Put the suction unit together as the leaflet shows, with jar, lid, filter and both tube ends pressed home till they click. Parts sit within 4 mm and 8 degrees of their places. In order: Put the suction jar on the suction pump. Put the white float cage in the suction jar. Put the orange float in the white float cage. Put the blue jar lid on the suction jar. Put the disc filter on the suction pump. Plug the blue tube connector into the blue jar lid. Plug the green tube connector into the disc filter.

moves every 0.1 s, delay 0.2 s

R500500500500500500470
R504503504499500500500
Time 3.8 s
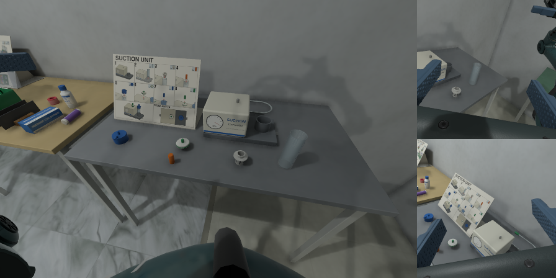C542 R543483307449516585574458552110e623527270 L449515292590508543543493410110e393585272

R511507511497500500500
R516515516495500500500
R519525518494499500500
R521535520492499499500
R522540521490500499500
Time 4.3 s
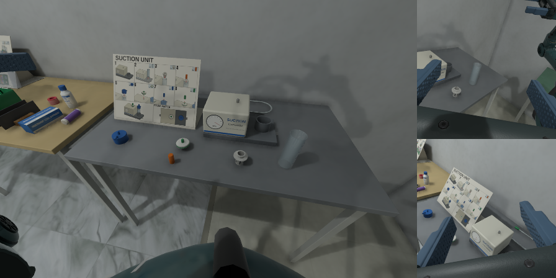C542 R548488313449521584574461555080e625532268 L449515292590508543543493410110e393585272

R521543520488501499500
R519544519488501499500
R518546519487500499500
R517547518487501499500
R517547518487502499500
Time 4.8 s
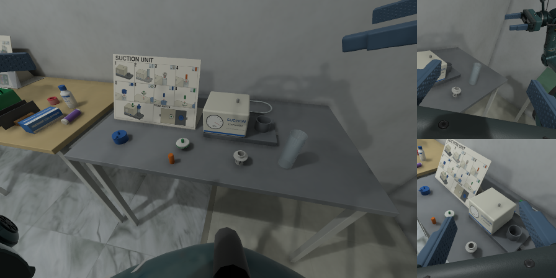C542 R559511323449538578573471562080e631544256 L449515292590508543543493410110e393585272

R516547517486501498500
R514547516486501498500
R513548516487502498500
R512548516488503498500
R511549515488503498500
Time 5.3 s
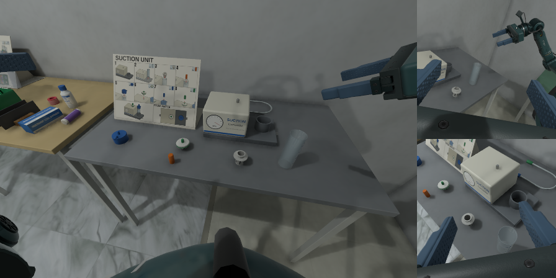C542 R567537333452558566574486566080e632550250 L449515292590508543543493410110e393585272

R510549515489503498500
R508548514490502498500
R506544513491502498500
R505537511493502498500
R503530508495502498500
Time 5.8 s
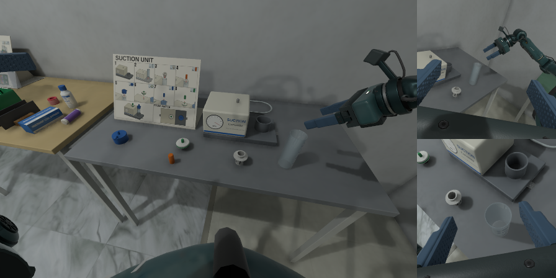C542 R572563341457572555577497564080e630556252 L449515292590508543543493410110e393585272

R502522506497501499500
R501513504
R500505501499501500500
hold
R500499500
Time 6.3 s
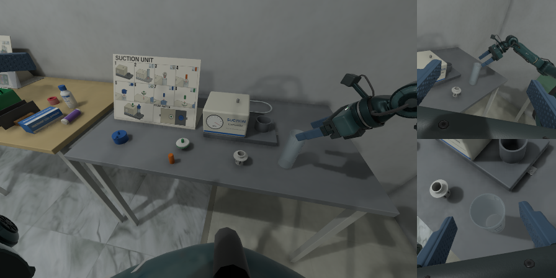C542 R574576345459576550578500563080e628560254 L449515292590508543543493410110e393585272

R500500500500500500485
R499506502
R496515505
R494523508
R493526509501499499500
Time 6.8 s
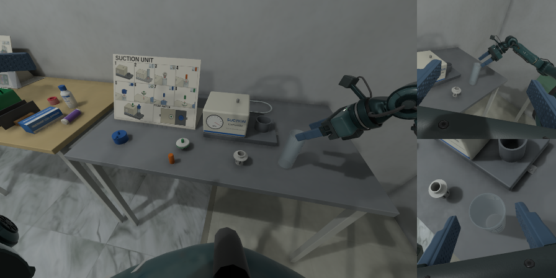C542 R573578345460577550578500562067e628561255 L449515292590508543543493410110e393585272

R494524507
R496518505500500500500
R498512503
hold
hold
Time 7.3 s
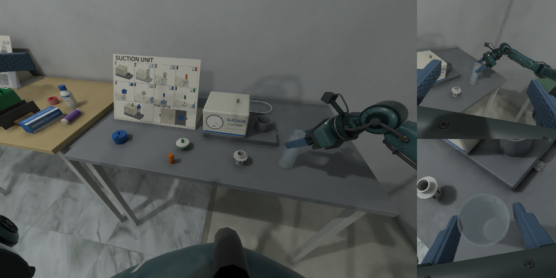C542 R570590349460577550578500563065e625566256 L449515292590508543543493410110e393585272

R500499500500500500472
hold
hold
hold
hold
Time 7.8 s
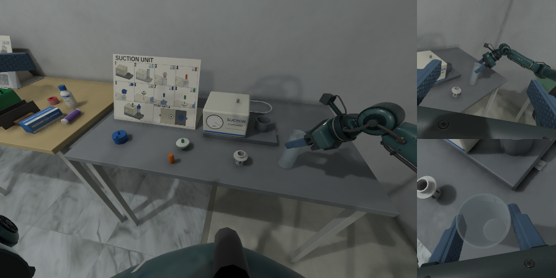C542 R570590349460577550578500563051e625566257 L449515292590508543543493410110e393585272

hold
R499490501500501500500
R499480502500504500500
R498475505501508500500
R496475508501512500500
R494478511500515500500
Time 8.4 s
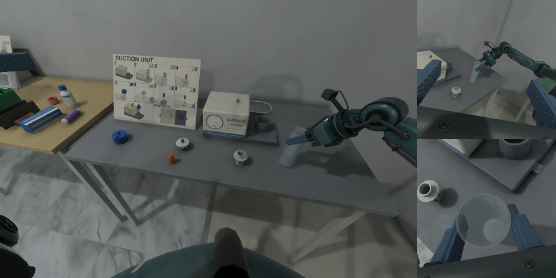C542 R570586349461577551579500561051e625565258 L449515292590508543543493410110e393585272

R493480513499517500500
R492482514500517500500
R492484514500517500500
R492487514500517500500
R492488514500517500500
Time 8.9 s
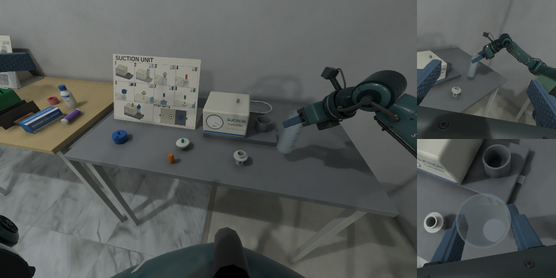C542 R567574356477577560593500537051e620563268 L449515292590508543543493410110e393585272

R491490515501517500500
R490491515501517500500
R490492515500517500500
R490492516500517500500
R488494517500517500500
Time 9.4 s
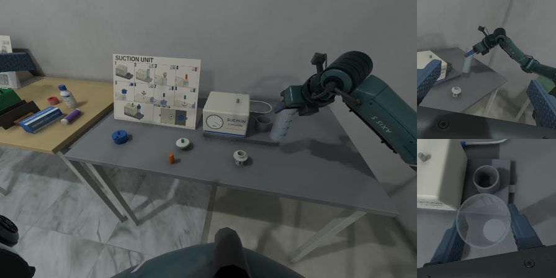C542 R562568364497576564600500505051e610561281 L449515292590508543543493410110e393585272

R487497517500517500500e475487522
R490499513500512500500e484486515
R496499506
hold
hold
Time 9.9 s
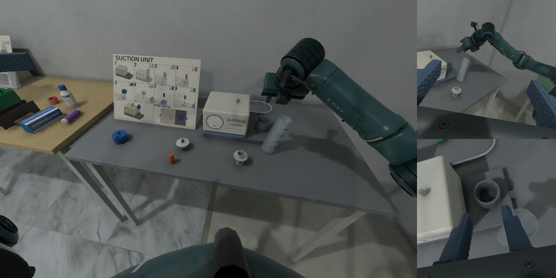C542 R556566372516577562597500475037e597556293 L449515292590508543543493410110e393585272

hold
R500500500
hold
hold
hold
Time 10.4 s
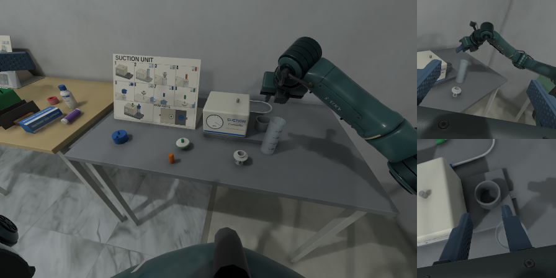C542 R556565372516577562597500475037e597555293 L449515292590508543543493410110e393585272

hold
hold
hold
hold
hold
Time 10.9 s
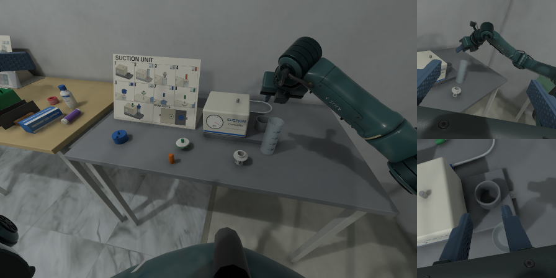C542 R556565372516577562597500475037e597555293 L449515292590508543543493410110e393585272

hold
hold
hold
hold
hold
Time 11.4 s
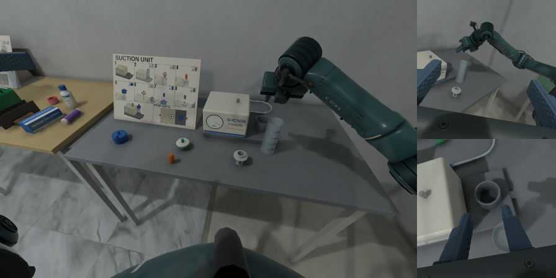C542 R556565372516577562597500475037e597555293 L449515292590508543543493410110e393585272

hold
R502501493500498500540
R504504485500495500540
R505508481500491500540
R505512481500489500500
R504515484500490500500
R503516487500491500500
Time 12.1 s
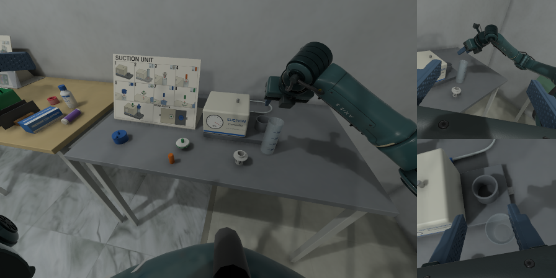C542 R557567367512577563598500482058e602557289 L449515292590508543543493410110e393585272

R503515491500493500500
R502513495499495500500
R501507498
hold
R500500500
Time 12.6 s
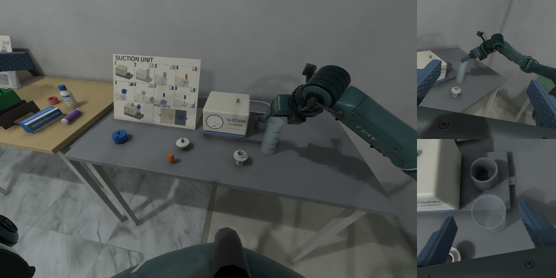C542 R559575361502577564600500497080e610562281 L449515292590508543543493410110e393585272

hold
R500502501500500500485
R501510505
R502520509
R501526511501500501500
R500527511
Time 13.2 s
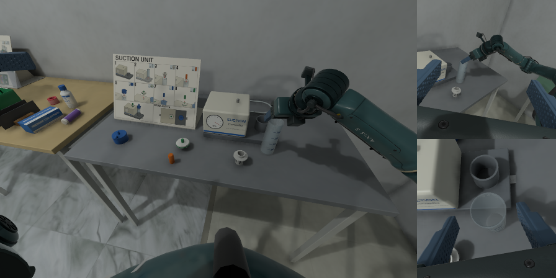C542 R559577362502577564600500498070e610563280 L449515292590508543543493410110e393585272

R500523509
R500517506
R500509503
hold
hold
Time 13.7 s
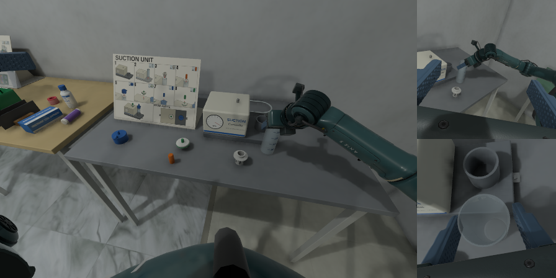C542 R559590367501576565600500498065e609568279 L449515292590508543543493410110e393585272

R500500500500500500472
hold
hold
hold
hold
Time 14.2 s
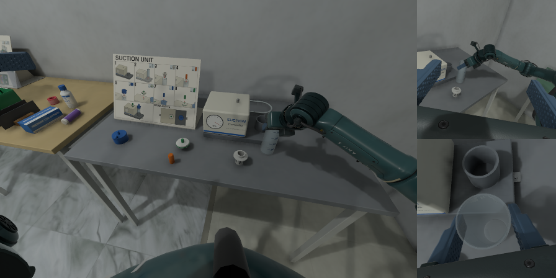C542 R559590367501576565600500498051e608568279 L449515292590508543543493410110e393585272

hold
R500490500500501500500
R500479501500502500500
R499470503500506500500
R498466505500511500500
R495465509500514500500
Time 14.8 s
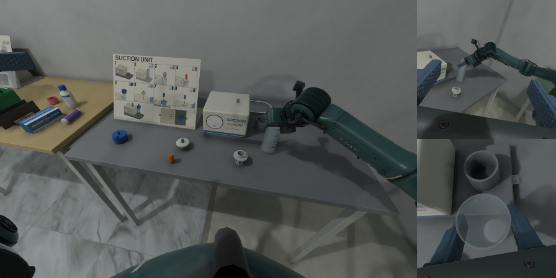C542 R559586367502576565600500496051e608566280 L449515292590508543543493410110e393585272

R492467512500514500500
R490474514500513499500
R488481515500511500500e476479521
R488489513500508500500e483479515
R490496510500505500500e489482510
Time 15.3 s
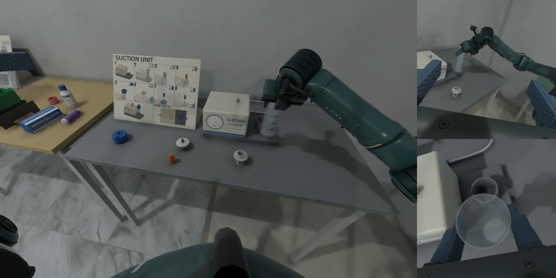C542 R556569372517577562596500473051e597558292 L449515292590508543543493410110e393585272

R495500506
hold
hold
hold
R503500508
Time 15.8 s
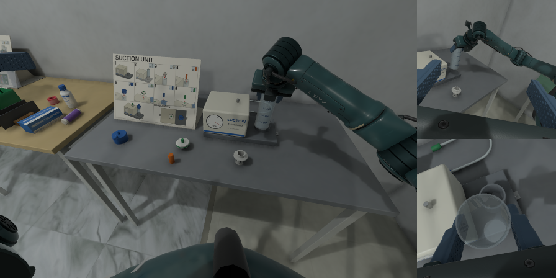C542 R552566377522577560594500465051e592551297 L449515292590508543543493410110e393585272

R507501517
R510502521
R511502523501500499500
R513503526
R512506527
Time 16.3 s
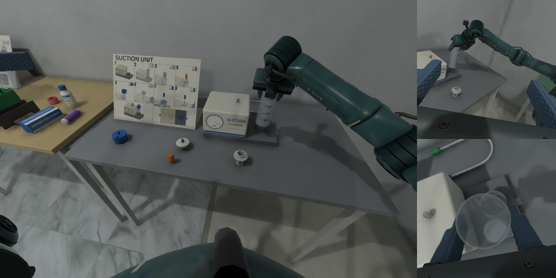C542 R555567383522577560594500465051e590550298 L449515292590508543543493410110e393585272

R510511523501500500500
R508516516
R504520508
R501522503
R500520500
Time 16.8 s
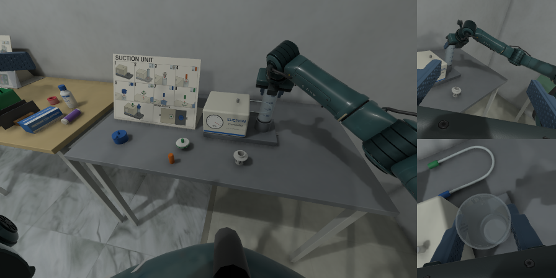C542 R561572395523576561594500465051e585549300 L449515292590508543543493410110e393585272

R500516500
R500513499
R500510500
R500510500
R500511500
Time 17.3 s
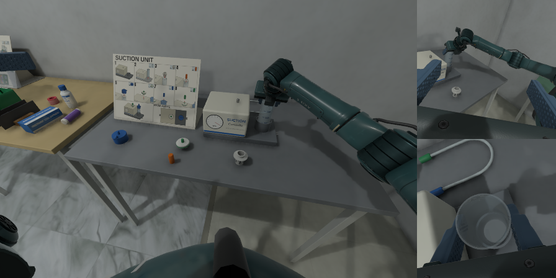C542 R561582396523576561594500465051e585554299 L449515292590508543543493410110e393585272

R500512500
R500516500
R501517500
R500516500
R500511500
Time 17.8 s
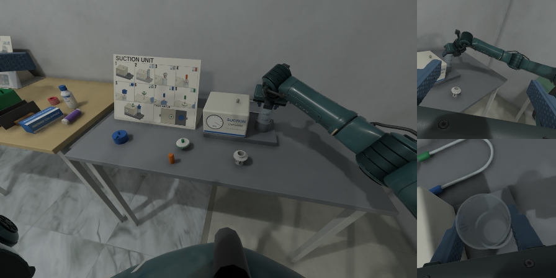C542 R561584397523575562594500465051e586555299 L449515292590508543543493410110e393585273

R500506500
R500505500
hold
hold
hold
hold
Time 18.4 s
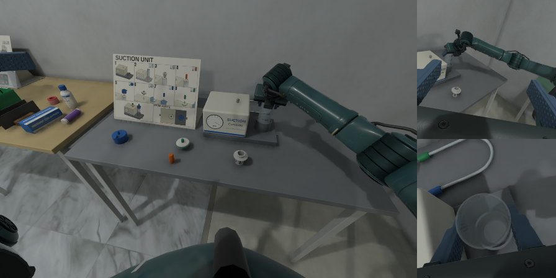C542 R561584396523575562594500465051e586555299 L449515292590508543543493410110e393585273

R500505500499500500517
R500504500
R500499501
hold
hold
hold
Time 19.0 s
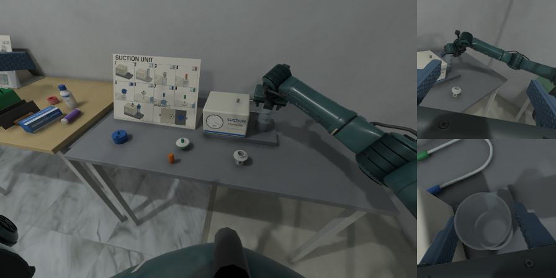C542 R561585396523576561594500465068e585555299 L449515292590508543543493410110e393585272

R499489496
R497477491
R493469484500499500500
R489471477499497500482
R482480466499493500500
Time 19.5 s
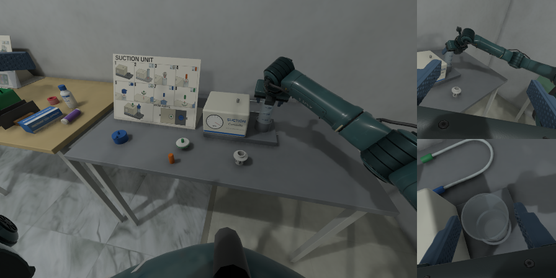C542 R560578394523576561594500465068e587553299 L449515292590508543543493410110e393585272

R477493457500490500500
R474504454499488500500
R473510454499486500500
R472516455499485500500
R472522457499485500500
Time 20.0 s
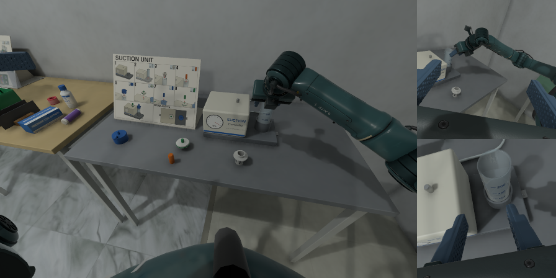C542 R549572373512576564598500481050e596554294 L449515292590508543543493410110e393585272

R473528460499486500500
R475533464499487500500
R479533473499489501500
R483532481499491501500
R489527489499494500500
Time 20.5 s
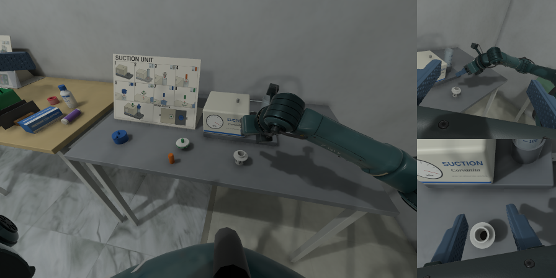C542 R535586352496576565600500507050e602563287 L449515292590508543543493410110e393585272

R493520494499496500500
R496510497
R499504499500499500500
hold
hold
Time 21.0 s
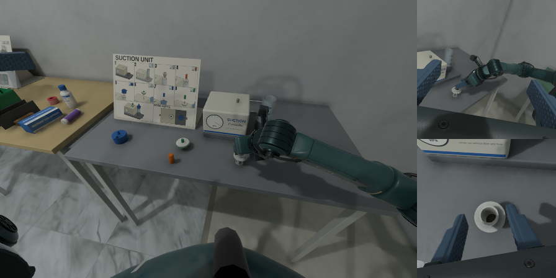C542 R530596347490577563599500515050e603569283 L449515292590508543543493410110e393585272

R500506503500500500493
R499513506500501500500
R498517507
R499516506
R500514505
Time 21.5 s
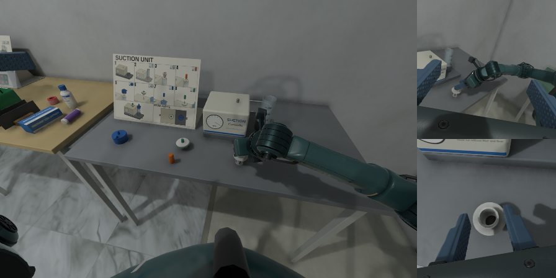C542 R530600349490577563599500515043e602570283 L449515292590508543543493410110e393585272

R500510504
R499505502
hold
hold
R500500500500500500472
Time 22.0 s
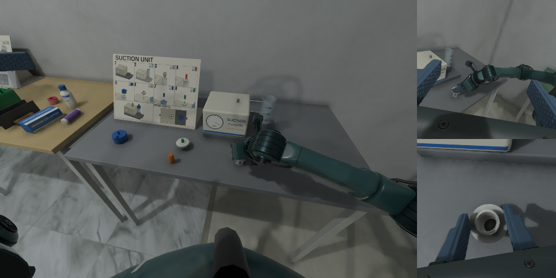C542 R530605351491577563599500515043e601573282 L449515292590508543543493410110e393585272

hold
hold
hold
hold
hold
hold
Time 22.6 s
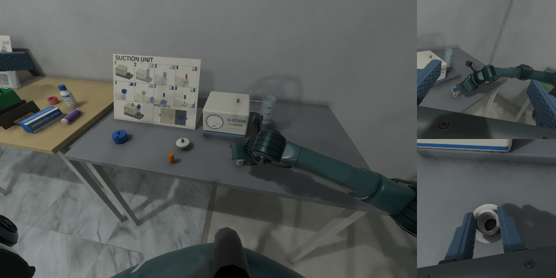C542 R530605351491577563599500515028e601573282 L449515292590508543543493410110e393585272

hold
R501490500
R501478501
R502468503500501500500
R504462505500502500500
R508458509500503500500
R510456512500504500500
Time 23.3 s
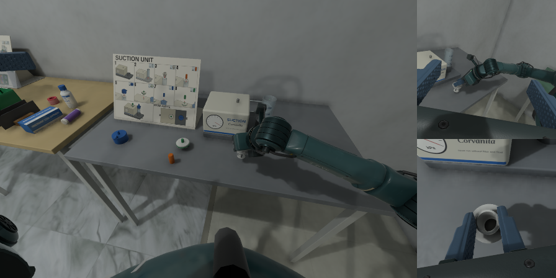C542 R531595352491577564599500514028e601570284 L449515292590508543543493410110e393585272

R513456515500505500500
R515457518500505500500
R518460522500505500500
R520463525500504500500
R522467527501504500500
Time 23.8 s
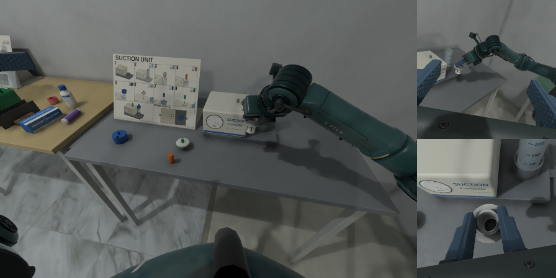C542 R537571360496577564600500506028e600558290 L449515292590508543543493410110e393585272

R523472528501504499500
R522480527501503500500
R520488525500503500500
R516496520
R511501514
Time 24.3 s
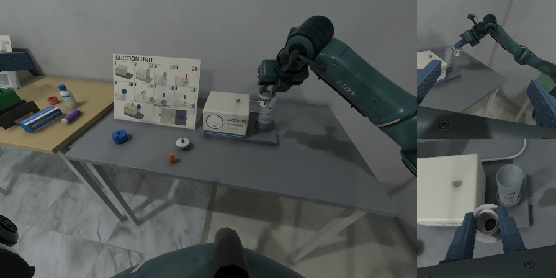C542 R549556374500577564600501499028e598548294 L449515292590508543543493410110e393585272

R506501507501501500500
hold
R500500500
hold
R501501501
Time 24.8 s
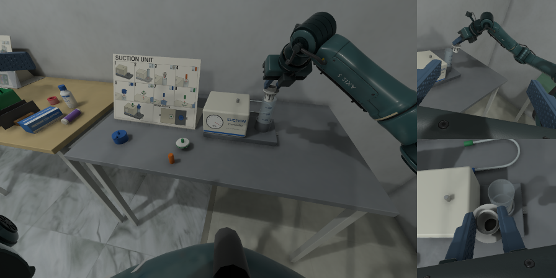C542 R553556379502576564600500497028e598547294 L449515292590508543543493410110e393585272

R503501507
R506501514
R508501519
R510502521
R510505523
R510507523
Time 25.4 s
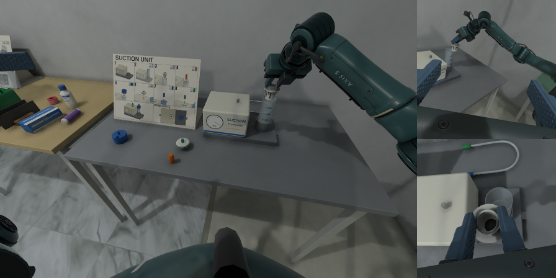C542 R556557385501577564600500497028e596546295 L449515292590508543543493410110e393585272

R508512518
R506516511
R503519505
R500518502
R500516500
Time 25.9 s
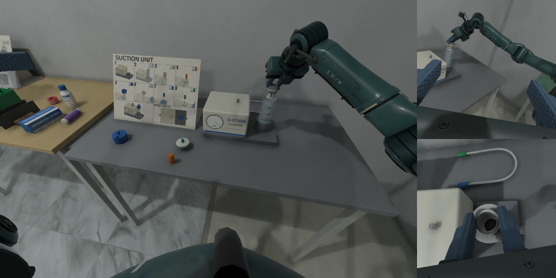C542 R560562395501577564600500497028e592546297 L449515292590508543543493410110e393585272

R500514499
R500512500
R500509500
R500506500
hold
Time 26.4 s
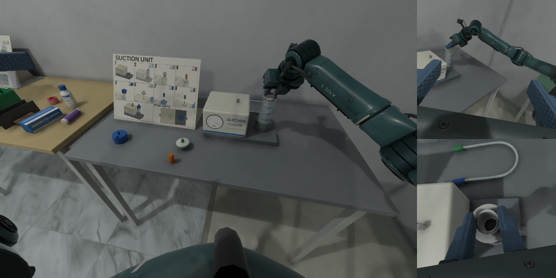C542 R560571395501576564600500497028e592551296 L449515292590508543543493410110e393585272

hold
hold
R501501500500500499518
hold
hold
hold
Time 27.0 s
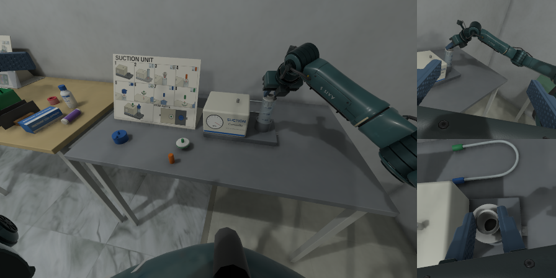C542 R560572395502576565600500497030e593551296 L449515292590508543543493410110e393585272

hold
hold
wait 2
R497490495
R493482490500499500494
R479485483500497500500
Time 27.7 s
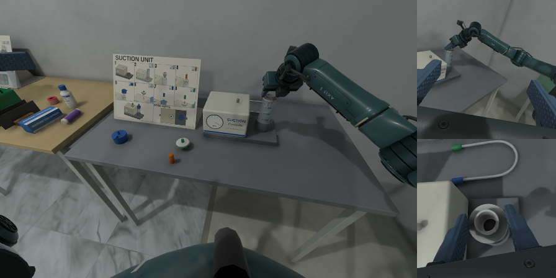C542 R560572395502576564600500497046e593551296 L449515292590508543543493410110e393585272

R465495477500496500500
R456504474500494500500
R453507474500493501500
R452510474500492501500
R452511474501492500500
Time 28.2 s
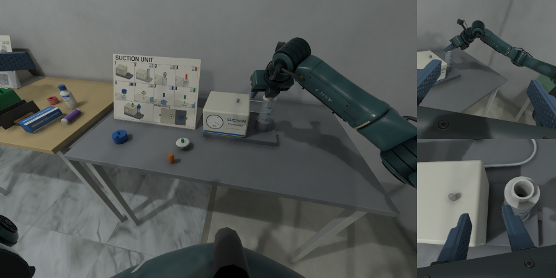C542 R544568384497576565600500505040e593551296 L449515292590508543543493410110e393585272

R452512474501492500500
R452513474500491500500
R453514475500491500500
R453516476501491501500
R453517476501491501500
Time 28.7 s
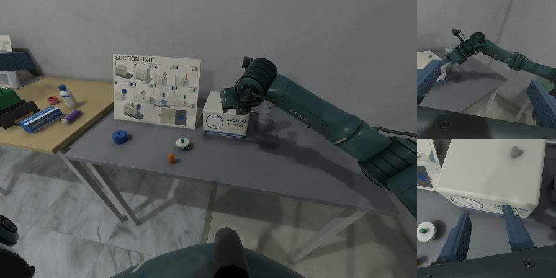C542 R518574370487575565598500520040e587557298 L449515292590508543543493410110e393585272

R453518476500490500500
R453518477500491500500
R453520478501492501500
R454522479501492501500
R456523481500492501500
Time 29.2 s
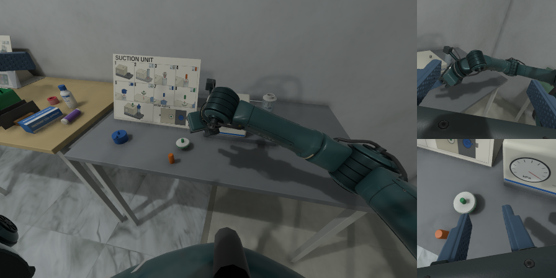C542 R492584357476574562593500536040e575563299 L449515292590508543543493410110e393585272

R461523484500494500500
R467520487501495500500
R475517491
R483513494500498501500
R491507497
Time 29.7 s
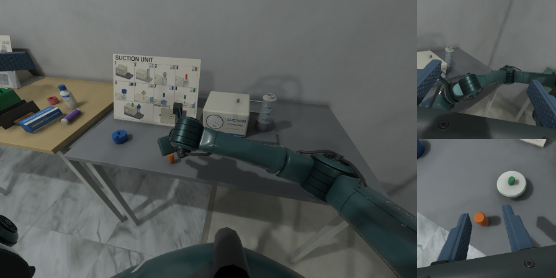C542 R471596348468573560588500547040e561569299 L449515292590508543543493410110e393585272

hold
hold
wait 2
R499506503500500500493
R498513506
R498516507
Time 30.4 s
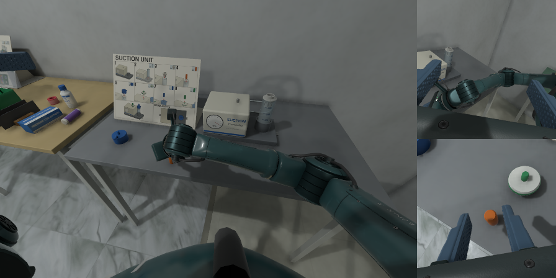C542 R468598347467573559588501548040e558571298 L449515292590508543543493410110e393585272

R497516506501500500500
R498514505
R498510503
R499505502
hold
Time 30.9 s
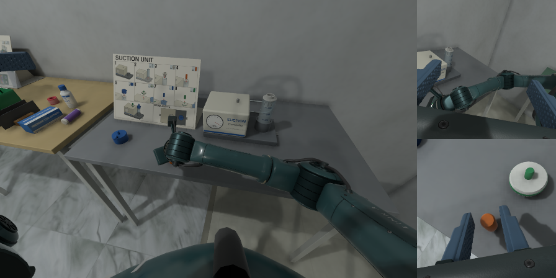C542 R467606350467573560588500548033e556573297 L449515292590508543543493410110e393585272

hold
R501500500500500500474
hold
hold
hold
hold
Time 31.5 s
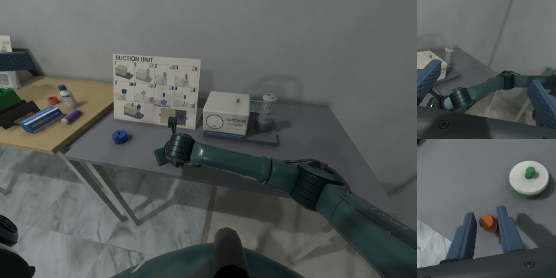C542 R466607351467573560588500548022e556574297 L449515292590508543543493410110e393585272

hold
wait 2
R501488500
R503475502
R509465505500502499500
R517460508500503499500
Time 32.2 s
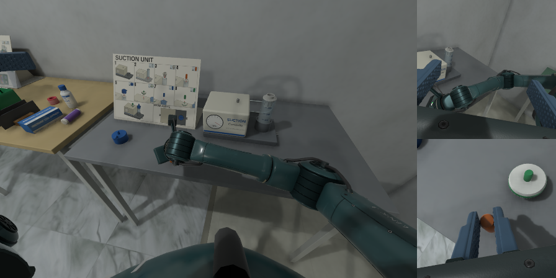C542 R467604351467573560588500548018e556573297 L449515292590508543543493410110e393585272

R524458511500504500500
R529459514500505500500
R534462517500505500500
R538465519500505500500
R541469520500506500500
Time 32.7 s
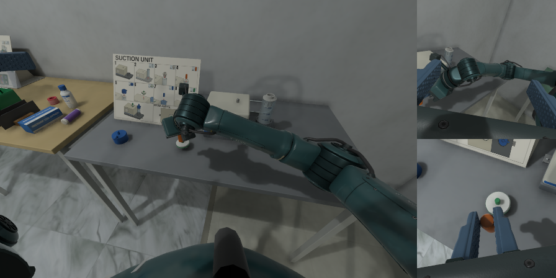C542 R479582356472573562591500542018e562563301 L449515292590508543543493410110e393585272

R542471520500506500500
R543474521500506500500
R544477522500506500500
R546479522500506499500
R547481522500506499500
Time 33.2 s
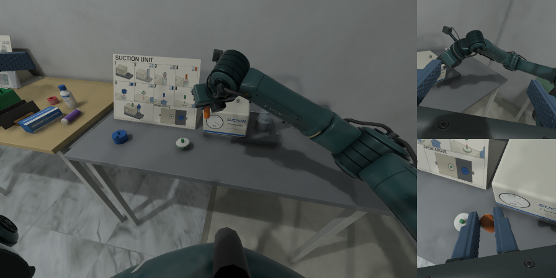C542 R501566367478573565595500532018e575555302 L449515292590508543543493410110e393585272

R547483523500506500500
R548486523500506500500
R549488523500506500500
R547492522500505500500
R543495521500504500500
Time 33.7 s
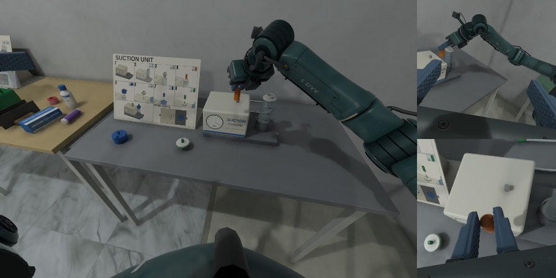C542 R527557380486573566598500521018e586549300 L449515292590508543543493410110e393585272

R537498518500503500500
R528501513
R519502509500502500500
R510502505
hold
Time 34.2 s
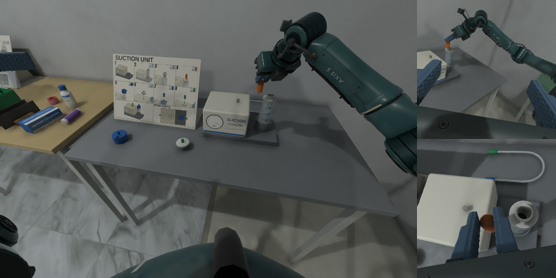C542 R547555389489574567599500516018e592546297 L449515292590508543543493410110e393585272

hold
hold
R507501503
R514502506501500500500
R519503508
R520505509501500500500
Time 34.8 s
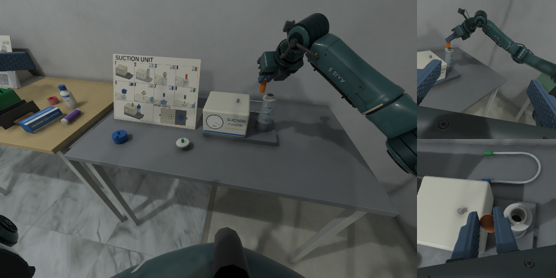C542 R550556391490574567599500515018e593546297 L449515292590508543543493410110e393585272

R517509508
R513514506501500500500
R508517504
R503518501
R500516500
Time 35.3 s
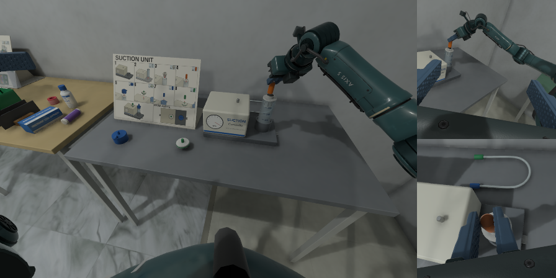C542 R559560395490572568599500515018e596548295 L449515292590508543543493410110e393585272

R499513500
R500512500
R500509500
hold
R500501500
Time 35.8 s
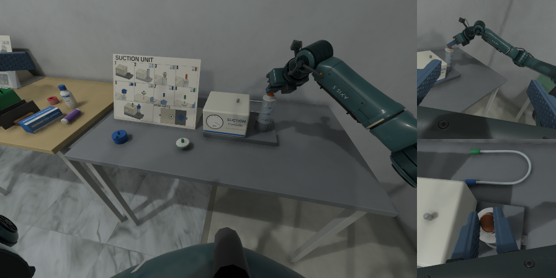C542 R560568395490572568599500515018e597552294 L449515292590508543543493410110e393585272

hold
hold
R500500500500500500518
hold
hold
hold
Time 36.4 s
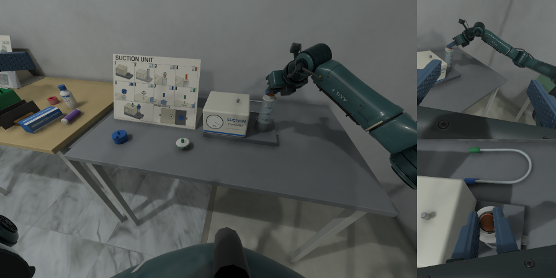C542 R560569395490572568599500515023e597553294 L449515292590508543543493410110e393585272

hold
hold
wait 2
R500490496
R501479491
R502470487
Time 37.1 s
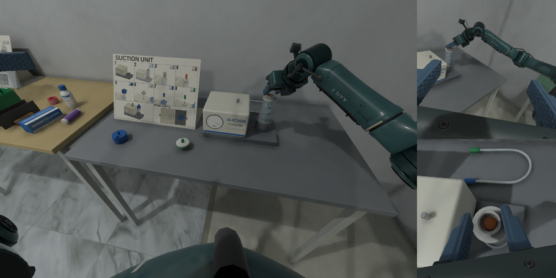C542 R560569395490572568599500515036e597553294 L449515292590508543543493410110e393585272

R503466484
R503468481
R503473480
R503482482
R502489485
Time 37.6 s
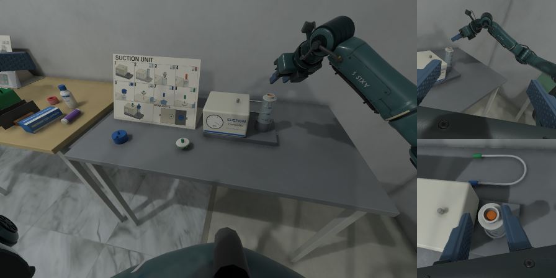C542 R561554388490572569599500515036e601547292 L449515292590508543543493410110e393585272

R501495492
hold
hold
hold
hold
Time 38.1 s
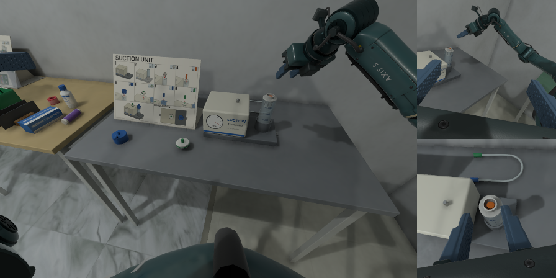C542 R562548381490572569599500515036e604545290 L449515292590508543543493410110e393585272

B501502500
B504506500
B507512500
B510516500
B512520500
B514524500
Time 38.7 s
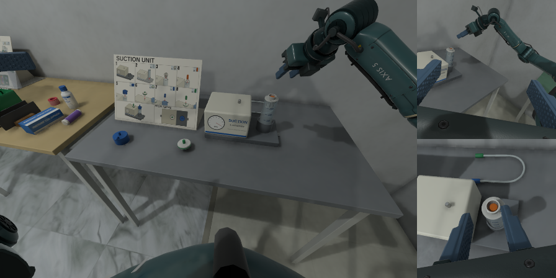C542 R562548381490572569599500515036e604545290 L449515292590508543543493410110e393585272

B516527500
B518530500
B520533500
B521535500
B521536500
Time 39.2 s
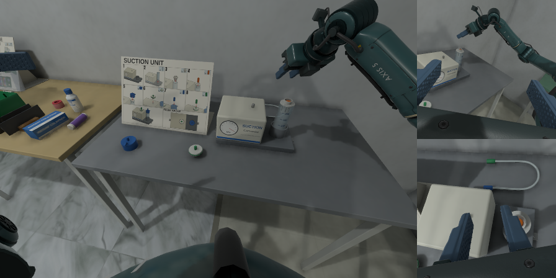C542 R562548381490572569599500515036e604545290 L449515292590508543543493410110e393585272

B522537500
B522537500
B522537500
B521536500
B520534500
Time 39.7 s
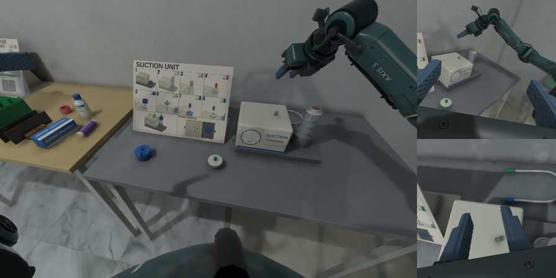C542 R562548381490572568599500515036e604545290 L449515292590508543543493410110e393585272

B519532500
B518530500
B516526500
B514522500
B511519500
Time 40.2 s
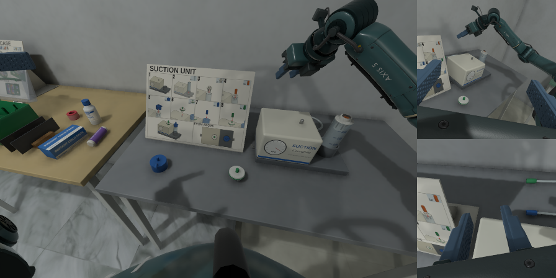C542 R562548381490572568599500515036e604545290 L449515292590508543543493410110e393585272

B509515500
B506510500
B503505500
R501500499
hold
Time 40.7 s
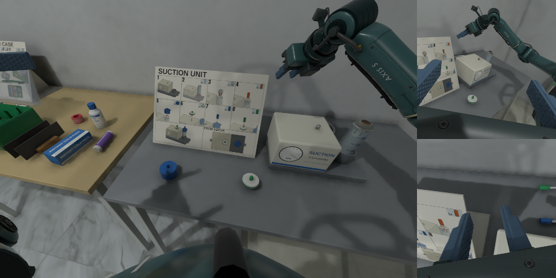C542 R562548381490572568599500515036e605545290 L449515292590508543543493410110e393585272

hold
hold
hold
R490499494500500500540
R479499488500501500540
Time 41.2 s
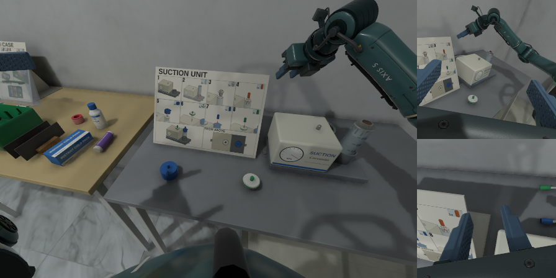C542 R562548381490572569599500515036e604545290 L449515292590508543543493410110e393585272

R469502484499501500540
R462507480498501500535
R458512477499502500500
R456514476499502500500
R456515476498502500500
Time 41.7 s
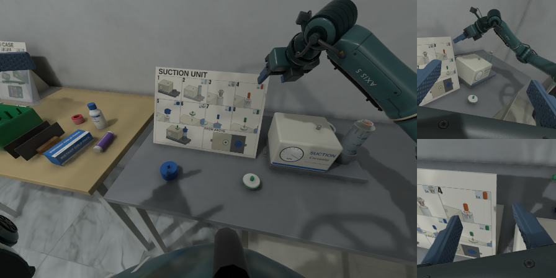C542 R547550373491573568599500513070e601546292 L449515292590508543543493410110e393585272

R456517476498502500500
R457519476498502500500
R457520477498502500500
R457521477498503500500
R457522477498503500500e471503510
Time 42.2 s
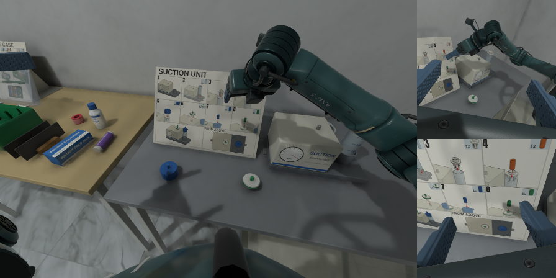C542 R523559360494575566600500509082e591550298 L449515292590508543543493410110e393585272

R458523478498502500500e473496509
R458523478498502500500e472490509
R459525479498502500500e468492508
R460527480498502500500e468495506
R460528481498502500500e465500504
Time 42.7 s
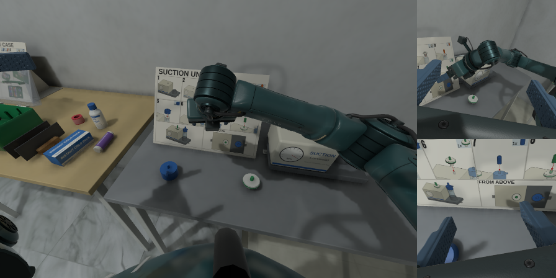C542 R500572348498577564600500504082e574549303 L449515292590508543543493410110e393585272

R460529481498502500500e462504502
R461531482498502500500e463502500
R463532484498502501500e466503498
R469530488e468511495
R474528490499501500500e475513494
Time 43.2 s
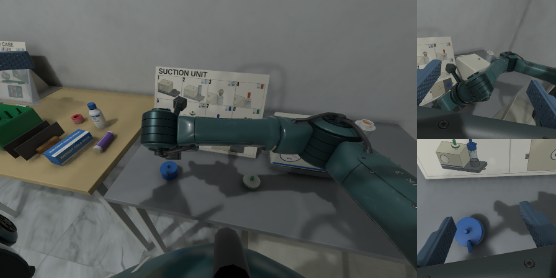C542 R478588338501579561600500499082e555549305 L449515292590508543543493410110e393585272

R481522493e481512494
R488515496e488509496
R494508498
hold
hold
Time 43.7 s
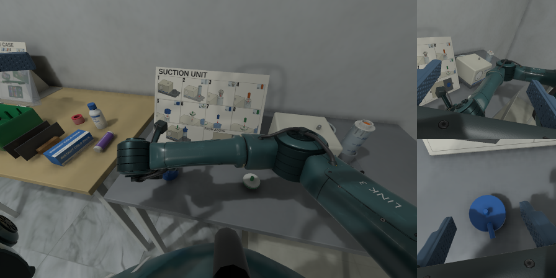C542 R467600334502580560600500498082e542554302 L449515292590508543543493410110e393585272

hold
R500510504500500500490
R500520508
R499524510500500501500
R500525509
R500521508
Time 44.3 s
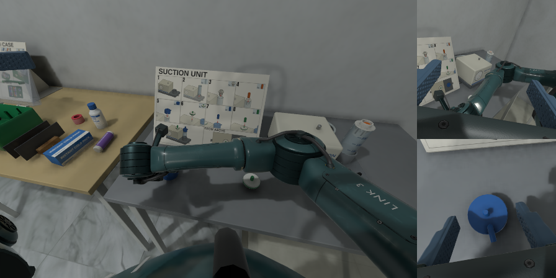C542 R467604335502580560600500498072e541556301 L449515292590508543543493410110e393585272

R500515505
R500508503
hold
R500500500
R500500500500500500472
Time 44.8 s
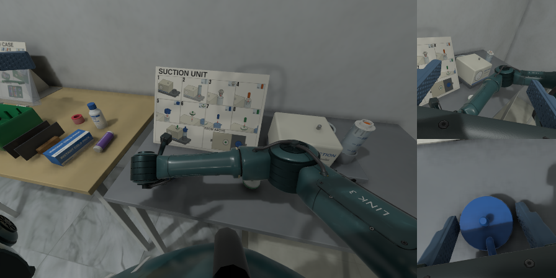C542 R467614339501580560600500498072e541561300 L449515292590508543543493410110e393585272

hold
R500500500
hold
hold
hold
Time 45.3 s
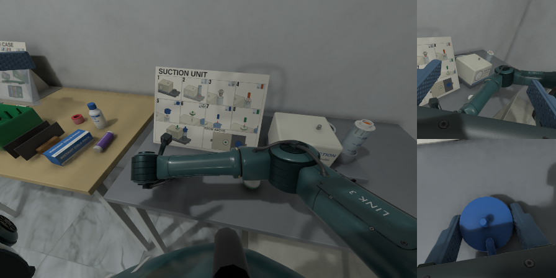C542 R467614339501580560600500498059e541561300 L449515292590508543543493410110e393585272

R501489499
R504477499500498500500
R513468500500496500500
R522465500499494500500
R530465500499492500500
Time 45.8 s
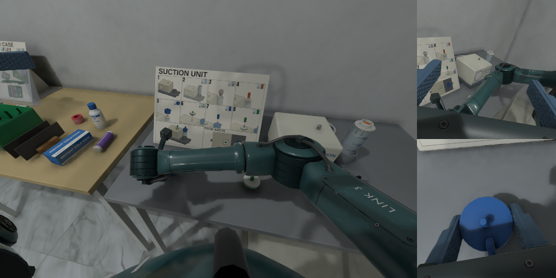C542 R469607339500580560600501500059e542558301 L449515292590508543543493410110e393585272

R535466499500490499500
R540469498500489499500
R542472498500489500500
R544474499500488500500
R545476499500487499500
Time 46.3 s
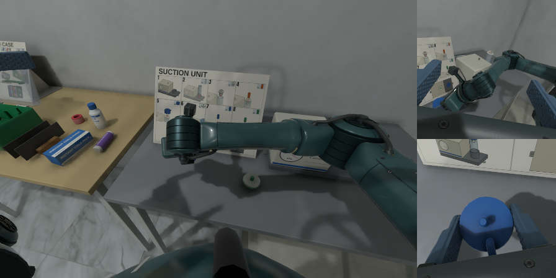C542 R487589338489580559598500517059e564549304 L449515292590508543543493410110e393585272

R546479498499486499500
R546481498499486500500
R546482498500486500500e554490470
R547483497500486500500e552490465
R548484497500486500500e547492461
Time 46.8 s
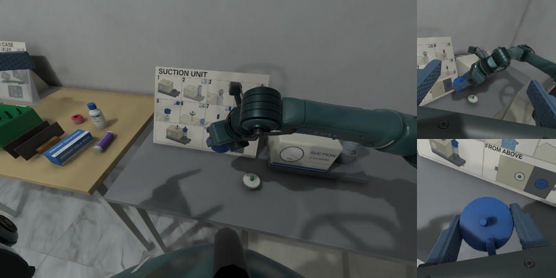C542 R511577337475580554591500542059e595543296 L449515292590508543543493410110e393585272

R548485498500485500500
R548487498500485499500
R548489497500485499500
R549489497500485500500
R550489497500486500500
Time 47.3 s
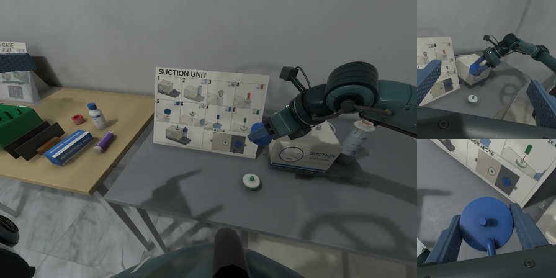C542 R538569335461580546576500565059e620540275 L449515292590508543543493410110e393585272

R550490497500486499500
R549491497499486499500
R550492497500486499500
R550493497500486500500
R550495497500487500500
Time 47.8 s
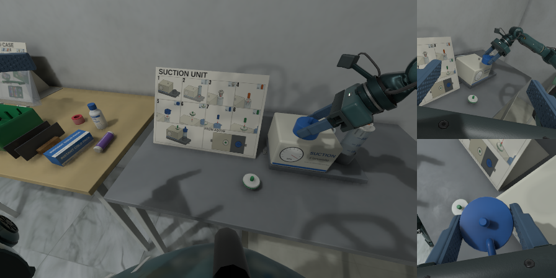C542 R565563334450580533556500583059e631540256 L449515292590508543543493410110e393585272

R550496497500488499500
R550497497500489499500
R549498497500490499500
R544500498500491499500
R538502498500493499500
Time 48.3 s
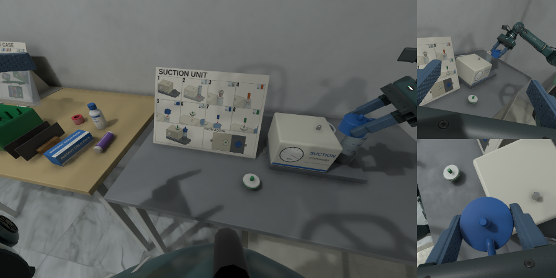C542 R593561332444580521536500593059e633540249 L449515292590508543543493410110e393585272

R528502499500495499500
R520502499500497499500
R510501500
hold
hold
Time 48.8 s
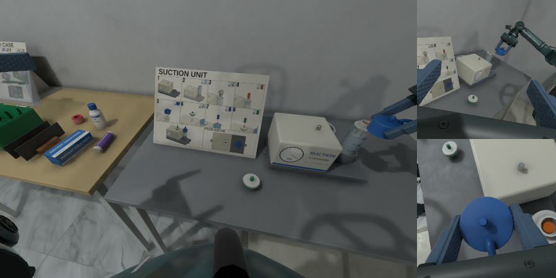C542 R609561331442580516526500597059e632540251 L449515292590508543543493410110e393585272

hold
R503501507e498496507 Le500500501
R507501515
R509501519
R509503521500500500500
R510503523
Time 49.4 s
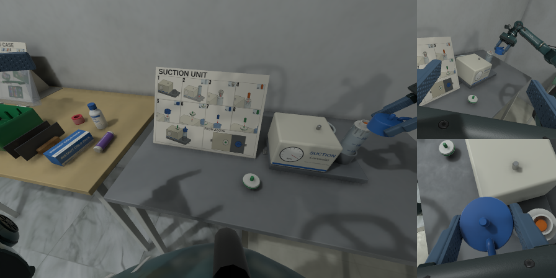C542 R611561334442580516526500597059e631539255 L449515292590508543543493410110e393585273

R511504524500500500500
R511507523
R509509520
R506512513500500500500
R503516506
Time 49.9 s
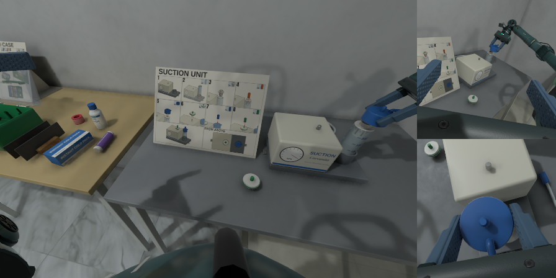C542 R616564346442580515526500597059e624538269 L449515292590508543543493410110e393585273

R501517502
R500514501
R500511500
R500509500
R500509500
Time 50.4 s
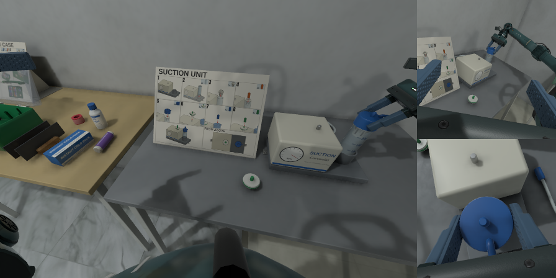C542 R618571350442580515526500597059e621539273 L449515292590508543543493410110e393585273

R500510500
R500512500
R500516500
R500516500
hold
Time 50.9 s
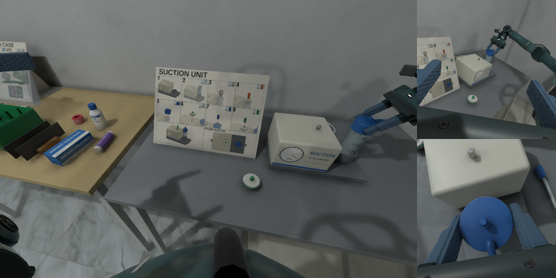C542 R618574350441579516526499597059e622541273 L449515292590508543543493410110e393585273

R500511500
R500506500
R500505500
hold
hold
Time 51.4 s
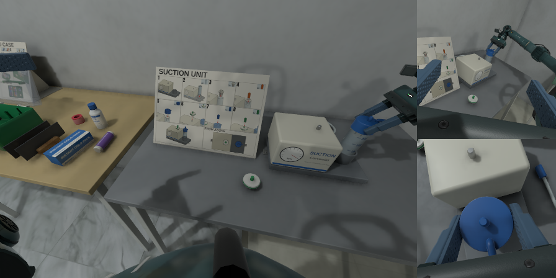C542 R618574350441579516526500597058e622541273 L449515292590508543543493410110e393585273

hold
R500505501499500499517
R500503501
R500500501
R500497500
hold
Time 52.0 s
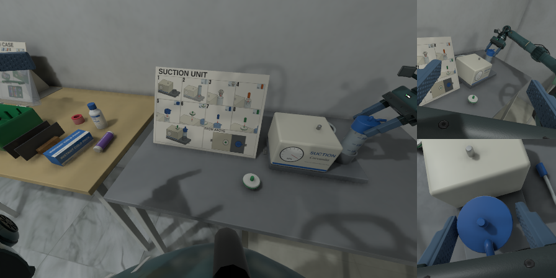C542 R618575350441580515526501597075e621541273 L449515292590508543543493410110e393585272

hold
hold
R504489499
R506477497
R500469494500502500500
R491468491500504500500
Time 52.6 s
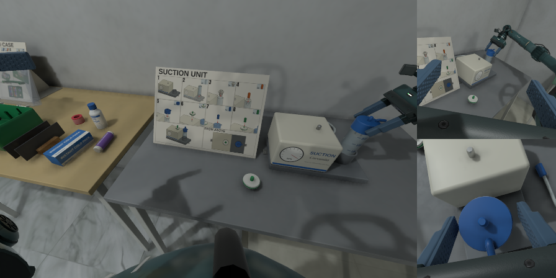C542 R619573350441580515526501597075e621540274 L449515292590508543543493410110e393585273

R478475487500506500500
R467485485500508500500
R460492483500510500500
R455497482500512500500
R452503481500514501500
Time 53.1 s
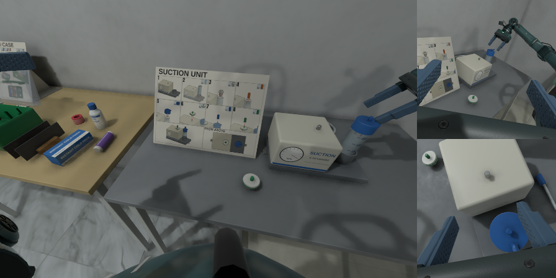C542 R611559345444580520535500594075e627538264 L449515292590508543543493410110e393585273

R451507482501515501500
R452510483500515501500e507499478
R453513484500515501500e504497485
R455516485500515501500
R455520485500516501500
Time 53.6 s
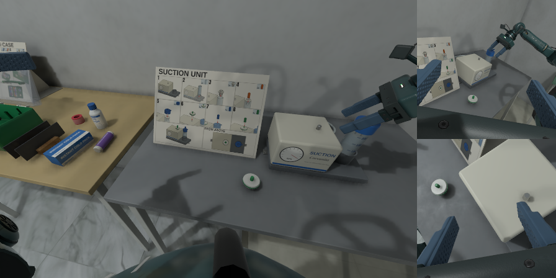C542 R585561335451580535558500582075e633539248 L449515292590508543543493410110e393585273

R456523486500516501500
R457525487500516500500
R460529489500515500500
R461532490500515501500
R464534492500514501500
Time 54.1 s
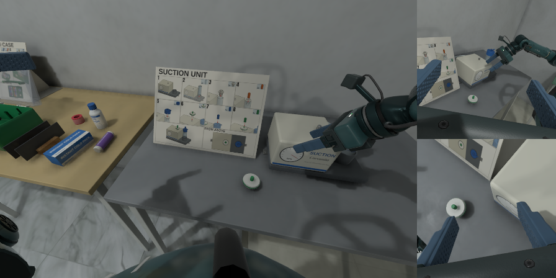C542 R561572327464580548579499561075e633540249 L449515292590508543543493410110e393585273

R466536493500513500500
R471537495500511500500e481520533
R477534497500509501500
R484527498500507501500
R489521499500505500500
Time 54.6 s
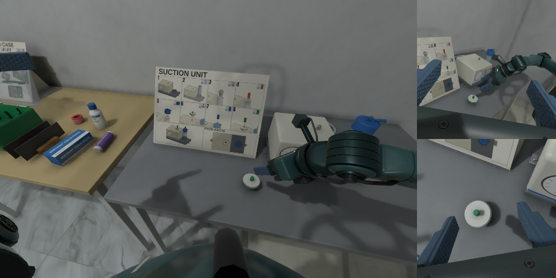C542 R542591323477580555592499540075e625550266 L449515292590508543543493410110e393585272

R494513500
hold
R500501500
hold
R500500500500500500492
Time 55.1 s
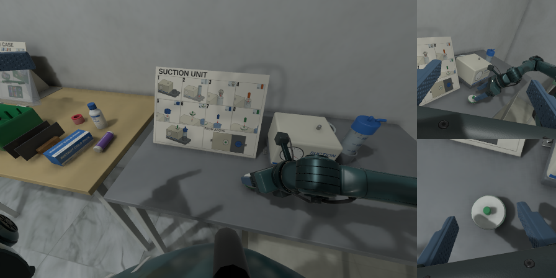C542 R537601322481580557595500532075e620557272 L449515292590508543543493410110e393585273

R499506502
R498514506
R497521508
R497523508500501501500
R497522507
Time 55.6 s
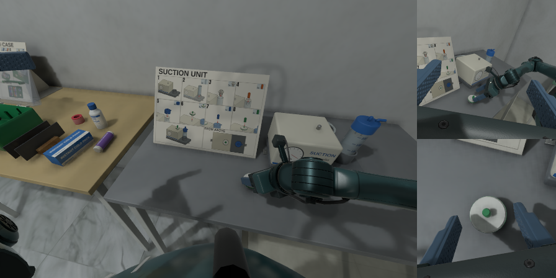C542 R536605324481580557595500532067e619558272 L449515292590508543543493410110e393585273

R498517505500500500500
R499510503
hold
hold
R500500500500500500472
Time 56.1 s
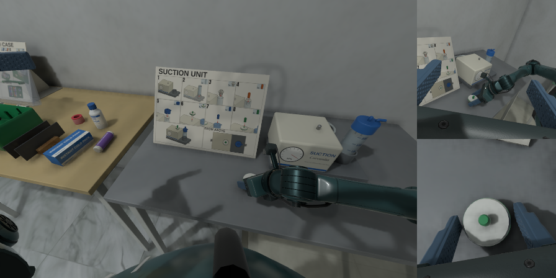C542 R535614327481580557595500532067e616564272 L449515292590508543543493410110e393585273

hold
hold
hold
hold
hold
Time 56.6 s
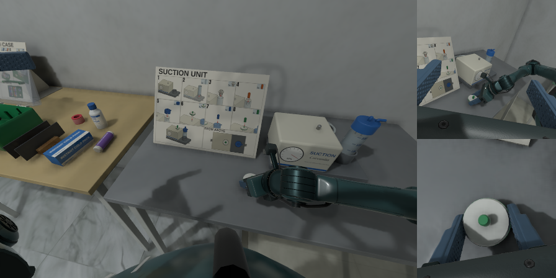C542 R535614327481580557595500532052e616564272 L449515292590508543543493410110e393585273

R500488500
R502475501500501500500e502486504
R505464503500503500500e504480505
R509458504500505500500e504479504
R514454505500506500500e504477502
R518453507500507500500e505476500
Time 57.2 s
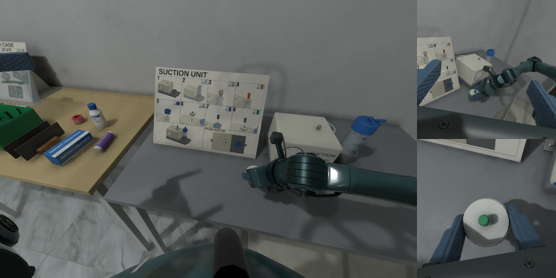C542 R536602328482580558596500529052e617559274 L449515292590508543543493410110e393585273

R524455510500508500500e507476496
R530458513500509500500
R536462515500509500500
R540468517500509499500
R543475518500509499500
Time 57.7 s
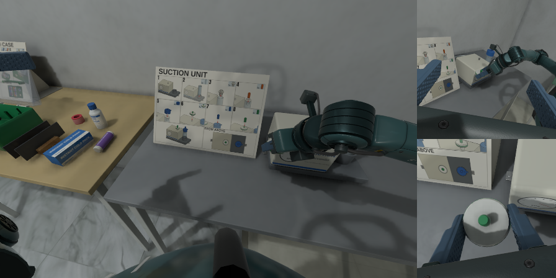C542 R549577333491580560599501515052e622546272 L449515292590508543543493410110e393585273

R545482519500508500500
R542491518500506500500
R536497515501505500500
R527502511
R519504508500502500500
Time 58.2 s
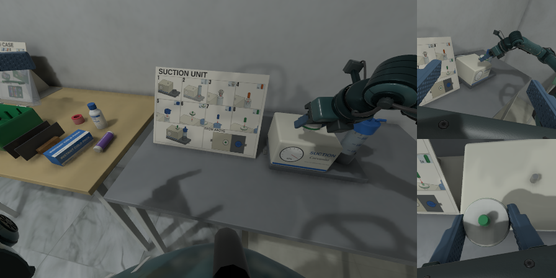C542 R572567342499580560600500501052e627541263 L449515292590508543543493410110e393585273

R510503504
hold
R500500500
hold
R501500501
R505500506
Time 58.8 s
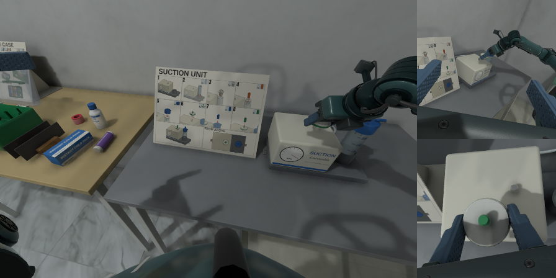C542 R579568345501580560600500498052e629542260 L449515292590508543543493410110e393585273

R511501511
R515502514
R516503516
R516504516501500499500e499499502
R516505515e499498502
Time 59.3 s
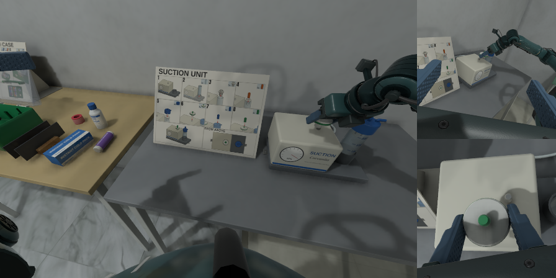C542 R583569349501580560600500498052e629542260 L449515292590508543543493410110e393585273

R513507513
R510511511
R506513506
R502513501
R500511499
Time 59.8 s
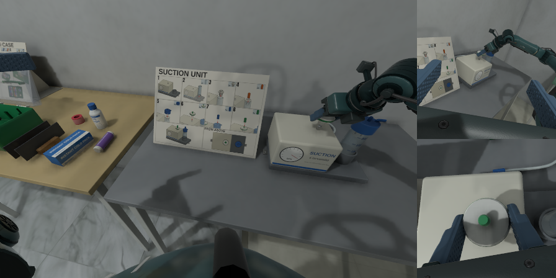C542 R591573357501580560600500498052e629543261 L449515292590508543543493410110e393585272

R499510500
R500510500
R500510500
R500512500
R500516500
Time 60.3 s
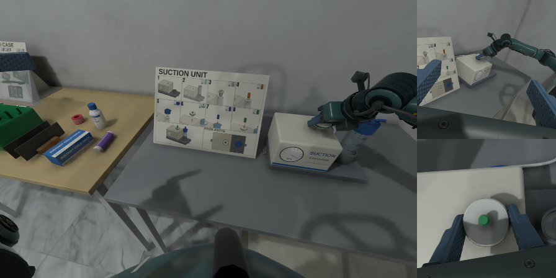C542 R591579357501579561600500498052e629545260 L449515292590508543543493410110e393585273

R500517500
R500516500
R500511500
R500506500
R500505499
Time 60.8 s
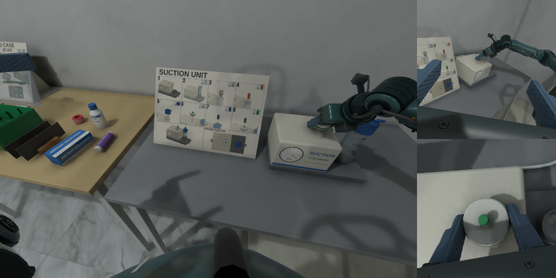C542 R592579358501578563600500498052e629545260 L449515292590508543543493410110e393585273

hold
hold
R500504500498500500518
R500503500
hold
hold
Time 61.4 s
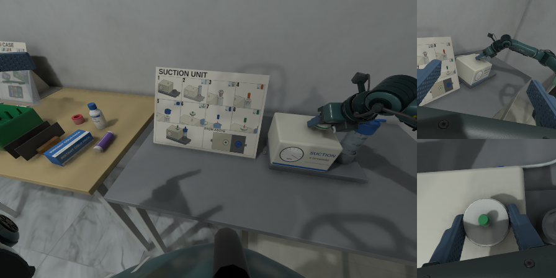C542 R591579357501579561600500498056e629545260 L449515292590508543543493410110e393585273

hold
hold
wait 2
R500489496
R500478492
R500468490
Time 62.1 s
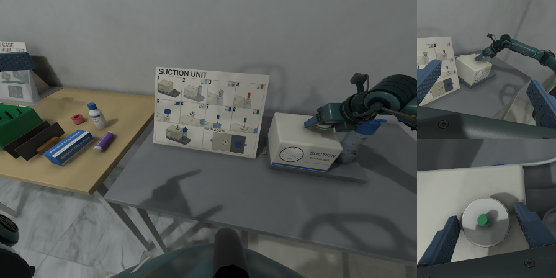C542 R591580357501580561600500498070e629545260 L449515292590508543543493410110e393585273

R500462492
R500462495
R500465499
R500474503
R500481504e497490507 Le500501500
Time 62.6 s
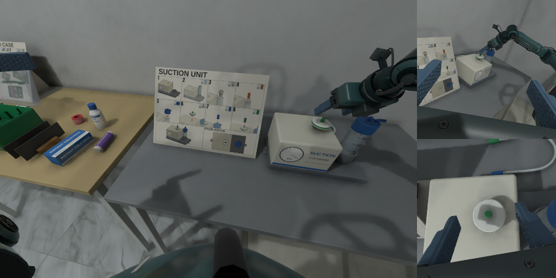C542 R591562353501579561600500498070e629540260 L449515292590508543543493410110e393585273

R500490503
hold
hold
hold
B501498500
B503494500
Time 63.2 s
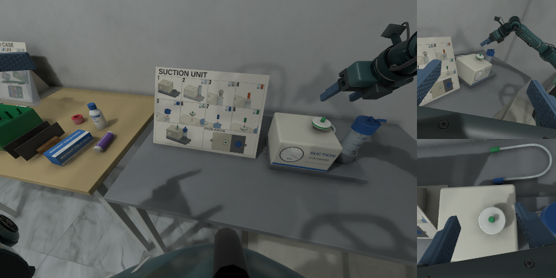C542 R591554354501580560600500498070e628537262 L449515292590508543543493410110e393585273

B505489500
B507484500
B509481500
B511477500
B512474500
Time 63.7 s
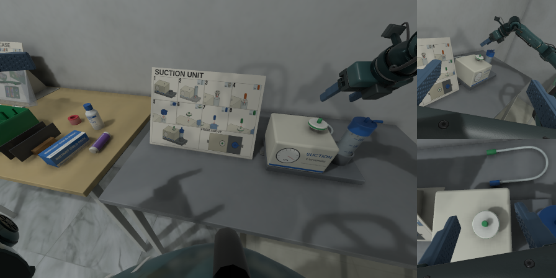C542 R591554354501580561600500498070e628537262 L449515292590508543543493410110e393585273

B513471500
B515468499
B516466499
B517465500
B517464500
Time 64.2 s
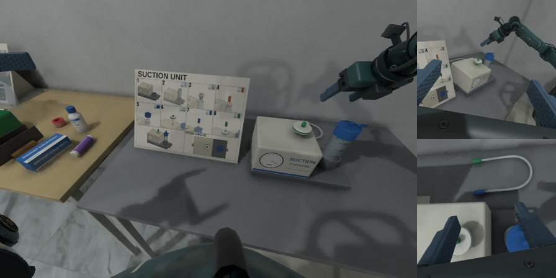C542 R591554354501580561600500498070e628537262 L449515292590508543543493410110e393585273

B517463500
B517462500
B517463500
B517464500
B517465500
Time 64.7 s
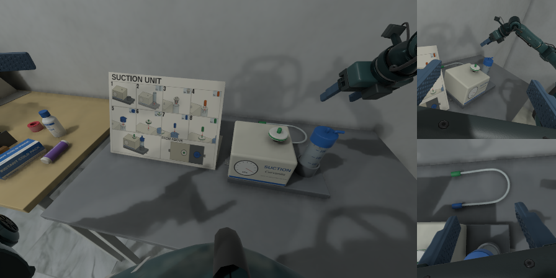C542 R591554354501580560600500498070e628537262 L449515292590508543543493410110e393585273

B516467499
B514469499
B513472500
B512475500
B510479500
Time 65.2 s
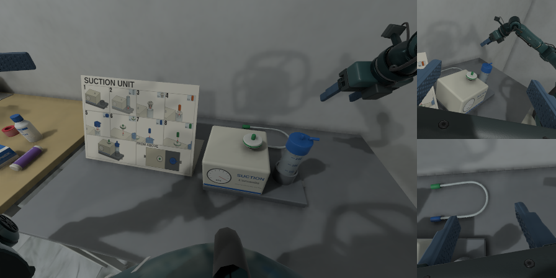C542 R591554354501580560600500498070e628537262 L449515292590508543543493410110e393585272

B508483500
B506487500
B504492500
B502496500
R499499499500501499500
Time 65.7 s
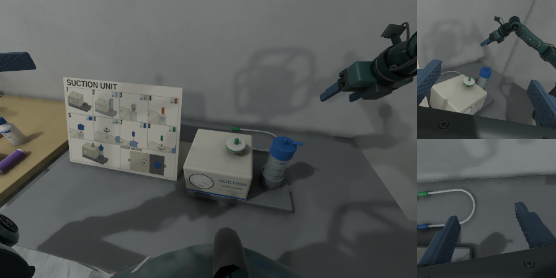C542 R591554354501580560600500498070e628537262 L449515292590508543543493410110e393585273

hold
R500500500500500500500
hold
hold
hold
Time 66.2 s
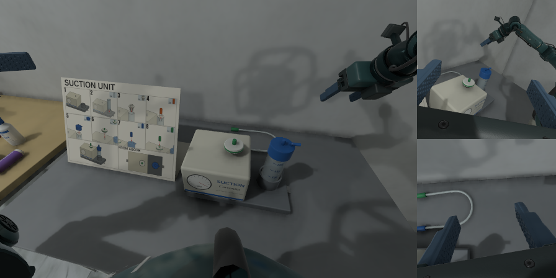C542 R591554354502580561600500498070e628536262 L449515292590508543543493410110e393585273

hold
Re501493497
Re502484494
Re501482495
Re501483494
Re500485496
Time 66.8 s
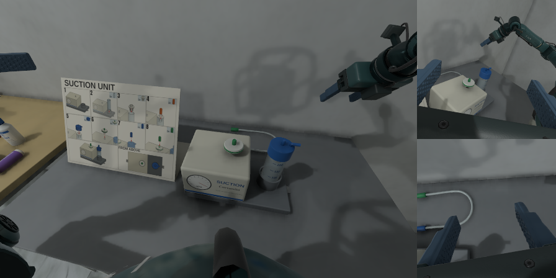C542 R591554354502580561600500498070e628533261 L449515292590508543543493410110e393585272

Re500484495
Re499484496
Re499484495
Re498483496
Re497482496
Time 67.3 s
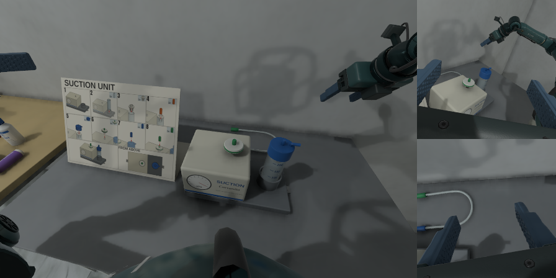C542 R591554354502580561600500497070e629525258 L449515292590508543543493410110e393585273

Re497483496
hold
hold
hold
R494501502497503500470
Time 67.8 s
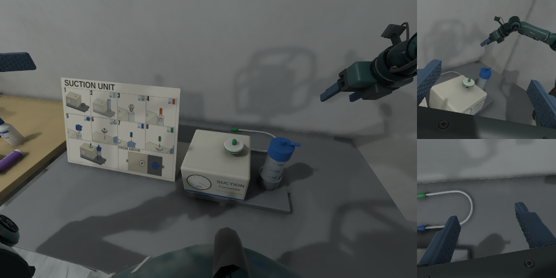C542 R591554354502579561600500498070e627517256 L449515292590508543543493410110e393585273

R487502505495507500500
R482507508493510500500
R481512509491513500500e478485529
R481516508490514501500e475487530
R482516507490515502500
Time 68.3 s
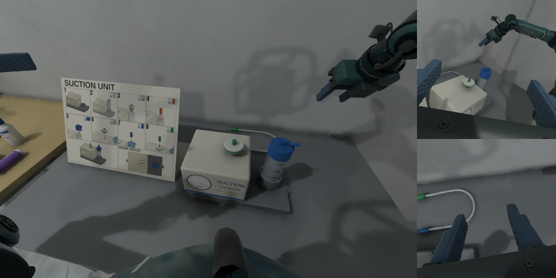C542 R586555356507583555599500489047e623513263 L449515292590508543543493410110e393585272

R483517506490516503500
R483516505490515503500
R484516505490515504500
R484515504491515504500
R485516503491515505500
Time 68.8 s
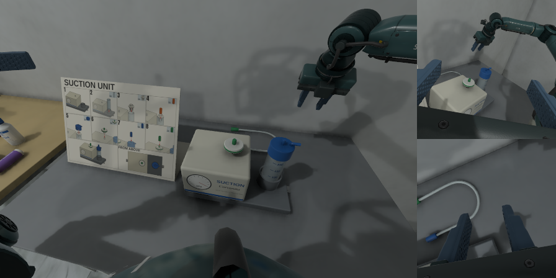C542 R576564360516593534592498461040e609509279 L449515292590508543543493410110e393585273

R484516503491515506500
R484515504492515506500
R485515503492515506500
R485515502492515507500
R485515503492515507500
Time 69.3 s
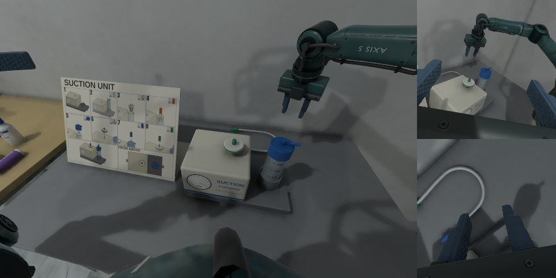C542 R568572362513598513577498437040e597513290 L449515292590508543543493410110e393585273

R484515503493515507500
R484515503494515508500
R484515502494516509500
R484516502494515509500
R483516503494515509500
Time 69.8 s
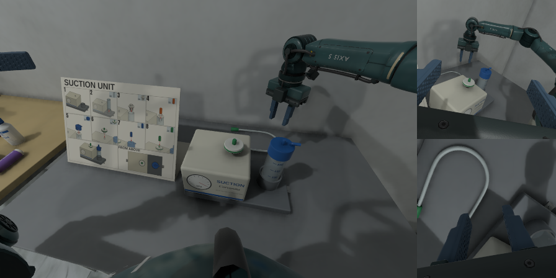C542 R559581364501600496556497418040e589520297 L449515292590508543543493410110e393585273

R483516503495515509500
R482517502496515510500
R482517502497515510500
R482518502497515510500
R481518503497515511500
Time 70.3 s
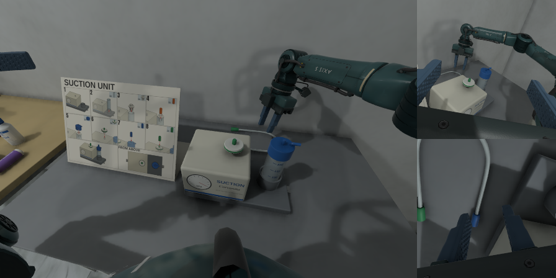C542 R550589365481597488531495405040e584529300 L449515292590508543543493410110e393585273

R481519502498515511500
R481520502499515511500
R481520501500514510500
R483518500500511508500
R486515500500508506500
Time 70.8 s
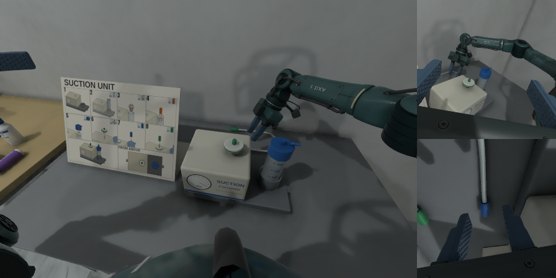C542 R540600366459591492504494400040e586538300 L449515292590508543543493410110e393585273

R490511500500506504500
R495506499500503503500
R499501500500501501500
R500500500
hold
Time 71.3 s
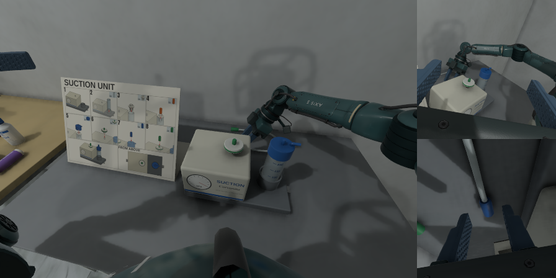C542 R533607366449586499490493401040e589543299 L449515292590508543543493410110e393585273

R499501500500500500487
R495506500
R491512500
R489515500500501500500
R490515501
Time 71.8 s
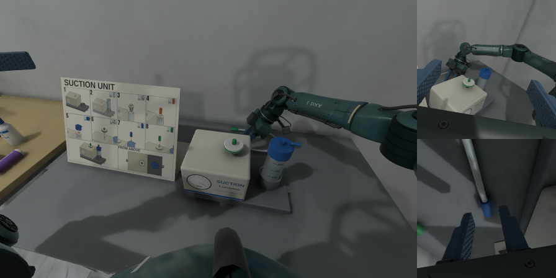C542 R532608366449586499490493401028e588543299 L449515292590508543543493410110e393585273

R492512500
R494509500
R497505500
hold
R500500500500500500479
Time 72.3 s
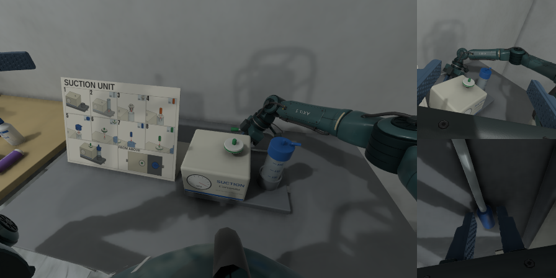C542 R527615366449586499489493401027e584547300 L449515292590508543543493410110e393585273

hold
hold
hold
hold
hold
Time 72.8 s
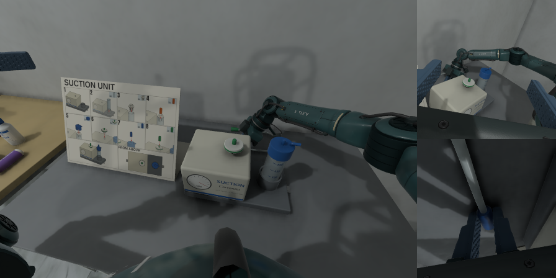C542 R527615366449586499489493401017e584547300 L449515292590508543543493410110e393585273

R501490500500499499500
R503480501500497498500
R507476502500492496500
R509477502500488493500
R510476502501486492500
R511476501501485491500
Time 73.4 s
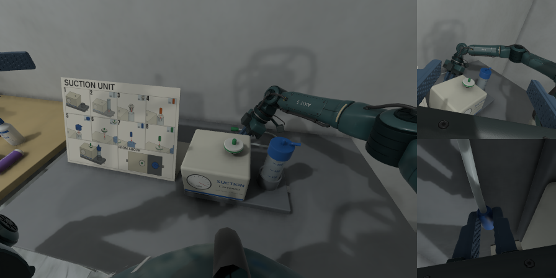C542 R529607367453588495497493400017e583544301 L449515292590508543543493410110e393585273

R511477500501484491500
R510478500502484491500
R510479500503484491500
R510480500503484492500
R510481499503484492500
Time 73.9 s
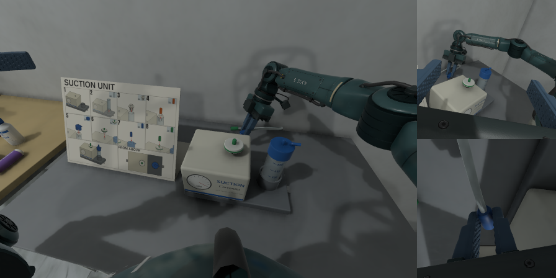C542 R535595367471595487525495403017e576535303 L449515292590508543543493410110e393585273

R509481499503484492500
R509482498504484492500
R509482498505484492500e503480496
R509482498506485493500
R508482498506485494500
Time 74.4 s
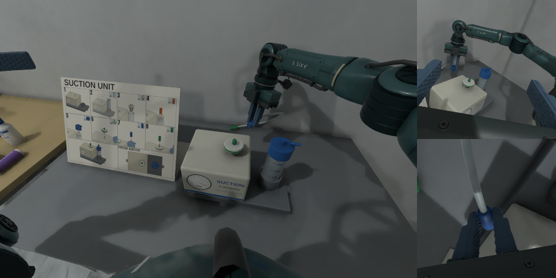C542 R540584366490599488553495415017e573528303 L449515292590508543543493410110e393585273

R508483497506484494500
R508484497506484494500
R508484497506484494500
R506484496507484495500
R506483495508484495500
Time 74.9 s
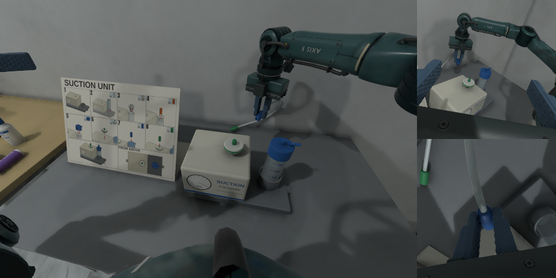C542 R544575365503600498575496434017e578518300 L449515292590508543543493410110e393585273

R506484495508485496500
R506485495507485497500
R505485495507484497500
R505484494508484497500
R504485493509484498500
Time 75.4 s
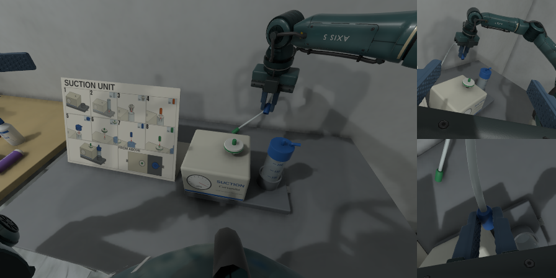C542 R548567362509599514591497458017e586510295 L449515292590508543543493410110e393585272

R504486493509484498500
R504486492508484498500
R503487491508484499500
R502487491508484500500
R502487490508484501500
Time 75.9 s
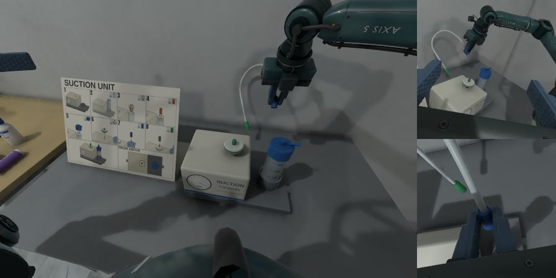C542 R550559358506594533599498488017e597506287 L449515292590508543543493410110e393585272

R502488489508485501500
R501489488508485501500e522502480
R501489487508484502500e522503479
R500489486508484503500
R500491485508484503500
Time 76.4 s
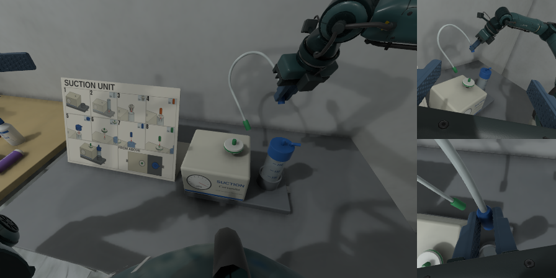C542 R551552352493588547598499517017e609506277 L449515292590508543543493410110e393585272

R499492484508484503500
R498493483508484504500
R498494482507484504500
R497495482507484505500
R496496481507484505500
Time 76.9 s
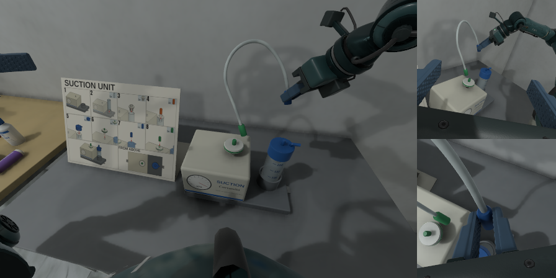C542 R550547343472579555589499546017e621512266 L449515292590508543543493410110e393585272

R496498479506484505500
R495501479506485506500
R493503478505484506500
R492505478505484507500
R492508478505484507500
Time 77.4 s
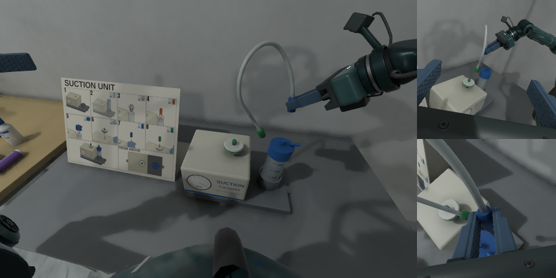C542 R548547332449568552571500570017e630521254 L449515292590508543543493410110e393585273

R491510478505484507500
R490512479504485507500
R490513482503486507500
R490513485503488506500
R492511489502491505500
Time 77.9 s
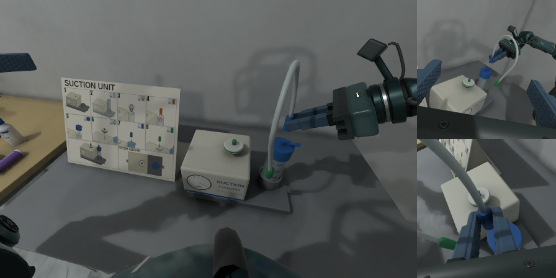C542 R543552321427556539548500588017e634530245 L449515292590508543543493410110e393585272

R495508492501493503500
R498505495
hold
R499500500500500500500
hold
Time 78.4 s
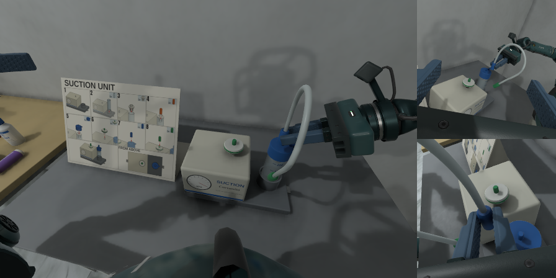C542 R540556316419550531536500593017e634534243 L449515292590508543543493410110e393585272

R500500500
hold
hold
hold
hold
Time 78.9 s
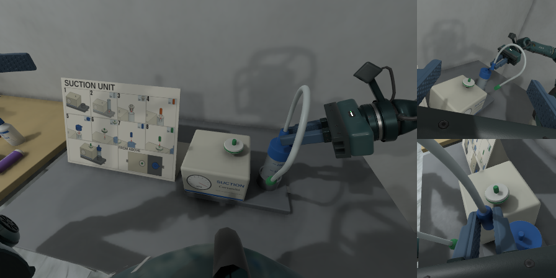C542 R540556316419550531536500593017e634534243 L449515292590508543543493410110e393585272

hold
hold
hold
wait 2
R504501506
R509502511
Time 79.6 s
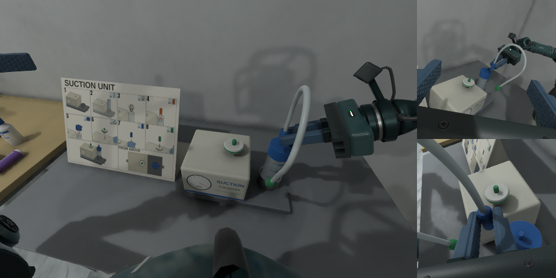C542 R540556316419550531536500593017e634534243 L449515292590508543543493410110e393585272

R512503514
R512504514
R510507513
R507510510501500501500
R504511505
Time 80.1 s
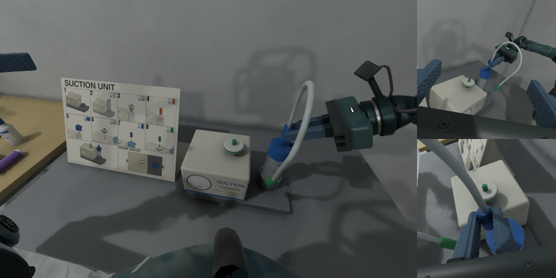C542 R545557321419550531536500593017e634535245 L449515292590508543543493410110e393585272

R502511501e499498499
R500510500e500498500
R500508500
R500510500
R499514500499500499500
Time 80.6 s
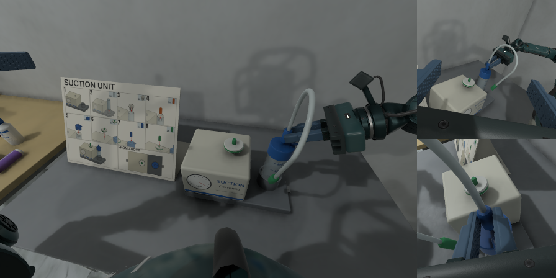C542 R547562324419549532536499593017e634535245 L449515292590508543543493410110e393585273

R499516500
R499518500
R500515500
hold
R499511500
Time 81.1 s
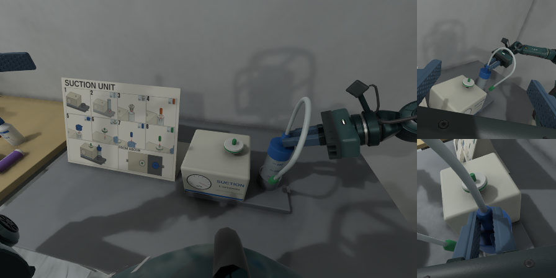C542 R547565325418547532536499593017e634536246 L449515292590508543543493410110e393585273

R499506500
R499505500
hold
hold
hold
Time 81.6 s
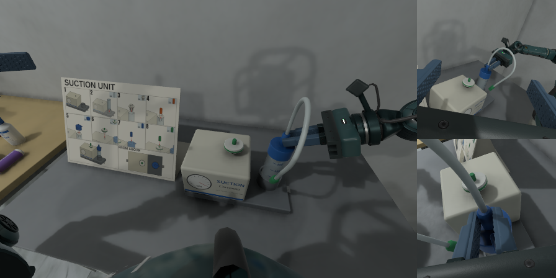C542 R547565324419548532536499593017e634536245 L449515292590508543543493410110e393585273

hold
R500505499499500499517
R500503499
R499498500
hold
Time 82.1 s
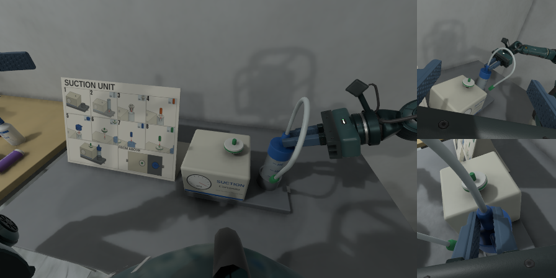C542 R547566324419549532536500593022e634536245 L449515292590508543543493410110e393585273

R500499500
hold
hold
R507493497
R515486494
R521481492
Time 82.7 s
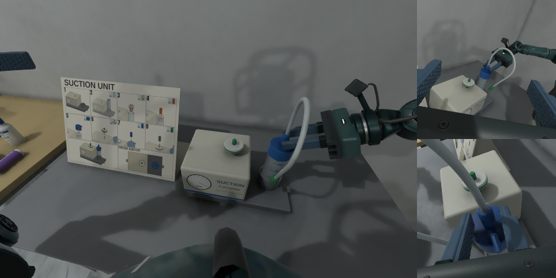C542 R547565324419550531536500593034e634536245 L449515292590508543543493410110e393585273

R524478491
R525479490
R524483491
R520489493
R515494495
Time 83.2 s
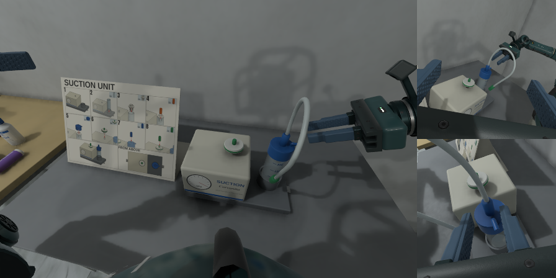C542 R558555320419549532536500593034e636536235 L449515292590508543543493410110e393585273

R507498497
R502500499
hold
hold
B498498500
B491492500
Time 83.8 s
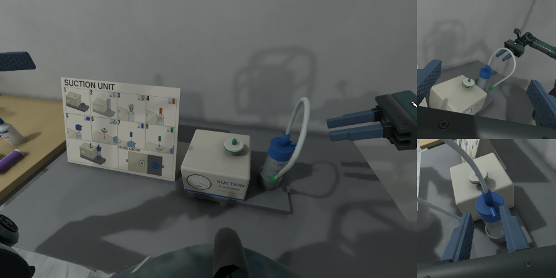C542 R564552317419549531536500593034e636536231 L449515292590508543543493410110e393585273

B483484500
B475477500
B470472500
B468470501
B469471501
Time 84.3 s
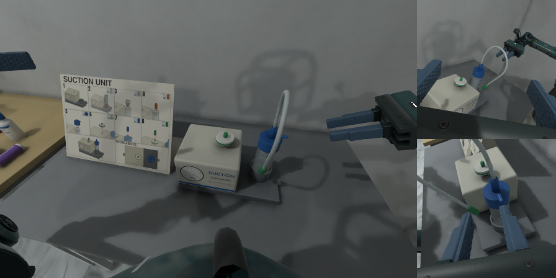C542 R564552317419550531536500593034e635536233 L449515292590508543543493410110e392585274

B473475500
B480481500
B489490500
hold
hold
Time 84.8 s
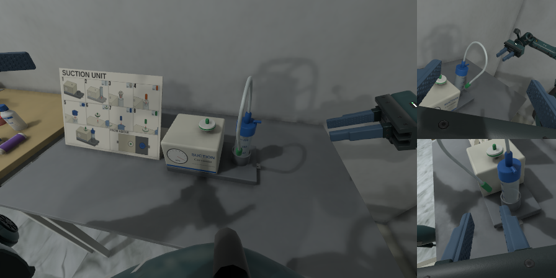C542 R564552317419549532536500593034e635536232 L449515292590508543543493410110e392585274

hold
hold
hold
hold
R491501502502499498506
R481503503504499496500
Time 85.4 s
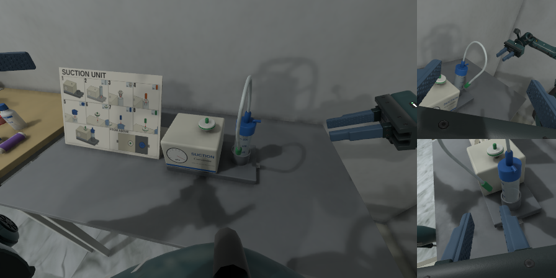C542 R564552317419549531536500593034e636536231 L449515292590508543543493410110e393585273

R473511505506498493500
R469519506508497491500
R468524507510497490500
R469526508512497489500
R470527509512496489500
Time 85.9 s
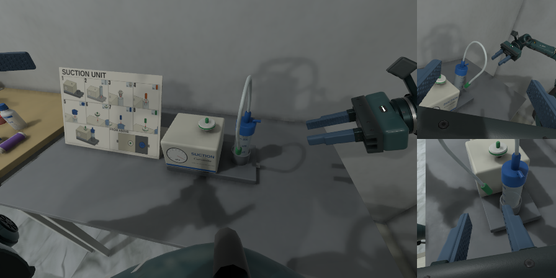C542 R554557319423554533532488594040e635535238 L449515292590508543543493410110e393585273

R470526510511496490500
R472523510510496492500e491495530
R476520509509496493500e490496528
R482515507506498495500
R487511505504499497500
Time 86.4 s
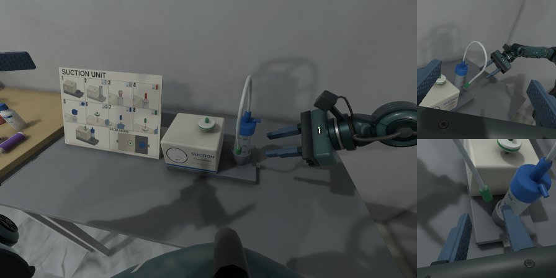C542 R537571324431560540521464591040e632534253 L449515292590508543543493410110e393585273

R493506503
hold
hold
hold
R493506505500500500491
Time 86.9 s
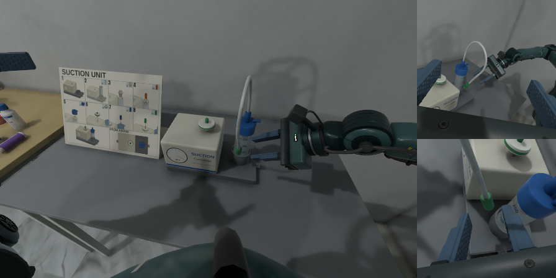C542 R531576327433561543517456588040e629534261 L449515292590508543543493410110e393585273

R486511510
R482515512499500500500
R482515511
R486513510
R490509507
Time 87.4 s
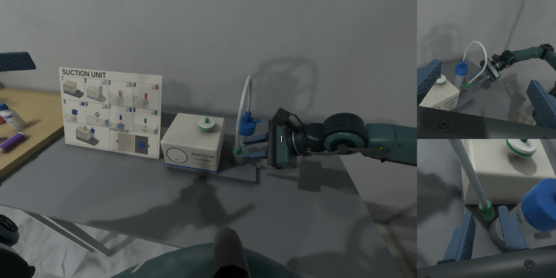C542 R525581331433562542516457589031e625535268 L449515292590508543543493410110e393585273

R495505503
hold
hold
R500500500500500500476
hold
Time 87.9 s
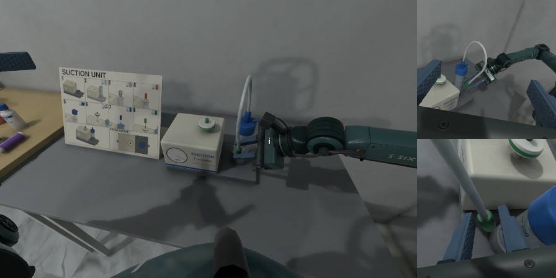C542 R521585333433561542517457589031e621537273 L449515292590508543543493410110e393585273

hold
hold
hold
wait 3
R500490498500501500500e500493499
R499480495498503500500e501488498
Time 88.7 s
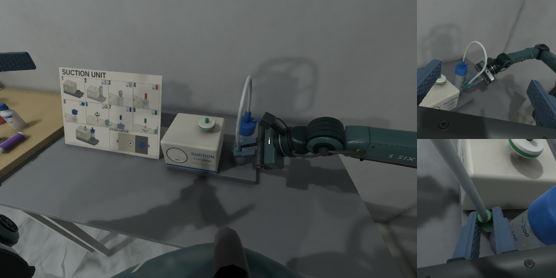C542 R521585333433561542516457589017e621537273 L449515292590508543543493410110e393585273

R496477490496508501500e500489499
R494479486494512502500
R492480487493515503500
R490480490493516504500
R487481494493516505500
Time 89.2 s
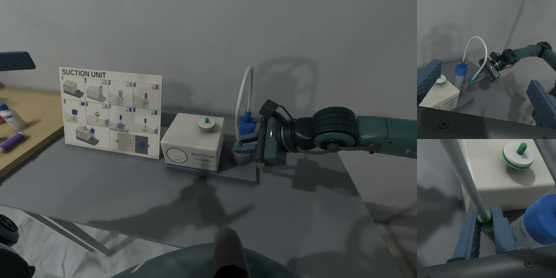C542 R520576329437563546527462589017e622533273 L449515292590508543543493410110e393585273

R486482497493516505500
R485484501494516505500
R485486506494516506500e479490520
R484488511494516506500
R484490514495516506500
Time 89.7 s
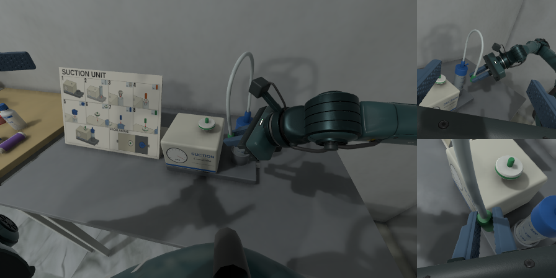C542 R513566327447565555555476580017e615530280 L449515292590508543543493410110e393585273

R486494518495516507500
R488496521496516507500
R490499521496514506500
R492500521497512505500
R495501518498509504500
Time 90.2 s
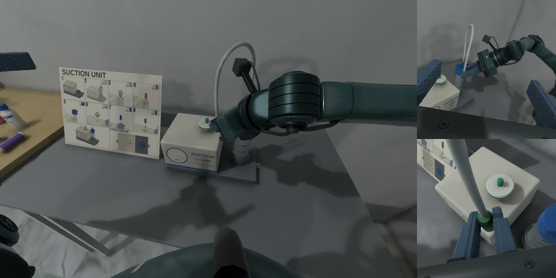C542 R505561335458565563579492561017e602528291 L449515292590508543543493410110e393585273

R497502514499506503500
R498501508500503502500
hold
hold
hold
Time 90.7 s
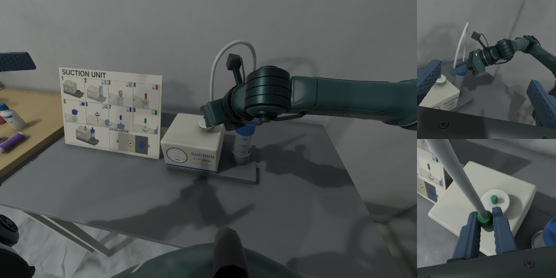C542 R502562343463564567587500548017e596530295 L449515292590508543543493410110e393585273

R498501508e498497501
R496502516
R495503520
R495504521
R495506519
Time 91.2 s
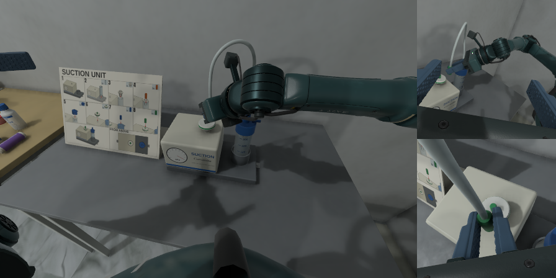C542 R501562348463564567588500548017e595529296 L449515292590508543543493410110e393585273

R495508516
R497511510
R499512504
R500511501
R500510500
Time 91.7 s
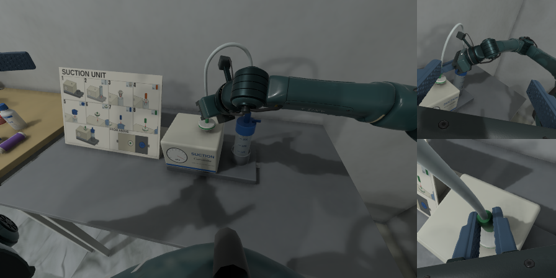C542 R499567356463564567587500548017e591532298 L449515292590508543543493410110e393585273

R500511500
R500514500
R500516500
R500519500e498506501
R500517501e498504501
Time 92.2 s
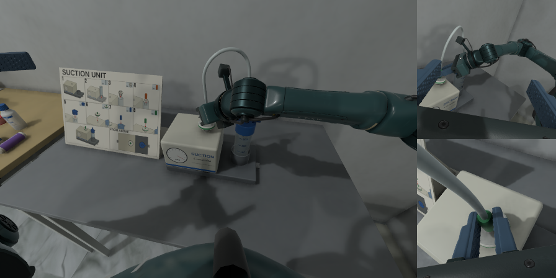C542 R499570356462563568587500549017e591535299 L449515292590508543543493410110e393585273

Re498503501
R500511501
R500507500
R500506500
hold
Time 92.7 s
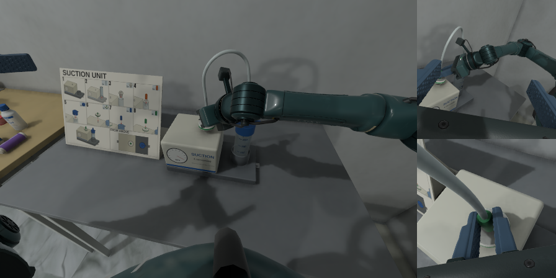C542 R499571356462563568587500549017e591536298 L449515292590508543543493410110e393585273

hold
R500504500498500499513
R500503500498500499517
R500501501
hold
hold
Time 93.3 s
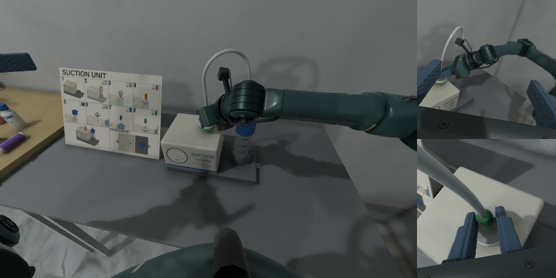C542 R499572356463565567587500548028e591535298 L449515292590508543543493410110e393585272

R500498499
R503491494
R508483487
R514478480
R520478475
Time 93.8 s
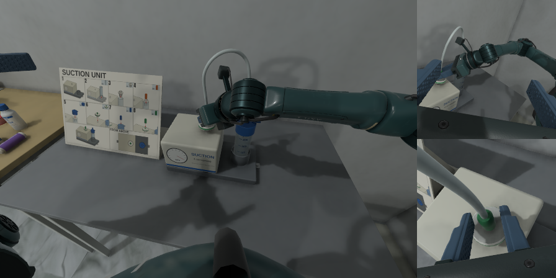C542 R499570355463565567587500549034e591534298 L449515292590508543543493410110e393585272

R528482470e530489480
R534489466e536492474
R536494466e537496470
R536497467e537500467
R532499470e532502468
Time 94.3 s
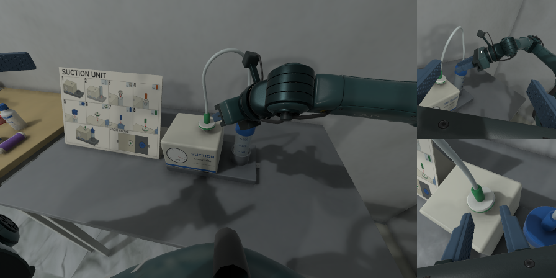C542 R512560341463564567587500549034e605528289 L449515292590508543543493410110e393585273

R528500475e526502470
R521501481e518501476
R514500486
R507500493
hold
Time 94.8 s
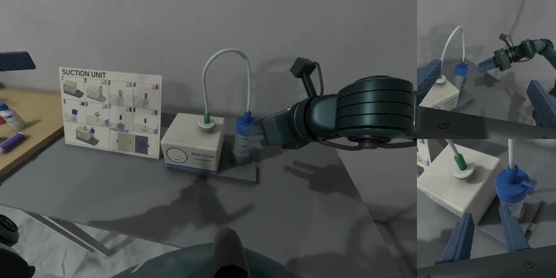C542 R528559326463564567587500549034e621529273 L449515292590508543543493410110e393585273

hold
hold
hold
hold
hold
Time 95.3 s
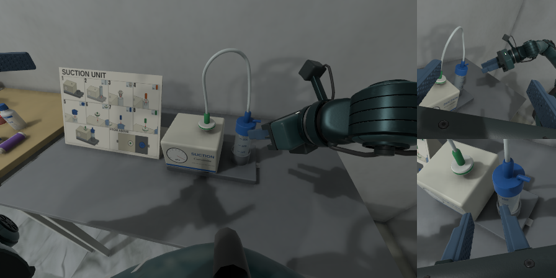C542 R530559324463565567587500549034e623529270 L449515292590508543543493410110e393585273

hold
hold
hold
hold
hold
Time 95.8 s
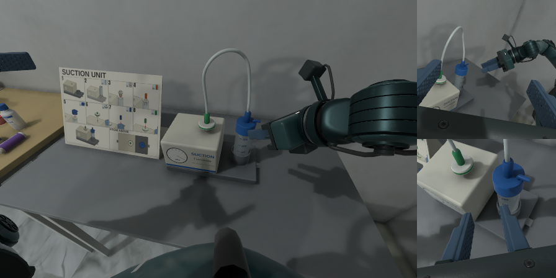C542 R530559324463565567587500549034e623529270 L449515292590508543543493410110e393585273

done
